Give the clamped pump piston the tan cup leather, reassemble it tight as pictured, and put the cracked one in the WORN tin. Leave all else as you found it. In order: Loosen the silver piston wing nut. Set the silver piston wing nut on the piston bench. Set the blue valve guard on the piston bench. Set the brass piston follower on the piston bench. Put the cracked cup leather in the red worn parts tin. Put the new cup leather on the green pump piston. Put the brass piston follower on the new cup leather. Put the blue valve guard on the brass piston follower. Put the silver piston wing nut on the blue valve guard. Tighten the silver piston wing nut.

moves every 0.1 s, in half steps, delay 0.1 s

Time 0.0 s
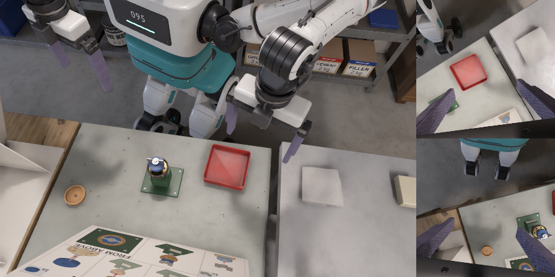C560 R425631369500600500585500447128e379578427 L526642328499600500585501447128e574587385

hold
B500500503
B500500511
B500500523
L502500500 B500500534
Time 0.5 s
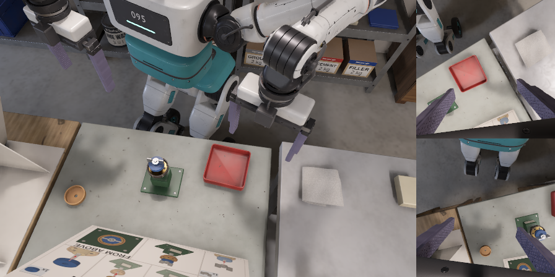C560 R427631368500600500586500449128e379578425 L528642330500600500586500449128e575587386

B500500544
R502500500 L502500500 B500500553
B500500561
R502500499 L502500500 B500500567
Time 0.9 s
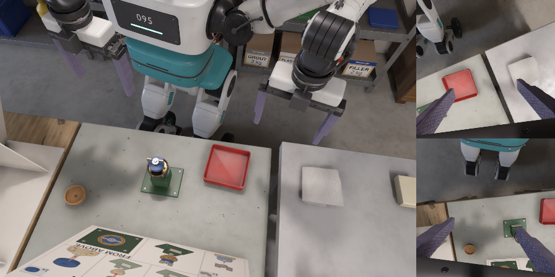C560 R439631363500600500592500462128e383578414 L545642339499600500592501462128e582587400

B500500572
B500500575
B500500577
L500500502 B500500577
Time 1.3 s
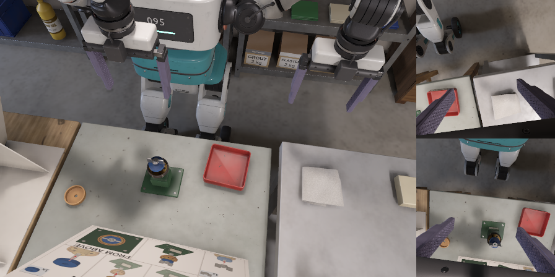C560 R460631358500600500599500483128e394578396 L569642359499600500599501483128e591587426

B500500575
B500500571
B500500565
B500500559
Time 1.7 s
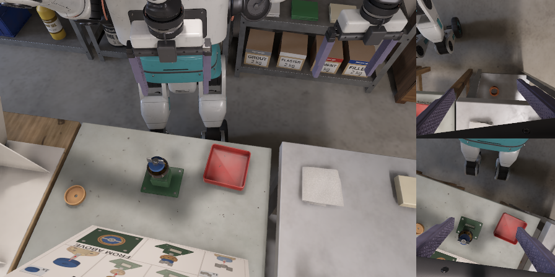C560 R481631358500600500600500506128e408578379 L587642384499600500600501506128e593587455

B500500551
L500500498 B500500541
R498500500 B500500531
B500500521
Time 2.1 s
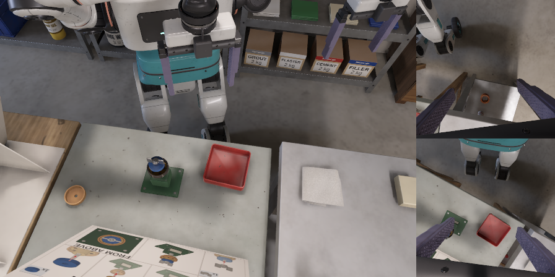C560 R495631361500600500598500520128e421578370 L595642401499600499598501521128e591587474

L498500500 B500500509
R498500500 L499500498
hold
hold
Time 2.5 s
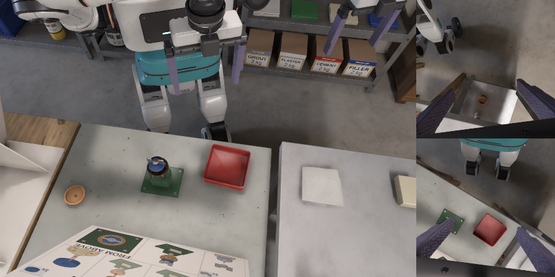C560 R497631361500600500597500523128e423578369 L596643404499600500597501523128e590587478

hold
R487498487500502500486
R470496470500504500461
R454508454500506500500
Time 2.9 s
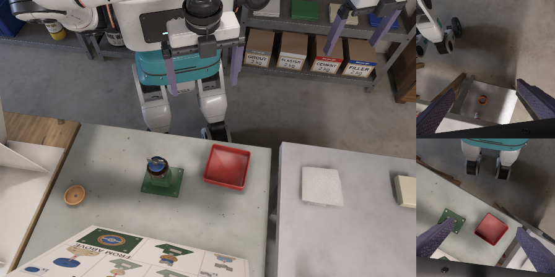C560 R495631359500600500598500522128e422578368 L596643404499600500597501523128e590587478

R444522443500508500460
R439532438500510500460
R439536438500510500460e448520485
R439538438500510500477e451520488
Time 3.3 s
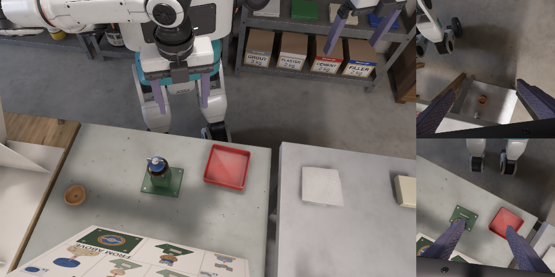C560 R482636347501600500599499516074e411582364 L596642404499600500597501523128e590587478

R441542438500510500500
R442546441500510502500
R447548446500508502500
R460544460500506500500
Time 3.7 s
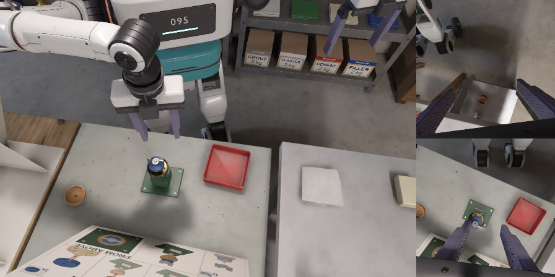C560 R469646334500600500600500508062e401588361 L596642404499600500597501523128e590587478

R474538473498506500500
R487520487
R497506495
hold
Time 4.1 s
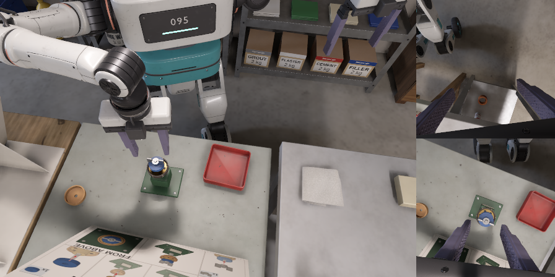C560 R464652329501600500600499505062e396593360 L596642404500600500597501523128e590587478

R500500500
R502502499
R517512488
R535524475
R542532469e549510485
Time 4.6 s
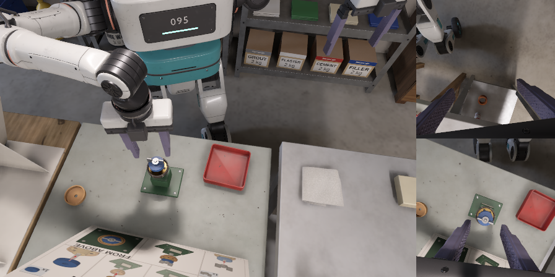C560 R466653327501600499600499505062e397593359 L596642404500600500597500523128e590587478

R541536469e549512485
R528538478500500500500e530516487
R514540493e513516491
R520530509
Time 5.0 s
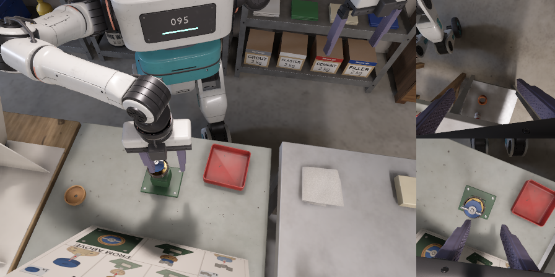C560 R474661321500600500600500505062e407597355 L596642404500600500597500523128e590587478

R530514528
R522502553
R502500568
R481498561
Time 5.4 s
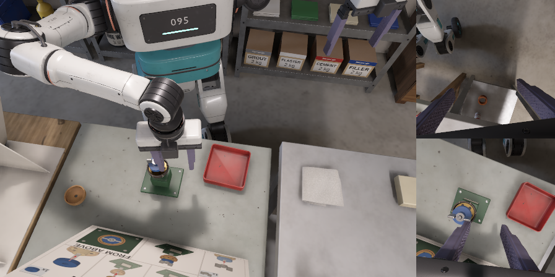C560 R478665327500600500600500505062e408597355 L596643404499600500597501523128e590587478

R462498536
R456500504
R458500479e470502505
R473500450e492506498
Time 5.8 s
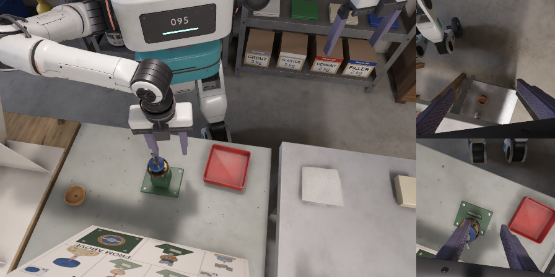C560 R472665335501600499600499505061e400596357 L596643404499600500597501523128e590587478

R495500429e521510491
R519500437
R538500464
R544500496
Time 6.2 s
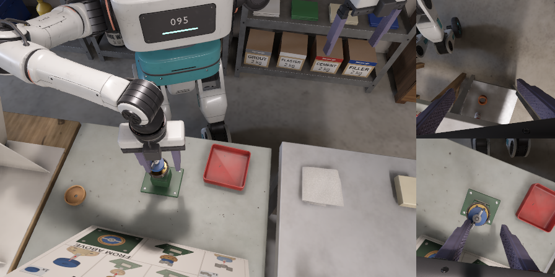C560 R471665323500600501600500505062e403598356 L596642404500600500597500523128e590587478

R542498521
R525498551
R503498571
R479498561
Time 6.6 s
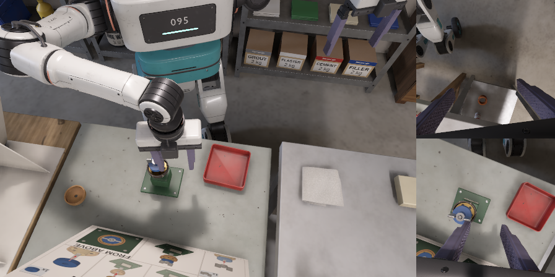C560 R478665327500600500600500505062e409597355 L596643404500600500597500523128e590587478

R463500534
R456500502
R458500479e470502505
R473500450e494504499
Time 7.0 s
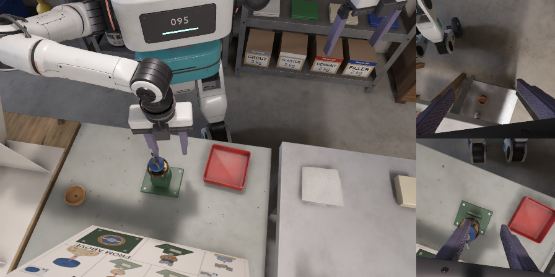C560 R472665335501600499600499505061e400596357 L596643404499600500597501523128e590587478

R494500431
R517502436
R538502462
R544498496
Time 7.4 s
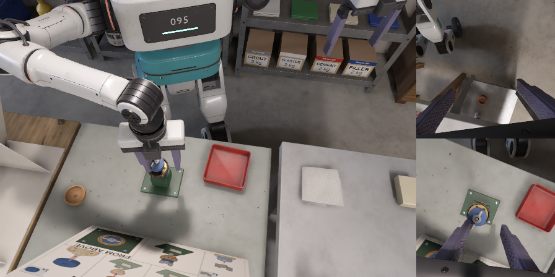C560 R470665323500600501600500505062e403598356 L596642404500600500597500523128e590587478

R542498522
R525498549
R504500569
R480498559e464482514
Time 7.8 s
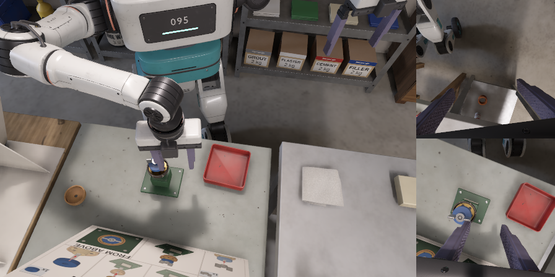C560 R478665327500600500600500505062e408597355 L596643404500600500597500523128e590587478

R461498534
R454500503
R458502479
R473500448
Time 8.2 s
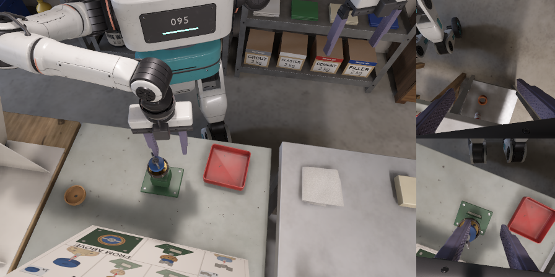C560 R472664335501600499600499505061e400595357 L596643404499600500597501523128e590587478

R493500428
R517500436
R538502464
R544500496
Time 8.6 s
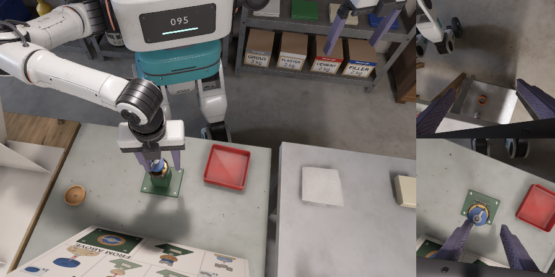C560 R470664323500600501600500505062e403598355 L596642404500600500597500523128e590587478

R542498521
R525498549e502482509
R504500569e478478513
R479500561
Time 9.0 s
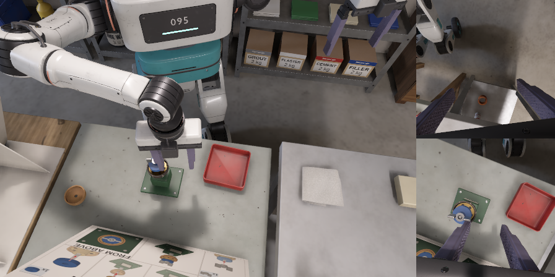C560 R478664327500600500600500505062e409597355 L596643404500600500597500523128e590587478

R463498534
R456498502
R456500477
R471500450
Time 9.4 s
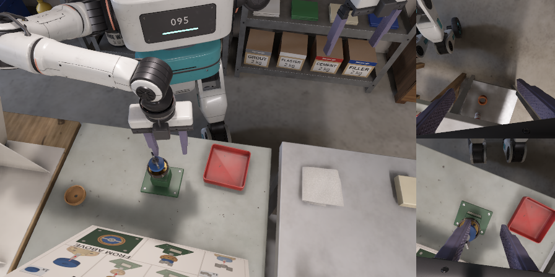C560 R473664335501600499600499505061e400595357 L596643404499600500597501523128e590587478

R494500431
R519502437
R538502462
R544500496e542492498
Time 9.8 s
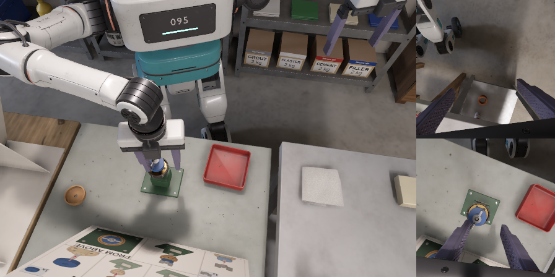C560 R471664323500600501600500505062e403598355 L596642404500600500597500523128e590587478

R542498522
R525498551
R504500569
R479500554
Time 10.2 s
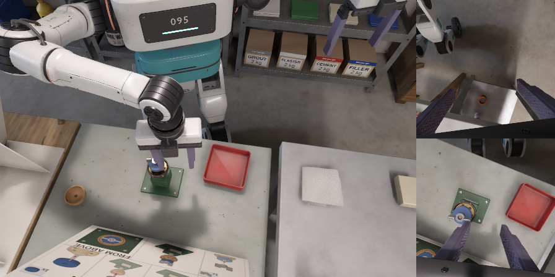C560 R478664327500600500600500505062e409596355 L596643404500600500597500523128e590587478

R462500530
R456500502
R457500481
R460502480
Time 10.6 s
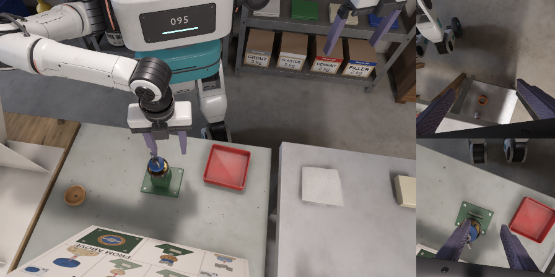C560 R472664335500600499600500505061e400595357 L596642404499600500597501523128e590587478

R465504483e474502506
R478504480
R494504476
R500504482
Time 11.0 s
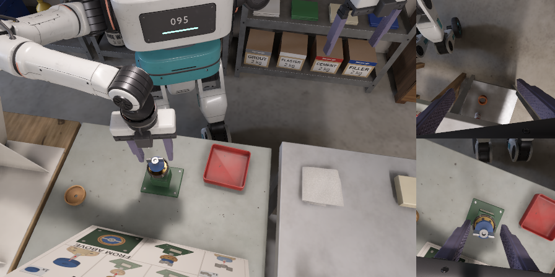C560 R465665330500600500600500505062e394597358 L596642404500600500597501523128e590587478

hold
hold
hold
R500498500500500500470
hold
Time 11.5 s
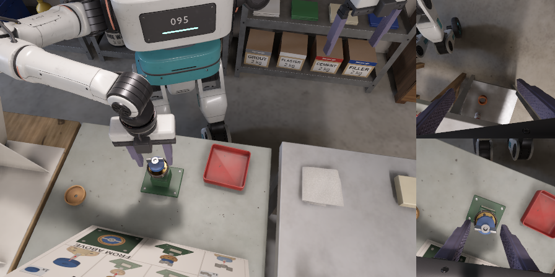C560 R465665328500600500600500505062e395597357 L596642404500600500597501523128e590587478

R500500500
hold
hold
hold
hold
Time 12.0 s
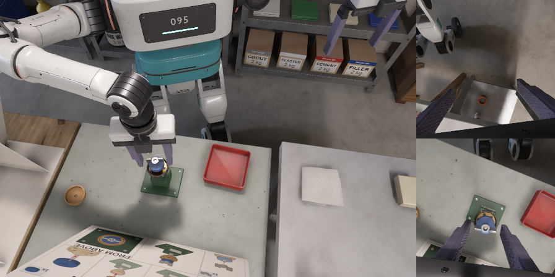C560 R465665328500600500600500505058e395597357 L596642404500600500597501523128e590587478

hold
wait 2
R500498500
R500492500
hold
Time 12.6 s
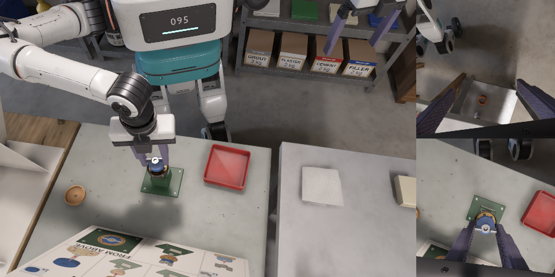C560 R464665328500600500600500505043e395597357 L596642404500600500597501523128e590587478

R500496500
hold
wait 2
R500492500
R498486500
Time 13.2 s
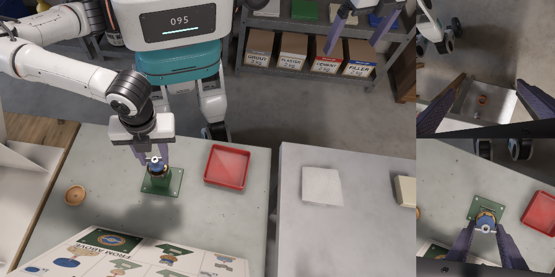C560 R464664328500600500600500505043e395597358 L596642404500600500597501523128e590587478

R487482503
R471484507
R448500512
R428520516
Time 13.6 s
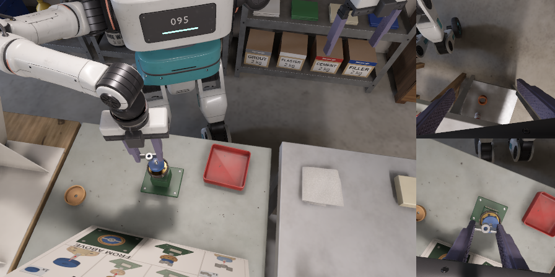C560 R460660329500600500600500505043e392596359 L596642404499600500597501523128e590587478

R420540518e424520525
R422552516
R430562516
R439570514
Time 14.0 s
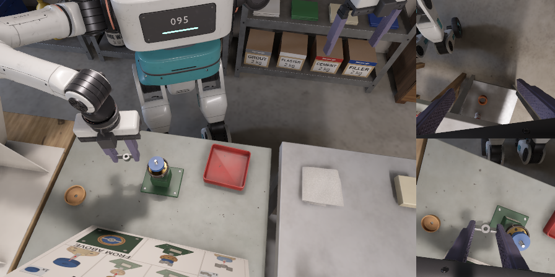C560 R443670333501600500600499505043e376601364 L596642404499600500597501523128e590587478

R450578511
R463582508
R478574505e483528504
R489562502e492518500
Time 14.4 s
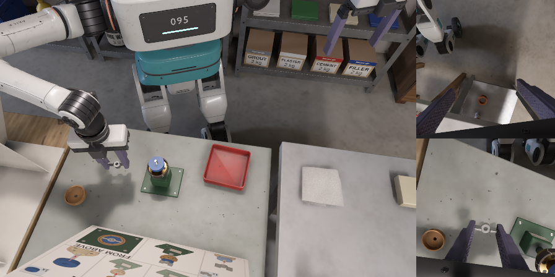C560 R433687335500600500600500505043e366610367 L596642404499600500597501523128e590587478

R498546501e497514497
R500530500498500500519e503506497
R500514500e500500500
R500502500e500502500
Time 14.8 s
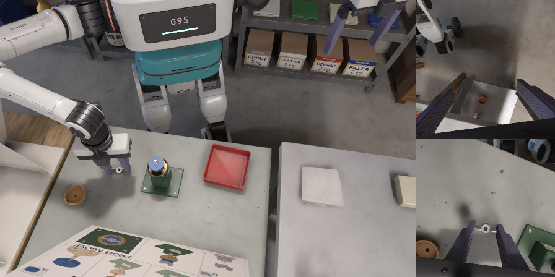C560 R432696335500600500600500505043e366613367 L596642404500600500597501523128e590587478

hold
hold
hold
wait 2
R500476500
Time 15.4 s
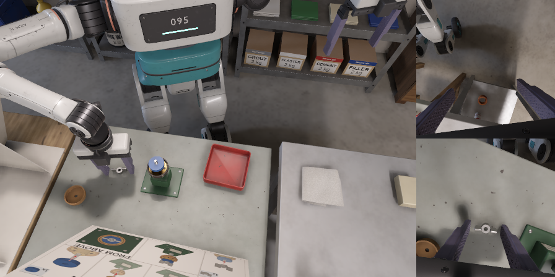C560 R432696336500600500600500505062e366613367 L596642404500600500597501523128e590587478

R500450498500500500497
R507426498
R513412497
R528406494e528456496
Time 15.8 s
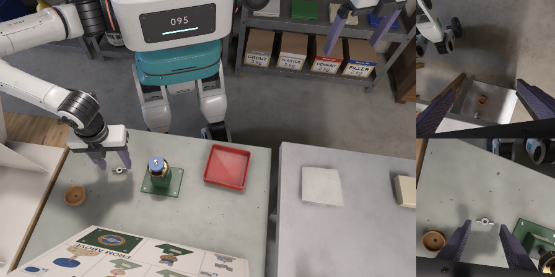C560 R433684335501600499600499505059e365610368 L596642404500600500597500523128e590587478

R544410490502500500497e544450488
R563422486
R580438484
R591464481
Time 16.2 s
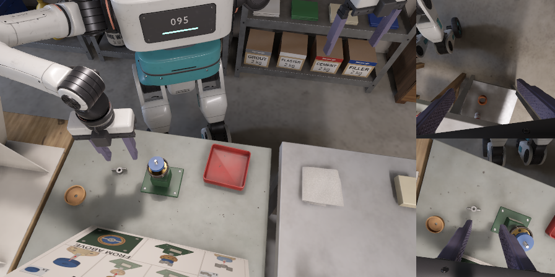C560 R445665333500600500600500505056e374601366 L596642404500600500597500523128e590587478

R593488479
R577512481
R554528488
R526534494e521504491
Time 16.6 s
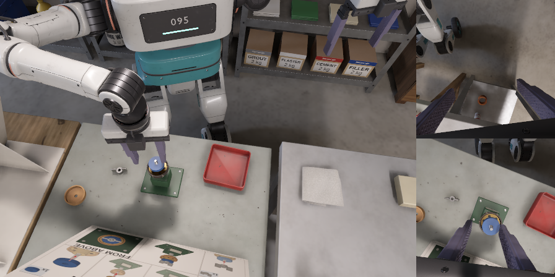C560 R463664328500600501600500505056e392597358 L596643404500600500597500523128e590587478

R507532498
R500518500
hold
hold
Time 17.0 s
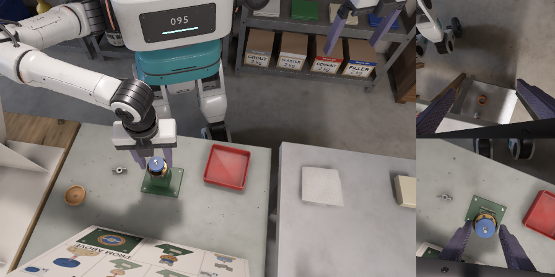C560 R465669328500600500600500505056e395598357 L596642404500600500597500523128e590587478

R498500500500500500471
hold
R500500500
hold
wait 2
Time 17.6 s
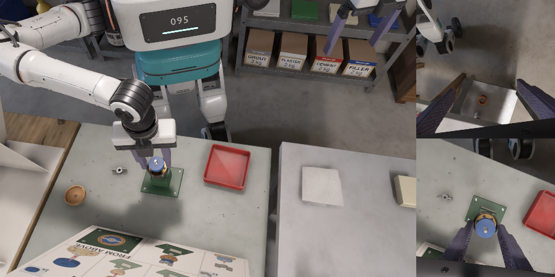C560 R465669328500600500600500505039e395598357 L596642404500600500597501523128e590587478

hold
hold
R500474500
R499450498
R496454485
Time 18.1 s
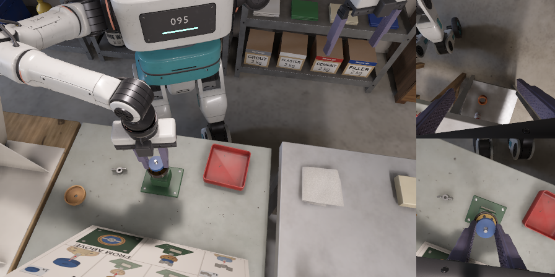C560 R465667328500600500600500505038e395598357 L596642404500600500597501523128e590587478

R492478465
R487510443
R484538430
R485562433
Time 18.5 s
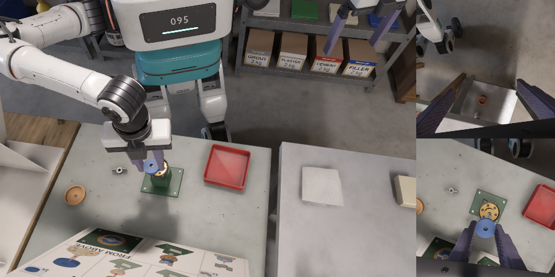C560 R463662321500600501600500505038e397598357 L596642404500600500597501523128e590587478

R489580444e510536484
R491592461
R494594474
R496586485
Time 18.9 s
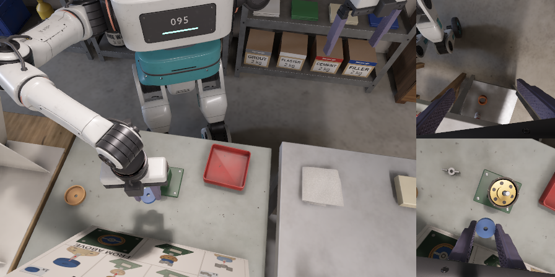C560 R460679309500600501600500505038e399606353 L596642404500600500597501523128e590587478

R498572493
R500552498
R502534500498500500518
R502516500
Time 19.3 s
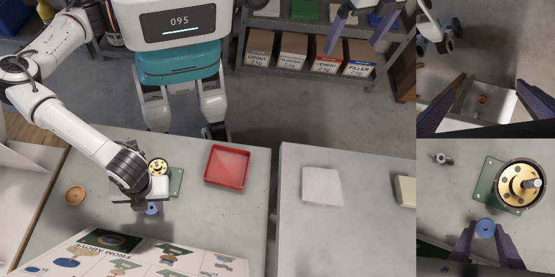C560 R459695306500600500600500505038e400614350 L596642404500600500597501523128e590587478

R500504500
hold
hold
hold
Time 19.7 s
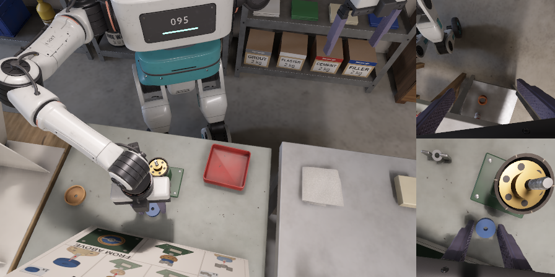C560 R459697307500600500600500505056e400615350 L596642404500600500597501523128e590587478

hold
hold
R500478500
R500452502500500500490
R501428506e498462510
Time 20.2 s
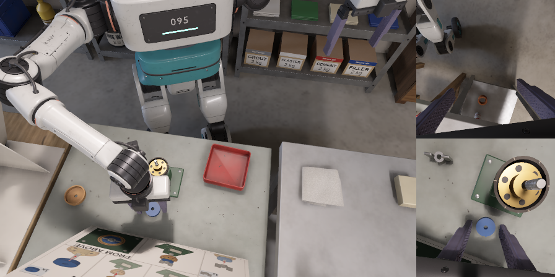C560 R459694307500600500600500505056e399614350 L596642404500600500597501523128e590587478

R504416517500500500484e499452514
R508412535
R511418550
R515434565
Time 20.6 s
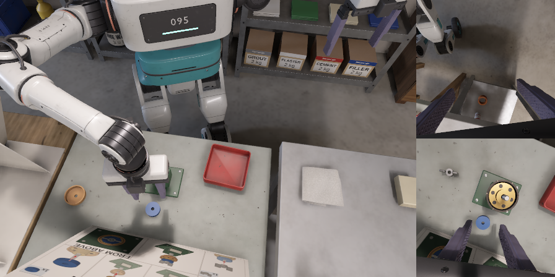C560 R461675312500600499600500505055e398605353 L596643404499600500597501523128e590587478

R517454574502500500500
R516482563
R510506544
R505524524
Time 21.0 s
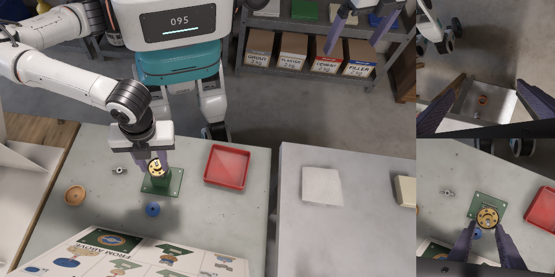C560 R464668326500600499600500505040e395599357 L596642404499600500597501523128e590587478

R502528507
R500520500
hold
hold
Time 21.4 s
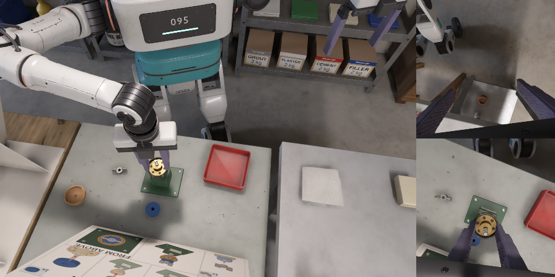C560 R465672328500600500600500505040e395600356 L596642404500600500597501523128e590587478

R500500500500500500471
hold
hold
hold
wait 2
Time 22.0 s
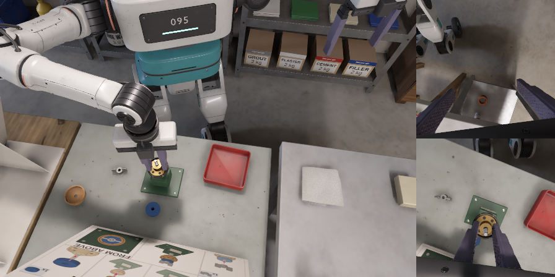C560 R464672328500600500600500505023e395600356 L596642404500600500597501523128e590587478

hold
hold
R500478500
R500456500e504478509
R500442500e505472512
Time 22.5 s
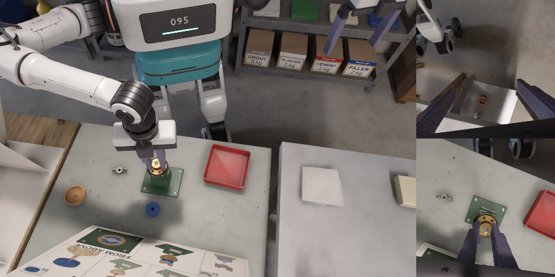C560 R465669328500600500600500505023e395600356 L596642404500600500597501523128e590587478

R501442504e503476511
R500456516e500480510
R500476535
R500506558
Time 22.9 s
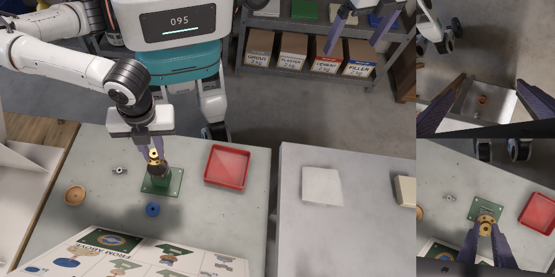C560 R465659331500600500600500505023e395594359 L596642404500600500597500523128e590587478

R501534574
R499560572
R500578560e491516496
R500592543e498522489
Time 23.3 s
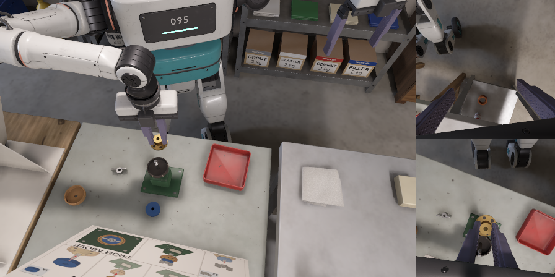C560 R465668345500600499600500505023e391595360 L596642404499600500597501523128e590587478

R501594529e504530483
R500586516e507532481
R501572506e508528485
R500552502e507522489
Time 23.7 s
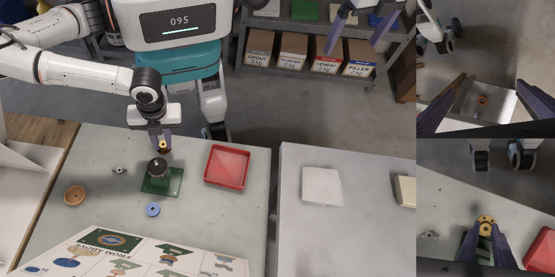C560 R465688351500600500600500505023e392601357 L596642404500600500597500523128e590587478

R500534502500500500517e504514493
R500516500
hold
hold
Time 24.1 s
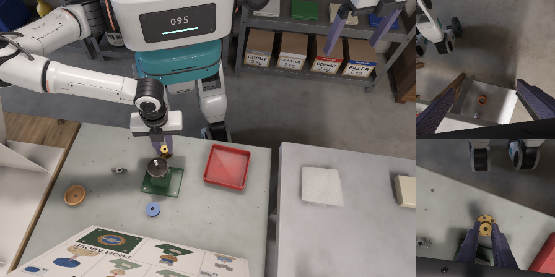C560 R465694351500600500600500505026e393604355 L596642404500600500597500523128e590587478

hold
hold
R500500500
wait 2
R500480500
R499460496500500500521
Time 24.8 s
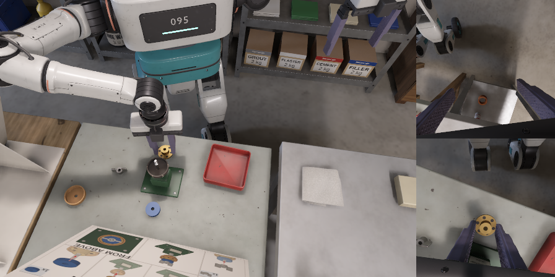C560 R465694351500600500600500505040e393604355 L596642404500600500597501523128e590587478

R499448479
R499444461500500500535
R501442443
R501442435e507486504
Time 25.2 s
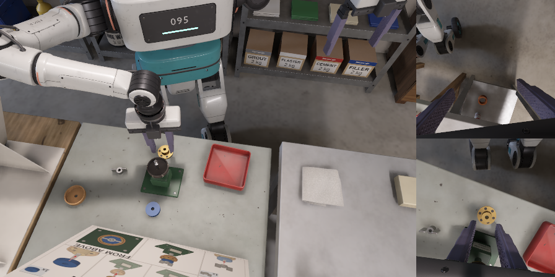C560 R465684346500600500600500505040e392601357 L596642404500600500597501523128e590587478

R500448432e512486503
R499460438e515492499
R499482452
R499502469
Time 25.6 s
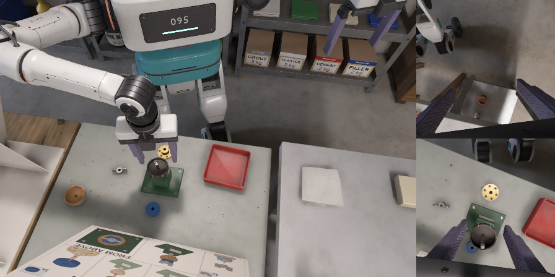C560 R465672332500600500600500505075e394599357 L596642404500600500597500523128e590587478

R499518485
R501524496
R500518500
hold
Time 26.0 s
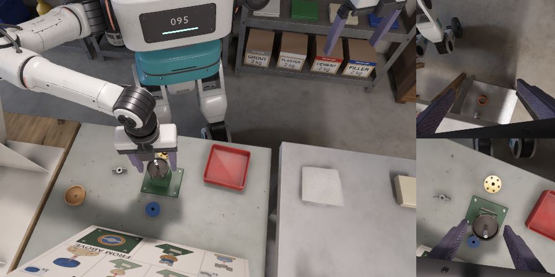C560 R465675328500600500600500505075e395601356 L596642404500600500597500523128e590587478

hold
R500500500500500500469
hold
hold
hold
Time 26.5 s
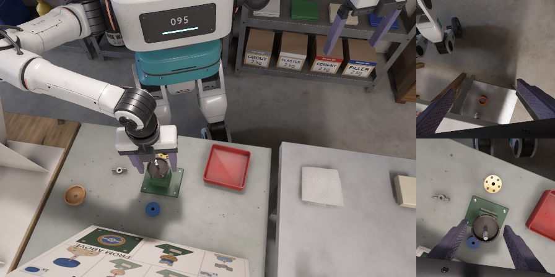C560 R465676328500600500600500505075e395601356 L596642404500600500597501523128e590587478

hold
hold
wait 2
R500476500
R500452500
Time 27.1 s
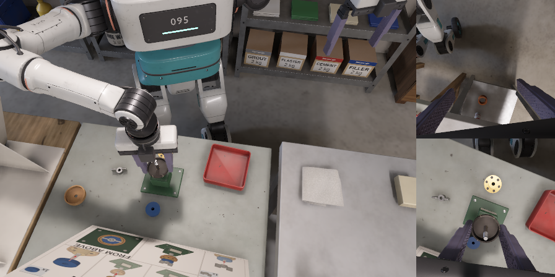C560 R465676328500600500600500505055e395601356 L596642404500600500597501523128e590587478

R500440500
R504440501
R517454504e521476507
R535474507e534480502
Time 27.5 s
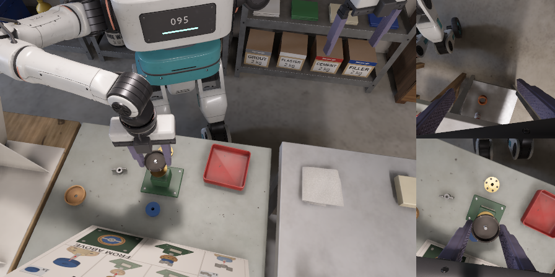C560 R465664328500600500600500505055e395597358 L596642404500600500597500523128e590587478

R561496513e555490495
R583510516
R594522519
R594528519
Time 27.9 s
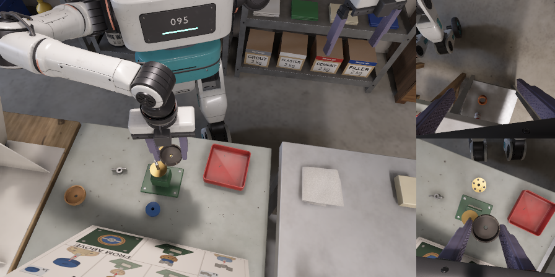C560 R477662330500600500600500505055e407594357 L596642404500600500597500523128e590587478

R592534518
R590538520
R588544519e579520505
R579550515e574524508
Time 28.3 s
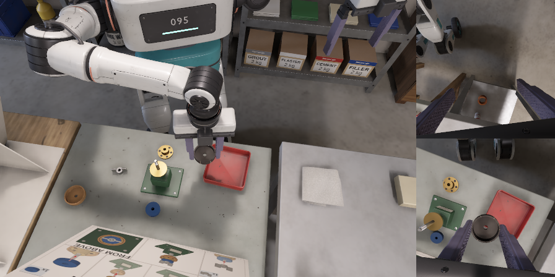C560 R498669335499600500600501505055e426598355 L596642404500600500597500523128e590587478

R557550510
R534544506
R514526501
R504508501
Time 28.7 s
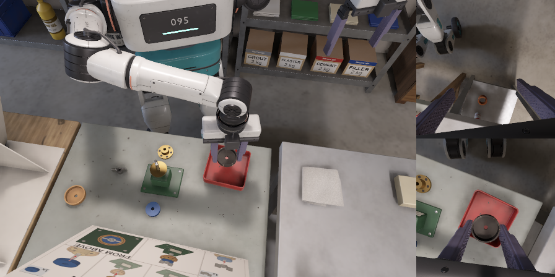C560 R511679337500600500600500505055e439604356 L596643404500600500597500523128e590587478

hold
hold
hold
hold
R500522500
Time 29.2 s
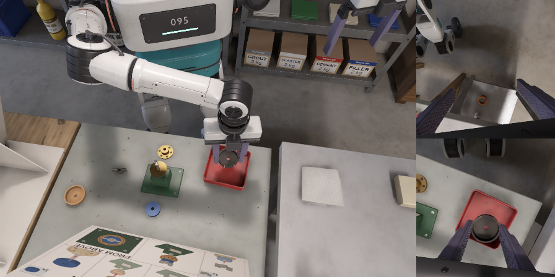C560 R512681337500600500600500505055e439605356 L596642404500600500597501523128e590587478

R500544500
R500554500
R500552500
R500544500
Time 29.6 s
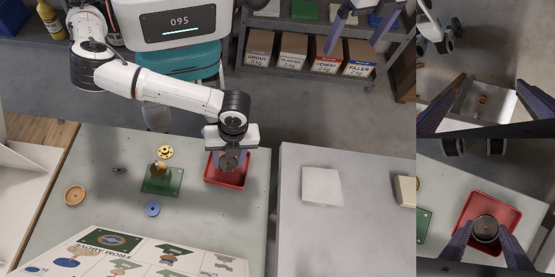C560 R512690337500600500600500505055e440608355 L596642404500600500597501523128e590587478

R500536500500500500513
R500520500
hold
hold
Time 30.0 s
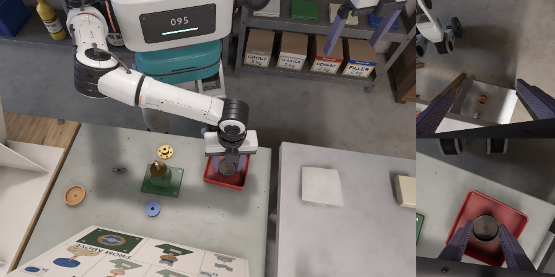C560 R512696337500600500600500505056e440612354 L596642404500600500597501523128e590587478

hold
hold
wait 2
R498476500
R498452500
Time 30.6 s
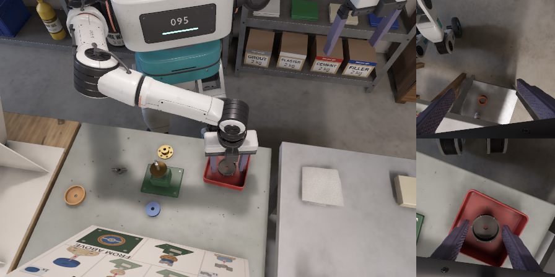C560 R512695337500600500600500505068e440612354 L596642404500600500597501523128e590587478

R496436499e494464509
R490430498500500500503
R470422495
R447418489500500500506
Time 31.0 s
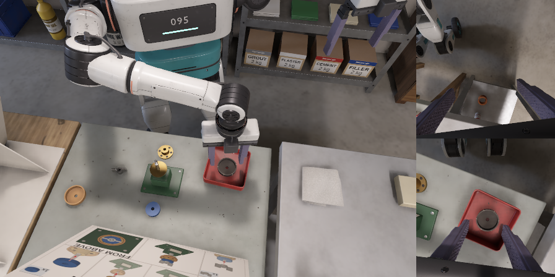C560 R510681337500600500600500505068e438605355 L596643404500600500597501523128e590587478

R425426486
R412442483
R404456481e413474502
R398466479502500500504e410480505
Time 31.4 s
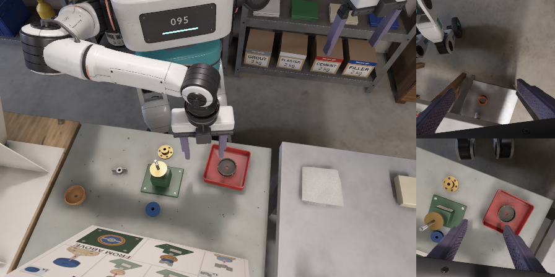C560 R493666333501600499600499505074e422597355 L596642404499600500597501523128e590587478

R396474479e409490509
R394480479501500502503
R394488479
R394492479
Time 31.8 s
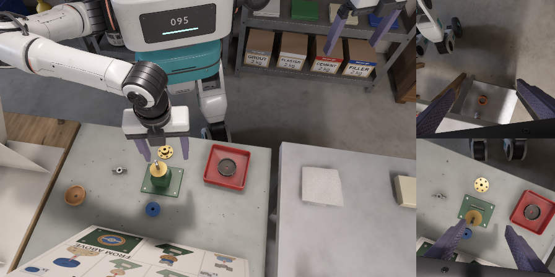C560 R469660329501600500600499505081e402594357 L596642404499600500597501523128e590587478

R392498478e419510521
R392504478e420514526
R394510479e424522527
R394514479e429526528
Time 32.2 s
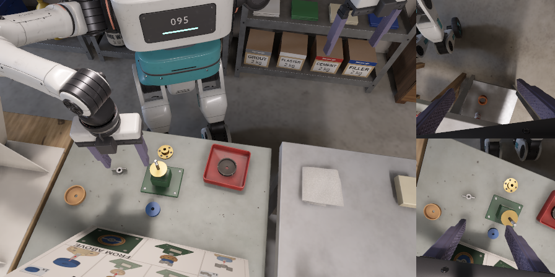C560 R445660324501600500600499505081e383597362 L596642404499600500597501523128e590587478

R396522479e435526530
R398530479
R402538480
R406550481
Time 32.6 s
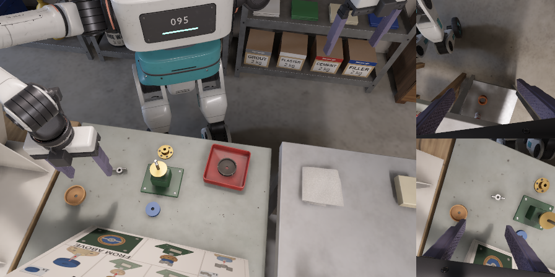C560 R423666320501600500600499505081e368604369 L596642404499600500597501523128e590587478

R418564482
R431574485
R457572492
R479560495e490514506
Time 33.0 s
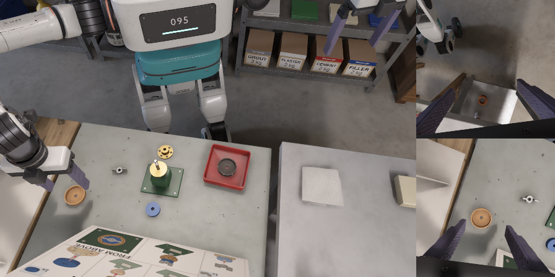C560 R406680317500600501600499505081e358613374 L596642404499600500597501523128e590587478

R492534498
hold
hold
hold
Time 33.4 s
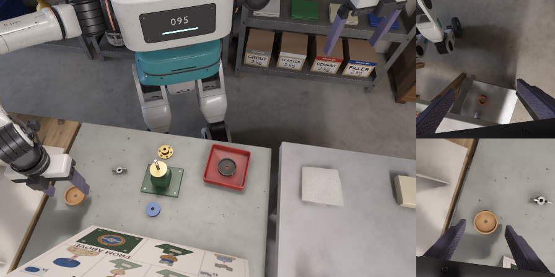C560 R404687317500600500600500505081e357615375 L596642404500600500597501523128e590587478

R500516500
R502534499
R500538498
R500534500
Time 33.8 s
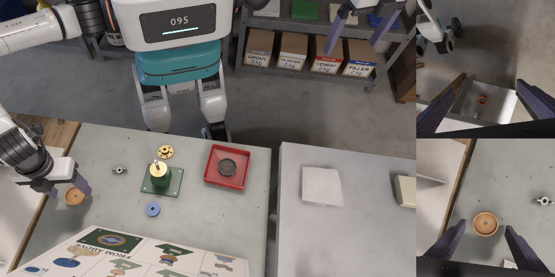C560 R404691316500600500600500505081e357616375 L596642404500600500597501523128e590587478

R500528500
R500522500
R500512500
hold
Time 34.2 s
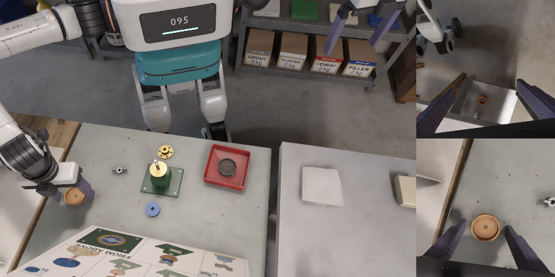C560 R404697316500600500600500505081e357618374 L596642404500600500597501523128e590587478

hold
R500500500500500500463
hold
hold
hold
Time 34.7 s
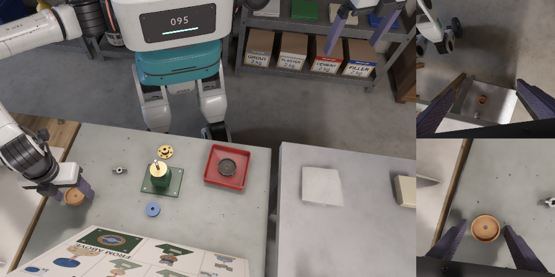C560 R404697316500600500600500505067e357618374 L596642404500600500597501523128e590587478

hold
hold
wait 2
R508478502
R519456505
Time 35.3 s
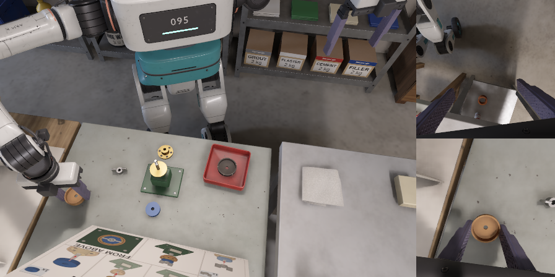C560 R404697316500600500600500505055e357618374 L596642404500600500597501523128e590587478

R545444509
R569440513
R580440517e539462474
R584440518e543458475
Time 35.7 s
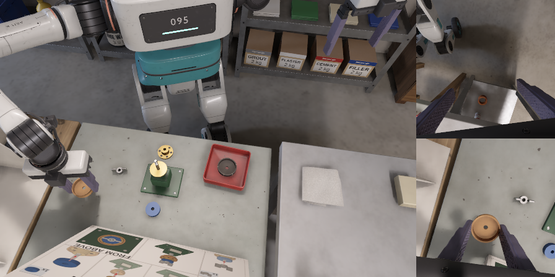C560 R416684318500600500600500505055e361614371 L596642404500600500597500523128e590587478

R588444519e550462473
R590446518e554464474
R590446518e558464475
R590448518e563462478
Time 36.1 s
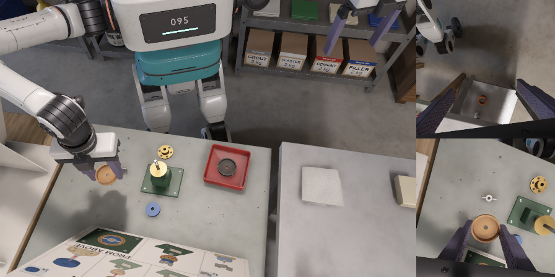C560 R435672322499600500600501505055e372605365 L596642404500600500597500523128e590587478

R592452518
R592454518
R585464516
R573476514
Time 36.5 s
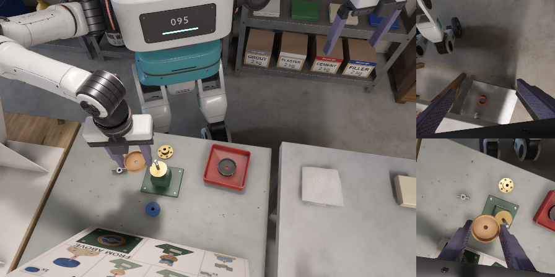C560 R456661326500600500600500505055e387597360 L596642404500600500597500523128e590587478

R547496509
R523512506
R508512502
hold
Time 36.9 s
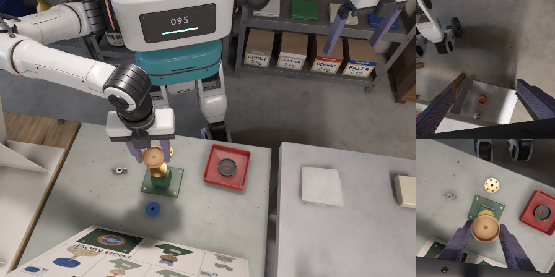C560 R465661328500600500600500505055e396596358 L596642404500600500597500523128e590587478

hold
R499508498
R499516498
R499520498
R500516500
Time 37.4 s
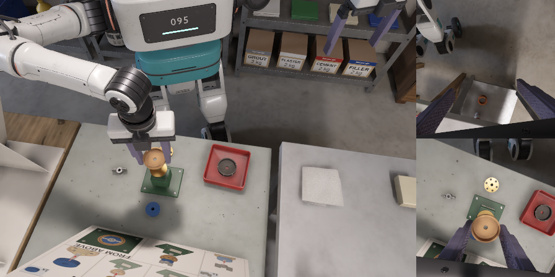C560 R465663328500600500600500505055e396597358 L596642404500600500597501523128e590587478

R500508500e500496502
hold
hold
hold
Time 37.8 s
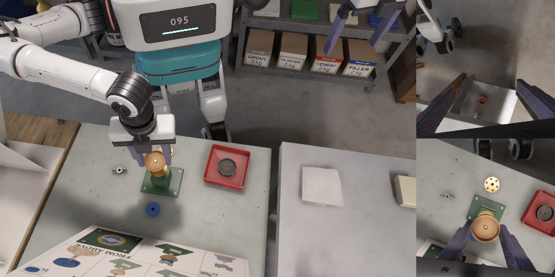C560 R465665328500600500600500505055e396597358 L596642404500600500597501523128e590587478

R500516500
R500532500
R500540500
R500538500
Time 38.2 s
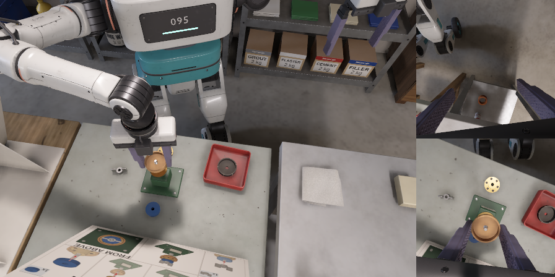C560 R465668328500600500600500505055e395598357 L596642404500600500597501523128e590587478

R500534500
R500526498500500500520
R500514500
hold
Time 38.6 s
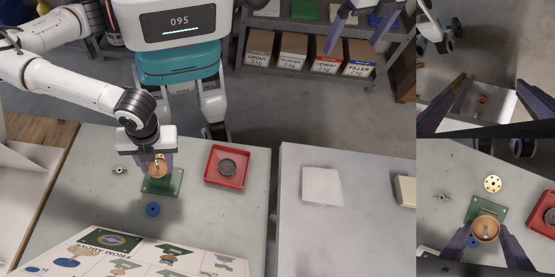C560 R465676328500600500600500505055e395601356 L596642404500600500597501523128e590587478

hold
hold
hold
hold
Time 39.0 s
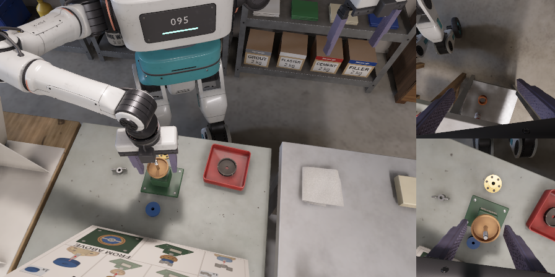C560 R465676328500600500600500505075e395602355 L596642404500600500597501523128e590587478

hold
R500482500
R500466502500500500487
R500470518
R501488539500500500465e489484512
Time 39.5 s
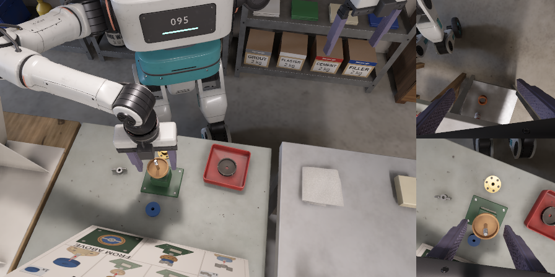C560 R465671328500600500600500505075e395600356 L596642404500600500597501523128e590587478

R500508560e485486511
R501524572e484494506
R501538574e487502503
R500550568e494508499
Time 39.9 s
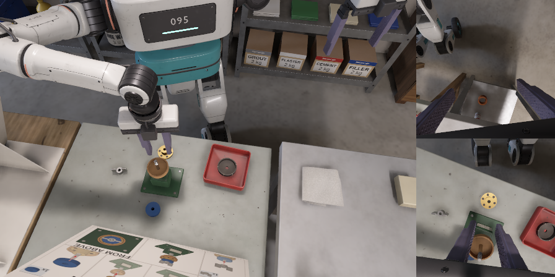C560 R465674342500600499600500505040e392598358 L596642404500600500597501523128e590587478

R501550548e499510496
R500542527
R499524512
R501508502
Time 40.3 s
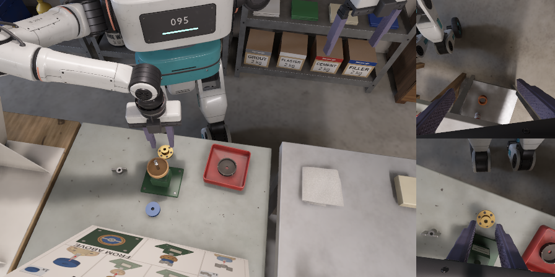C560 R465684351500600500600500505040e392600357 L596642404499600500597501523128e590587478

hold
hold
R500516500
R500530500
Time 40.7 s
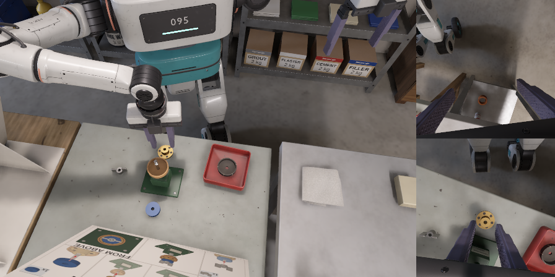C560 R465685351500600500600500505040e392600357 L596642404500600500597501523128e590587478

R500534500
R500532500
R500526500
R500520500
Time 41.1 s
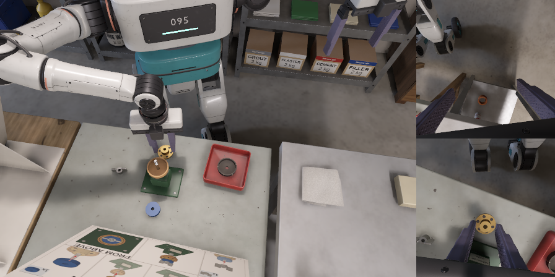C560 R465692351500600500600500505040e393603355 L596642404500600500597501523128e590587478

R500512500
hold
hold
R500500500500500500471
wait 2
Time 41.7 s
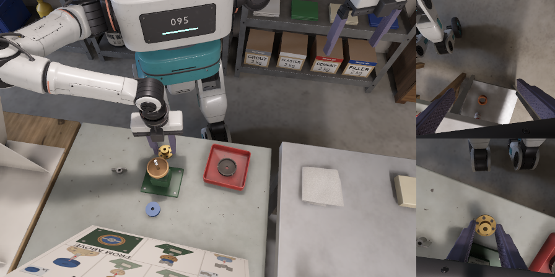C560 R465694351500600500600500505040e393605355 L596642404500600500597501523128e590587478

hold
hold
hold
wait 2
R499474498
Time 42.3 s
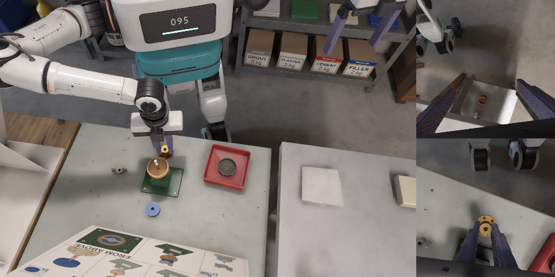C560 R465694351500600500600500505023e394605355 L596642404500600500597501523128e590587478

R499444498e490472514
R500420492e489464518
R501406486e491464518
R500402475e493466519
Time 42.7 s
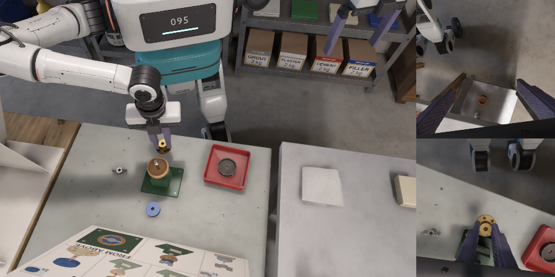C560 R465681350500600500600500505023e392600357 L596642404500600500597501523128e590587478

R501404463e501472515
R500412449e508478510
R499426436e516484504
R498450430e519494496
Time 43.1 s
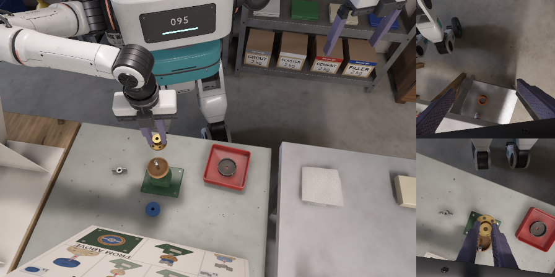C560 R465661340500600500600500505023e392594360 L596643404500600500597500523128e590587478

R500474432e522500493
R501500455498500500500
R501516478
R500514492
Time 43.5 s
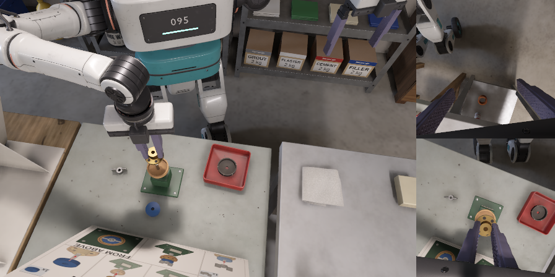C560 R465657328500600500600500505023e396594359 L596643404500600500597501523128e590587478

R500506500
hold
R500500500
hold
R500506500
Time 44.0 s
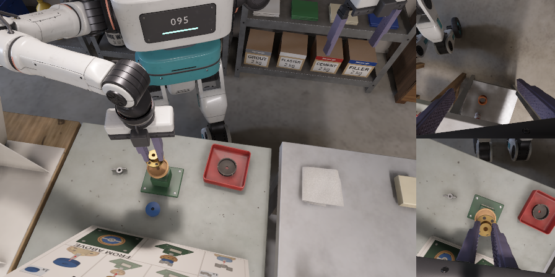C560 R465658328500600500600500505023e396595359 L596642404500600500597501523128e590587478

R500514500
R500518500
R500514500
R500508500
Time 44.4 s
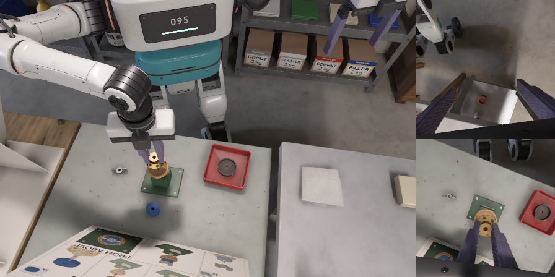C560 R465661328500600500600500505023e396596358 L596642404500600500597501523128e590587478

hold
hold
hold
R500512500
R500528500
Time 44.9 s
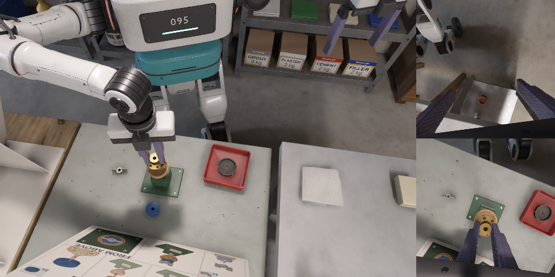C560 R465662328500600500600500505023e396596358 L596642404500600500597501523128e590587478

R500536500
R500534500
R498544500
R500532498500500500517
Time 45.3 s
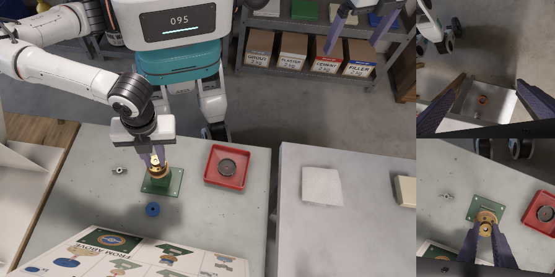C560 R465668328500600500600500505023e395599357 L596642405500600500597501523128e590587478

R500510500
hold
hold
hold
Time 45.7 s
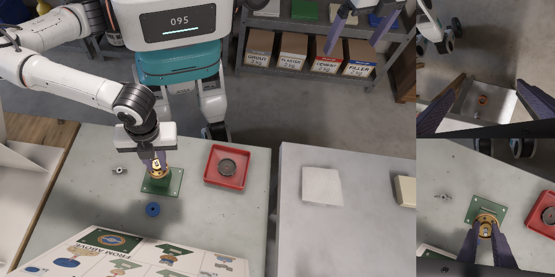C560 R465672328500600500600500505023e395600356 L596642404500600500597501523128e590587478

hold
hold
hold
R500480500
R499464496500500500506e502482509
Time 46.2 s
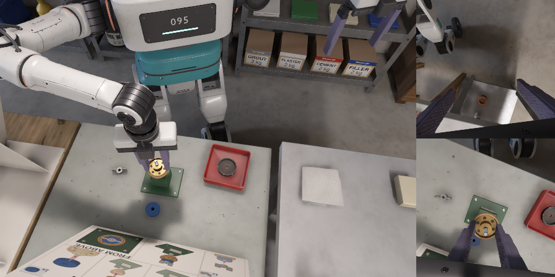C560 R465672328500600500600500505040e395600356 L596642404500600500597501523128e590587478

R495474478e505488503
R489498458502500500516e507506496
R486524437e511522488
R485544426e514532483
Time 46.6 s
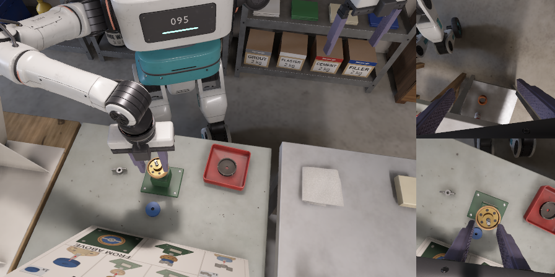C560 R463668323500600500600500505056e396599356 L596642404500600500597500523128e590587478

R486560431498500500500e515536481
R487572443
R492568465
R498554483
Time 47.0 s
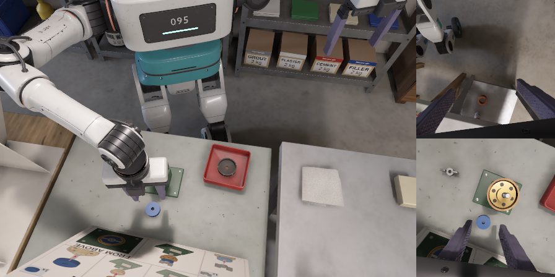C560 R460680309500600501600500505056e399607352 L596642404500600500597500523128e590587478

R499530494
hold
hold
R500500500
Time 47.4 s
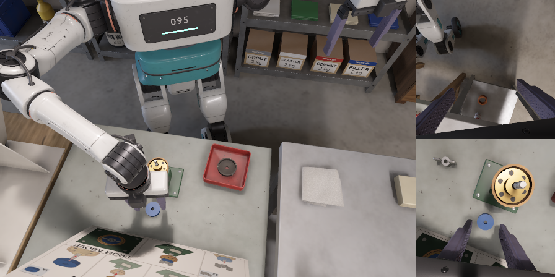C560 R460687306500600500600500505056e400611351 L596642404500600500597501523128e590587478

R500504500
R500524500
R500542500
R500544500
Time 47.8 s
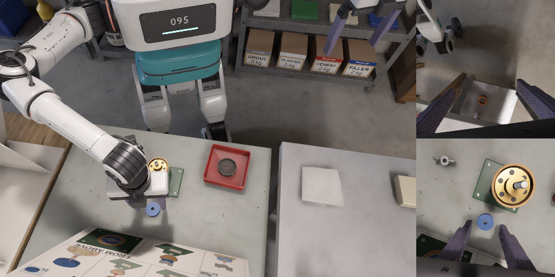C560 R460690306500600500600500505056e400612351 L596642404500600500597501523128e590587478

R502534500
R500518500
hold
hold
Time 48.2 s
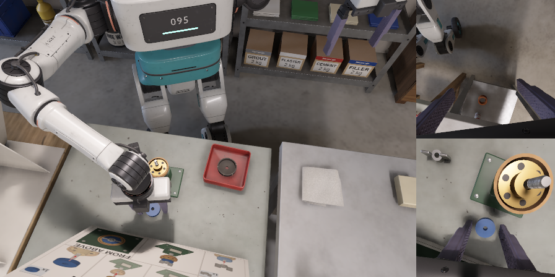C560 R460697306500600500600500505056e400615350 L596642404500600500597501523128e590587478

R500500500500500500471
hold
hold
hold
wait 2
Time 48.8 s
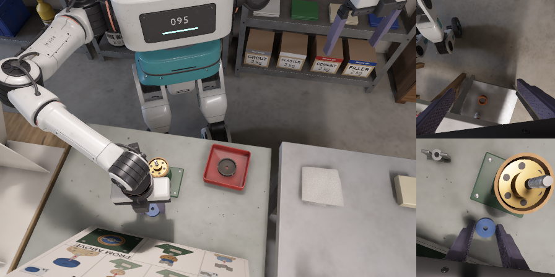C560 R460697306500600500600500505038e400615350 L596642404500600500597501523128e590587478

hold
hold
R500474502
R501446502
R502422507e500460510
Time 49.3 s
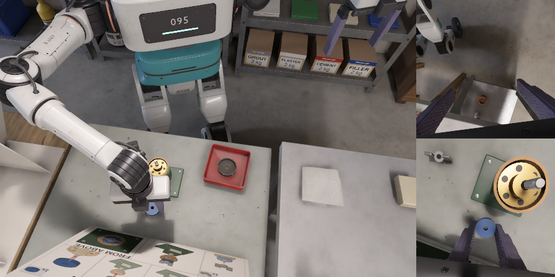C560 R460693307500600500600500505038e400614350 L596642404500600500597501523128e590587478

R503408513e499452514
R505402524e496452517
R506406534e496456517
R511414550e493458519
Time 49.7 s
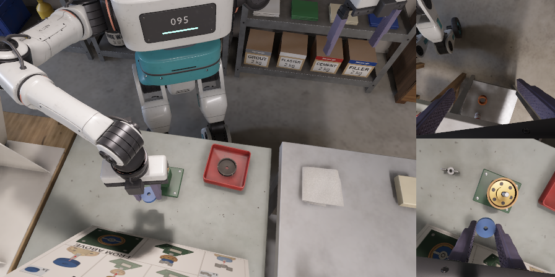C560 R461673311501600499600500505038e399605353 L596643404500600500597501523128e590587478

R514424561e491460520
R515448565e491468518
R514474563e490478514
R509500541
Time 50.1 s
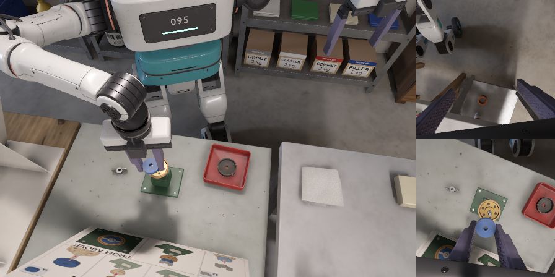C560 R464659324500600499600500505038e397596358 L596643404499600500597501523128e590587478

R504516519
R502516507
hold
hold
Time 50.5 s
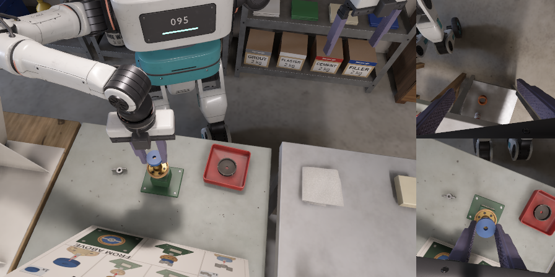C560 R465661328500600500600500505038e396595358 L596642404500600500597500523128e590587478

hold
R498508500
R499514498
R499516498
R500516500
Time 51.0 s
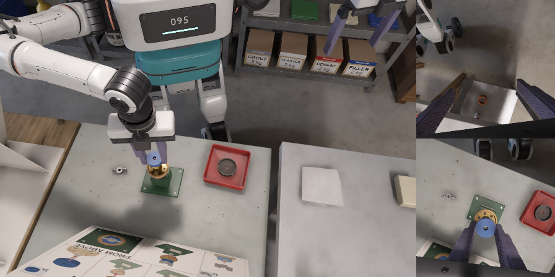C560 R464663328500600500600500505038e395596358 L596642404500600500597501523128e590587478

hold
hold
hold
R500512500
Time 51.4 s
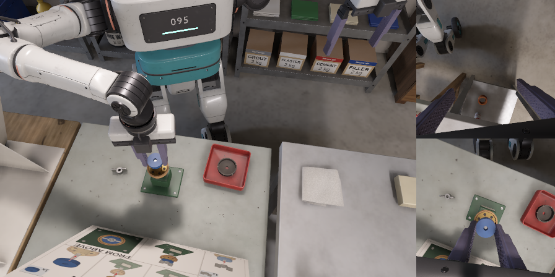C560 R465665328500600500600500505038e395597358 L596642404500600500597501523128e590587478

R500522500
R500524500
R500518500500500500518
R500510500
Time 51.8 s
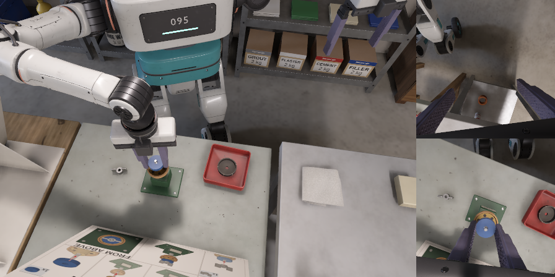C560 R465668328500600500600500505038e395599357 L596642404500600500597501523128e590587478

hold
hold
hold
hold
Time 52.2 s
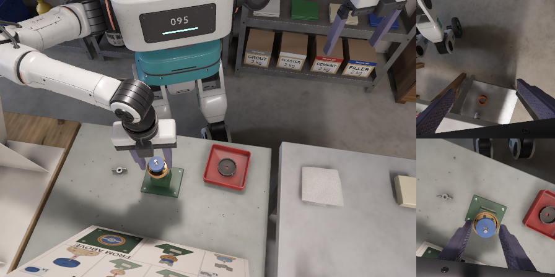C560 R465670328500600500600500505056e395599357 L596642404500600500597501523128e590587478

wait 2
R500480500
R494460501500500500503
R474460506
R448474512500500500505e454488522
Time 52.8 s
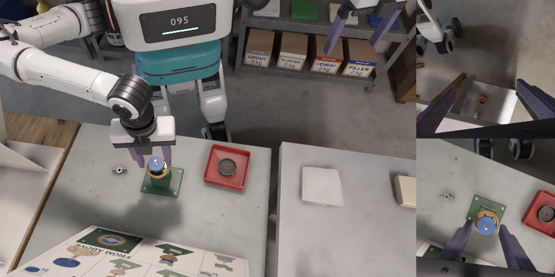C560 R464665328500600500600500505056e395598357 L596642404500600500597501523128e590587478

R424492517
R411510520
R411532520
R417550519
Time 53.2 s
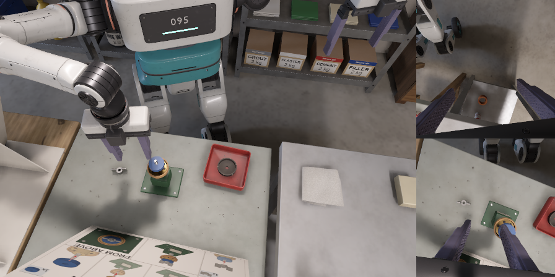C560 R449663331501600499600500505061e380598363 L596642404499600500597501523128e590587478

R435566515e442532525
R452576511
R474570506
R489556503
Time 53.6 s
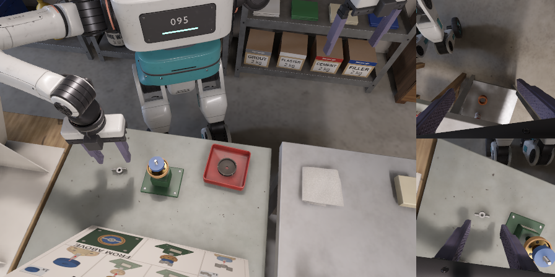C560 R434677335501600500600500505061e367606369 L596642404499600500597501523128e590587478

R496532501
hold
hold
hold
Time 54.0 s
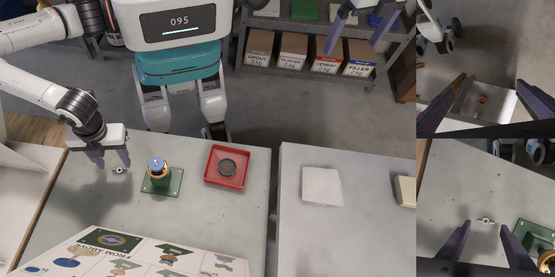C560 R432685335500600500600500505061e365609369 L596642404500600500597501523128e590587478

R500520498
R500538498
R500542500
R502536500
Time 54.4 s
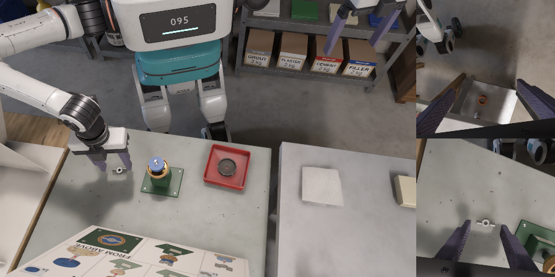C560 R432690335500600500600500505061e366611368 L596642404500600500597501523128e590587478

R502532500
R500526500
R498514500
R500504500
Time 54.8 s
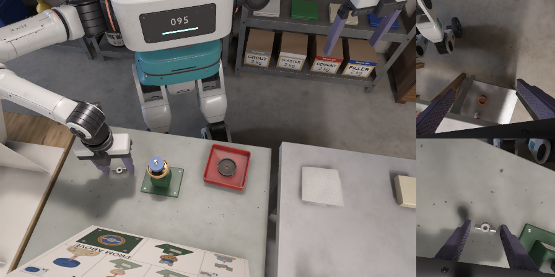C560 R433696335500600500600500505061e366614367 L596642404500600500597501523128e590587478

hold
R500500500500502500470
hold
hold
hold
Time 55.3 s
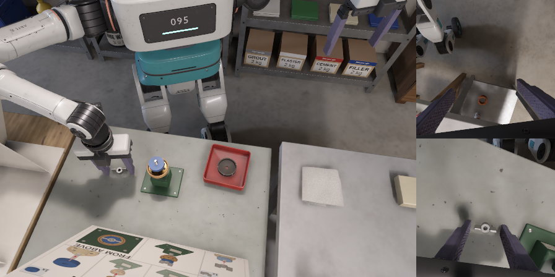C560 R433697335500600500600500504061e366614367 L596642404500600500597501523128e590587478

hold
hold
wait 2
R502476500500496500500e499488504
R504452501500494500500e501478506
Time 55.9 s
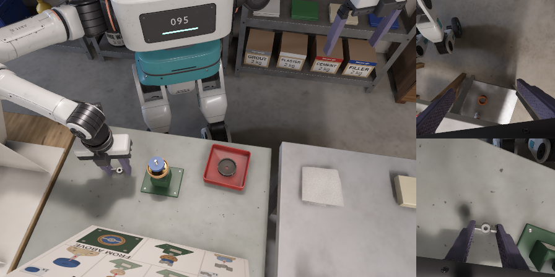C560 R433697335500600500600500504043e366614367 L596642404500600500597501523128e590587478

R511430498500490500500e507472504
R522418495500486500500e519466498
R535414492500484500500e531462491
R546418488500482500500e543464484
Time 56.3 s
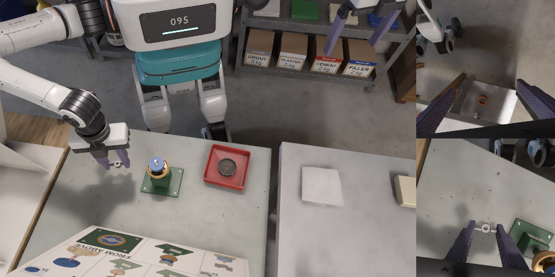C560 R435682335500600500599500512043e367608367 L596642404500600500597500523128e590587478

R557426487502482500500e554462480
R565432487500482500500
R574440485500484500500
R576452483500484500500
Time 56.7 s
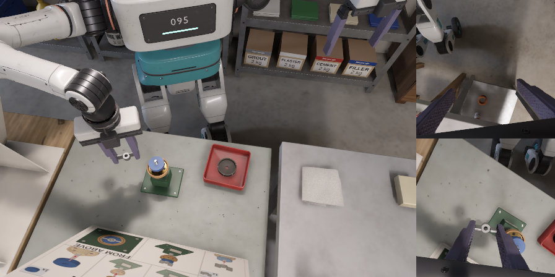C560 R447665332500600500597500525043e379600363 L596643404500600500597500523128e590587478

R572470484500486500500
R559486487498488500500
R537504492
R515518496499496498500
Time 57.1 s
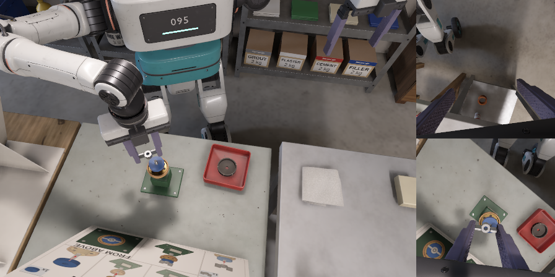C560 R462658329500600500593500536043e394596358 L596643404500600500597500523128e590587478

R505516497
hold
hold
hold
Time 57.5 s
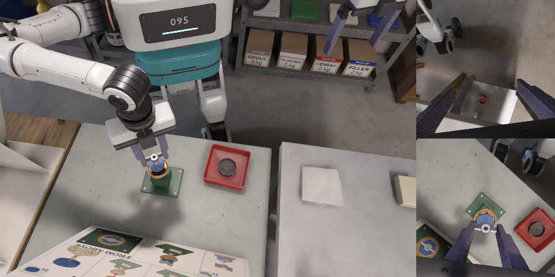C560 R465661328501600500593500537043e395597357 L596642404500600500597500523128e590587478

R498506500e500496502
R499514498
R500516498
R500516500
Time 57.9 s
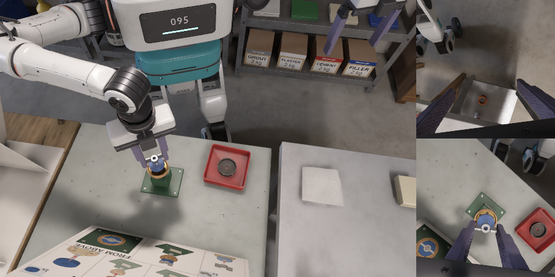C560 R465662328501600500593500537043e395597358 L596642404500600500597501523128e590587478

R500514500
R500512500
R500508500
hold
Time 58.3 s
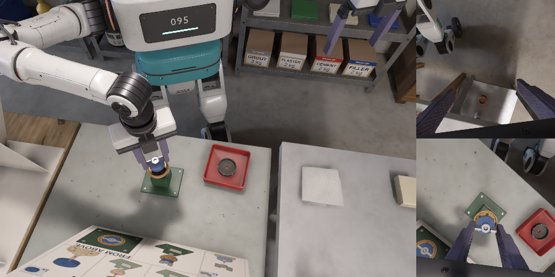C560 R465665328500600500593500537043e395598357 L596642404500600500597501523128e590587478

hold
R500502500500540500500
R500502500500572500519
R500502500500552500500e503488505
hold
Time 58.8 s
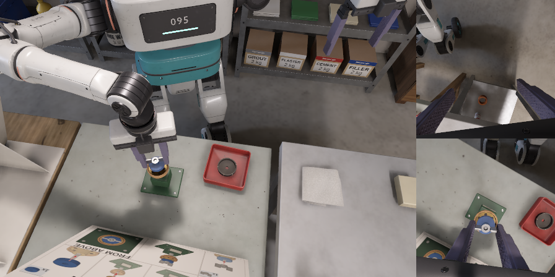C560 R465665328500600500599500511043e395598357 L596642404500600500597501523128e590587478

hold
hold
hold
R501500496
R504498483
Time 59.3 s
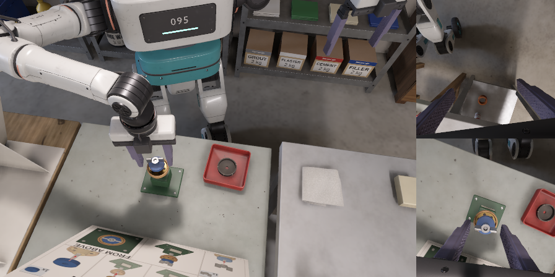C560 R465665328500600500600500503062e395597358 L596642404500600500597501523128e590587478

R509496471
R519498480
R525500500
R516500535500498500500
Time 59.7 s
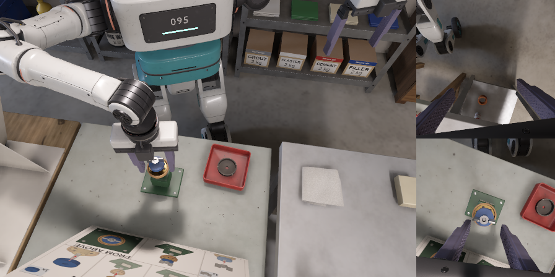C560 R467665324500600500600500503062e399597356 L596642404500600500597500523128e590587478

R505500563500494500500
R514500563500492500500e494486509
R531498542500492500500e517486504
R542500514502492500500e536494496
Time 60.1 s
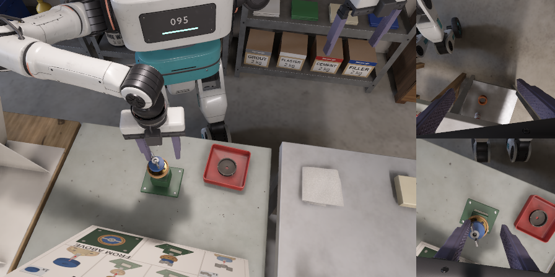C560 R470665333500600499600500507062e399595357 L596642404500600500597500523128e590587478

R544500490502492499500
R533500457500492498500
R518500434500492498500
R494500439498492500500
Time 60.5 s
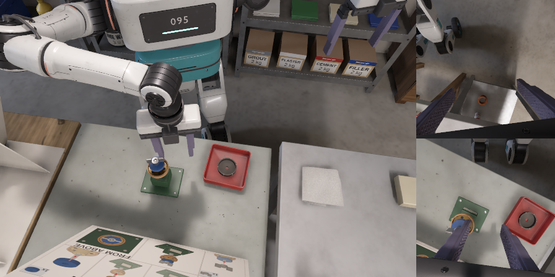C560 R478665332500600501599500513062e407596356 L596642404500600500597500523128e590587478

R470502462498492500500
R458500488498492500500
R454502512498492500500
R461502542500492500500
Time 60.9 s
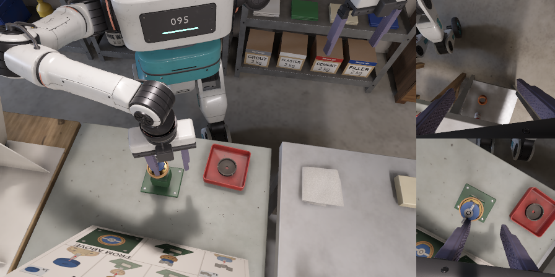C560 R474665323501600500598499519061e405598355 L596642404500600500597501523128e590587478

R476500566500492502500e459484517
R499500565501492502500e487482513
R523500549502492500500
R540500520502492500500
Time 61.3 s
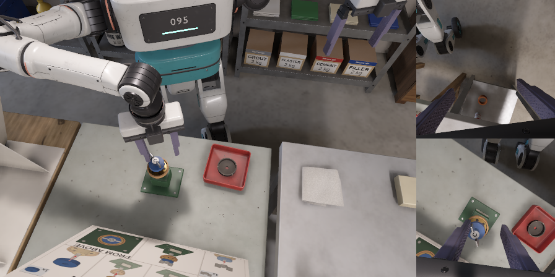C560 R469665334500600499597500525062e397596358 L596642404500600500597501523128e590587478

R546500497500492500500
R541500465500492498500
R529500441500492498500
R504500439500492498500
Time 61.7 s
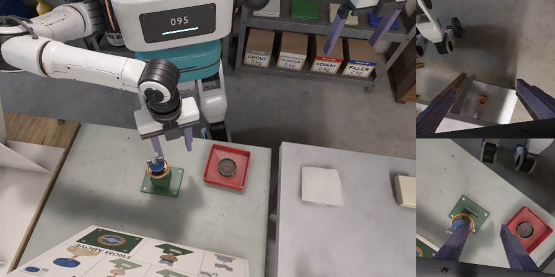C560 R477665334500600500595500531062e405597356 L596642404500600500597500523128e590587478

R478502456498490500500
R460502480498492500500
R452502503498492500500
R455502534498492500500e447488514
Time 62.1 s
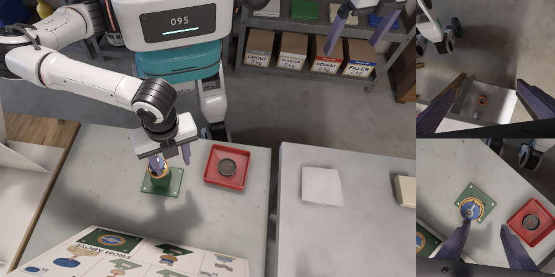C560 R474665325501600500593499537061e405599354 L596642404500600500597501523128e590587478

R465500561500492502500
R488500565501492502500
R514500551502492500500
R535500527502492500500
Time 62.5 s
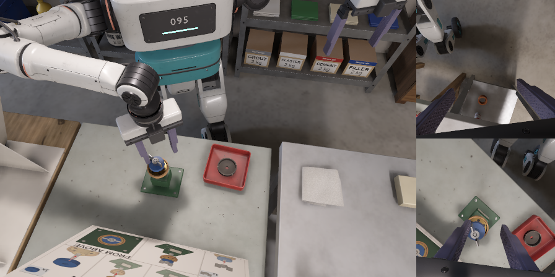C560 R468666335500600499590500543062e395597357 L596642404500600500597501523128e590587478

R546500507502492500500
R547500474500492500500
R540500446500492500500
R517500440500492498500
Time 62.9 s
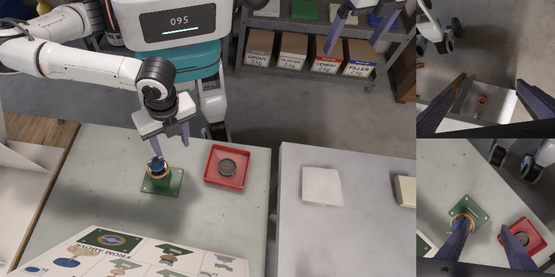C560 R475666336499600500588501548062e403597356 L596642404500600500597500523128e590587478

R487502452499492498500
R463500475498492500500e470502503
R452500495498492500500e457496508
R449500525498492500500e443494513
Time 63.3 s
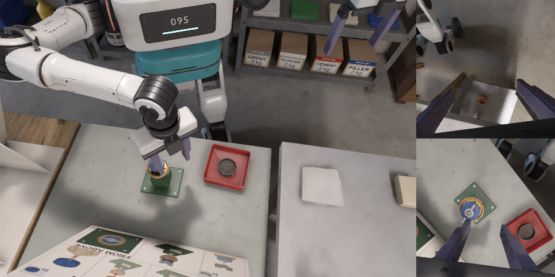C560 R475666327500600501585500553061e405600354 L596642404500600500597500523128e590587478

R454500553500492500500e440494516
R475502562500492502500e466492512
R503500554500492502500
R529500534502492500500
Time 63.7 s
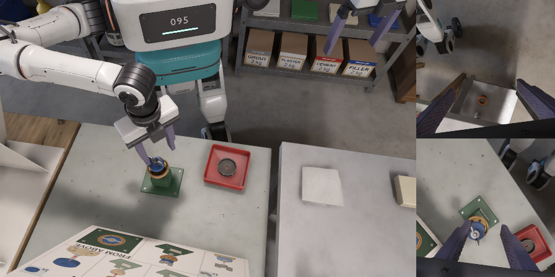C560 R466666336501600499581500558062e394598357 L596642404500600500597501523128e590587478

R544500513502492500500
R552500482502492500500
R548500454502492500500
R528500445500492498500
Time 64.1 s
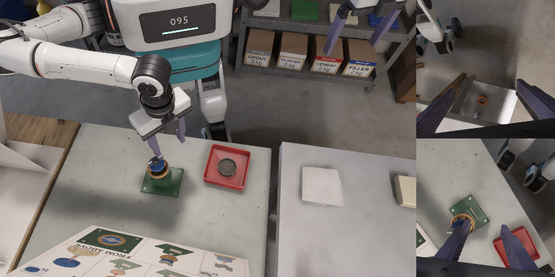C560 R474666338499600500578500563062e401598356 L596642404500600500597500523128e590587478

R497502452499492498500
R471500468498492500500
R456500479498492500500e464498506
R455502483
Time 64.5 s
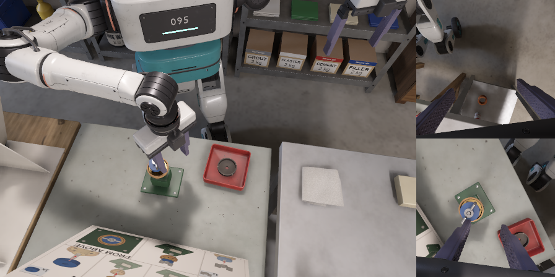C560 R475666329500600501574500567061e404601354 L596642404500600500597500523128e590587478

R461502484
R469500499
R476500513
R487500511
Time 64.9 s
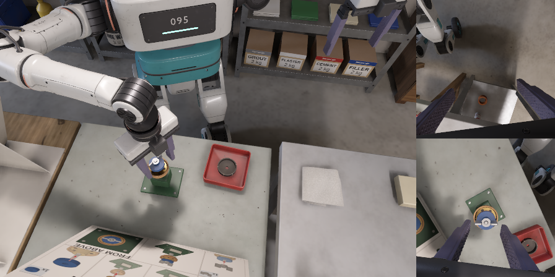C560 R466666326501600500572499569062e396601355 L596642404500600500597501523128e590587478

R495500505
hold
hold
R500500500500486500500
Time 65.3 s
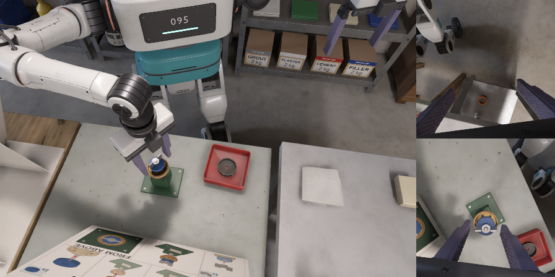C560 R464666328500600500572500569062e394601356 L596642404500600500597501523128e590587478

R500500500500474500469
R500500500500480500500
hold
hold
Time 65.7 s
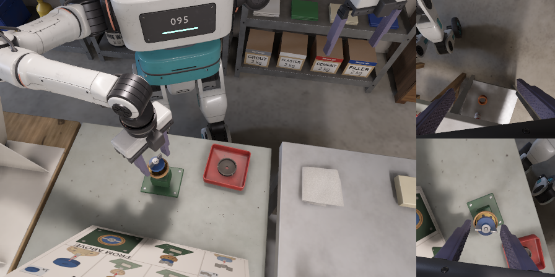C560 R464666328500600500563500578050e394602356 L596642404500600500597501523128e590587478

hold
hold
R500500498500506500500
R500500498500534500500
R500500498500564500500e505486505
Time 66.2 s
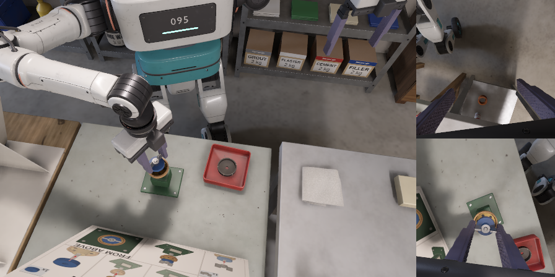C560 R465666328501600500564500577043e394602356 L596642404500600500597501523128e590587478

R500500498500576500500
R500500498500578500500
R500500498500580500500
R500500498500580500500e504482507
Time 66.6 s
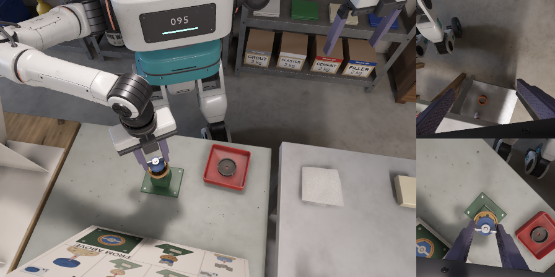C560 R465666328500600500594500535043e395599357 L596642404500600500597501523128e590587478

R500500498500570500500
R500500498500556500500
R500500498500534500500
hold
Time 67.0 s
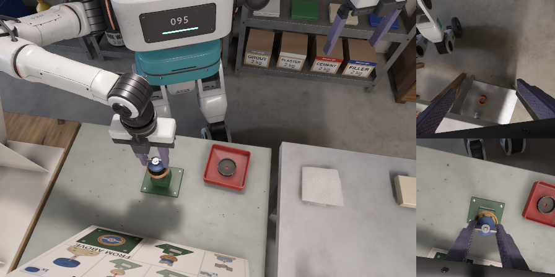C560 R464666328500600500599500485043e395596358 L596642404500600500597500523128e590587478

hold
R502500500500504500525
hold
hold
hold
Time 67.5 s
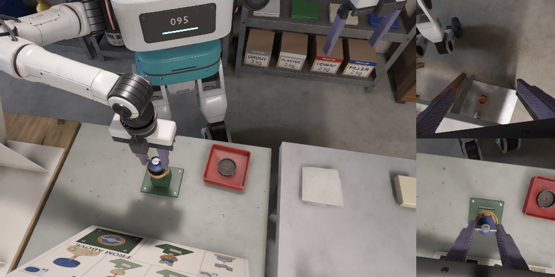C560 R464666328500600500598500481043e396596358 L596642404500600500597500523128e590587478

hold
hold
R500496502
R500480502
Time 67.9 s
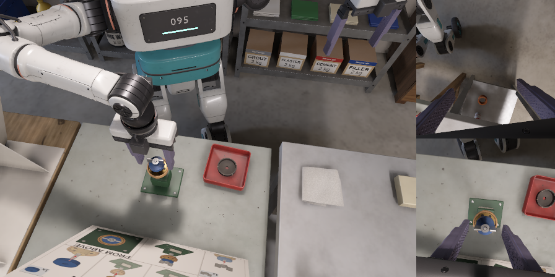C560 R465666328500600500598500479068e396596358 L596642404500600500597501523128e590587478

R500464502
R501456506500500500503
R501456515500500500510
R500452533e496472517
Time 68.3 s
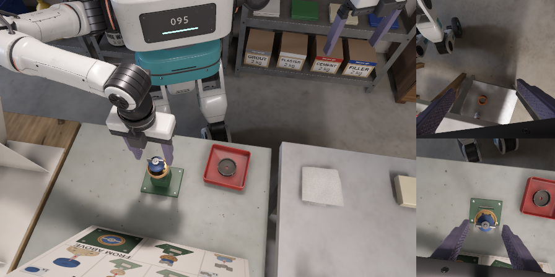C560 R465660329500600500598500479068e396594359 L596642404500600500597501523128e590587478

R502446550500500500518e492468523
R502442560e492468525
R502444560502500500504e494470523
R500452549
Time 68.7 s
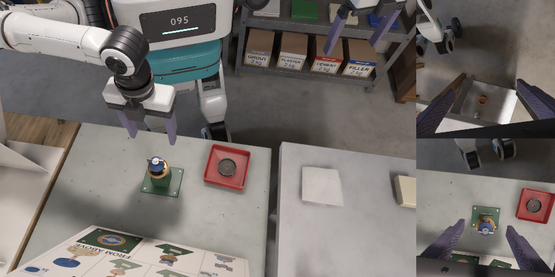C560 R465648339500600499598500479086e394587364 L596643404499600500597501523128e590587478

R502466535
R502482519
hold
hold
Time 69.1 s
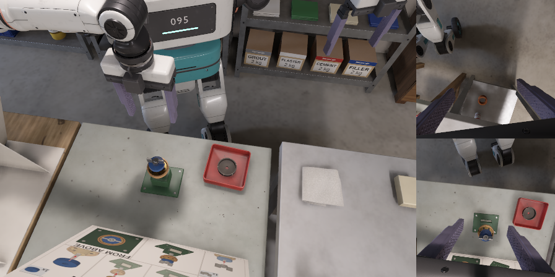C560 R465640347500600500598500479090e394583367 L596642404500600500597501523128e590587478

hold
hold
hold
hold
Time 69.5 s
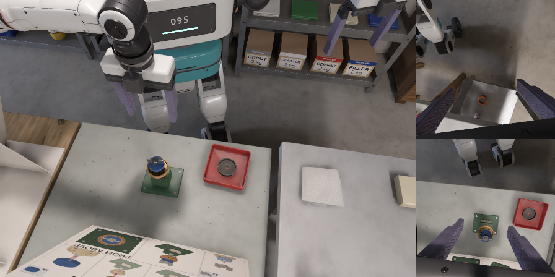C560 R465640347500600500598500479090e394583367 L596642404500600500597501523128e590587478

hold
hold
hold
hold
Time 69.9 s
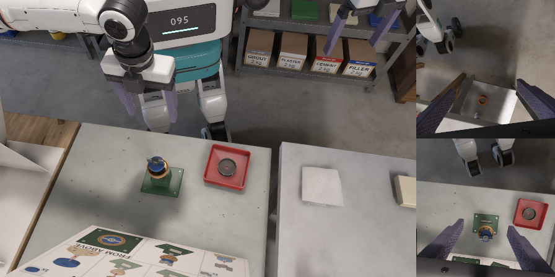C560 R465640347500600500598500479090e394584367 L596642404500600500597501523128e590587478

hold
hold
hold
hold
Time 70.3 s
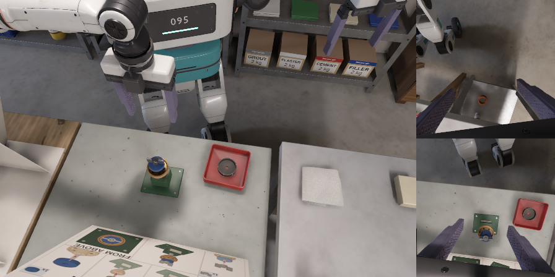C560 R465640347500600500598500479090e394584367 L596642404500600500597501523128e590587478

done
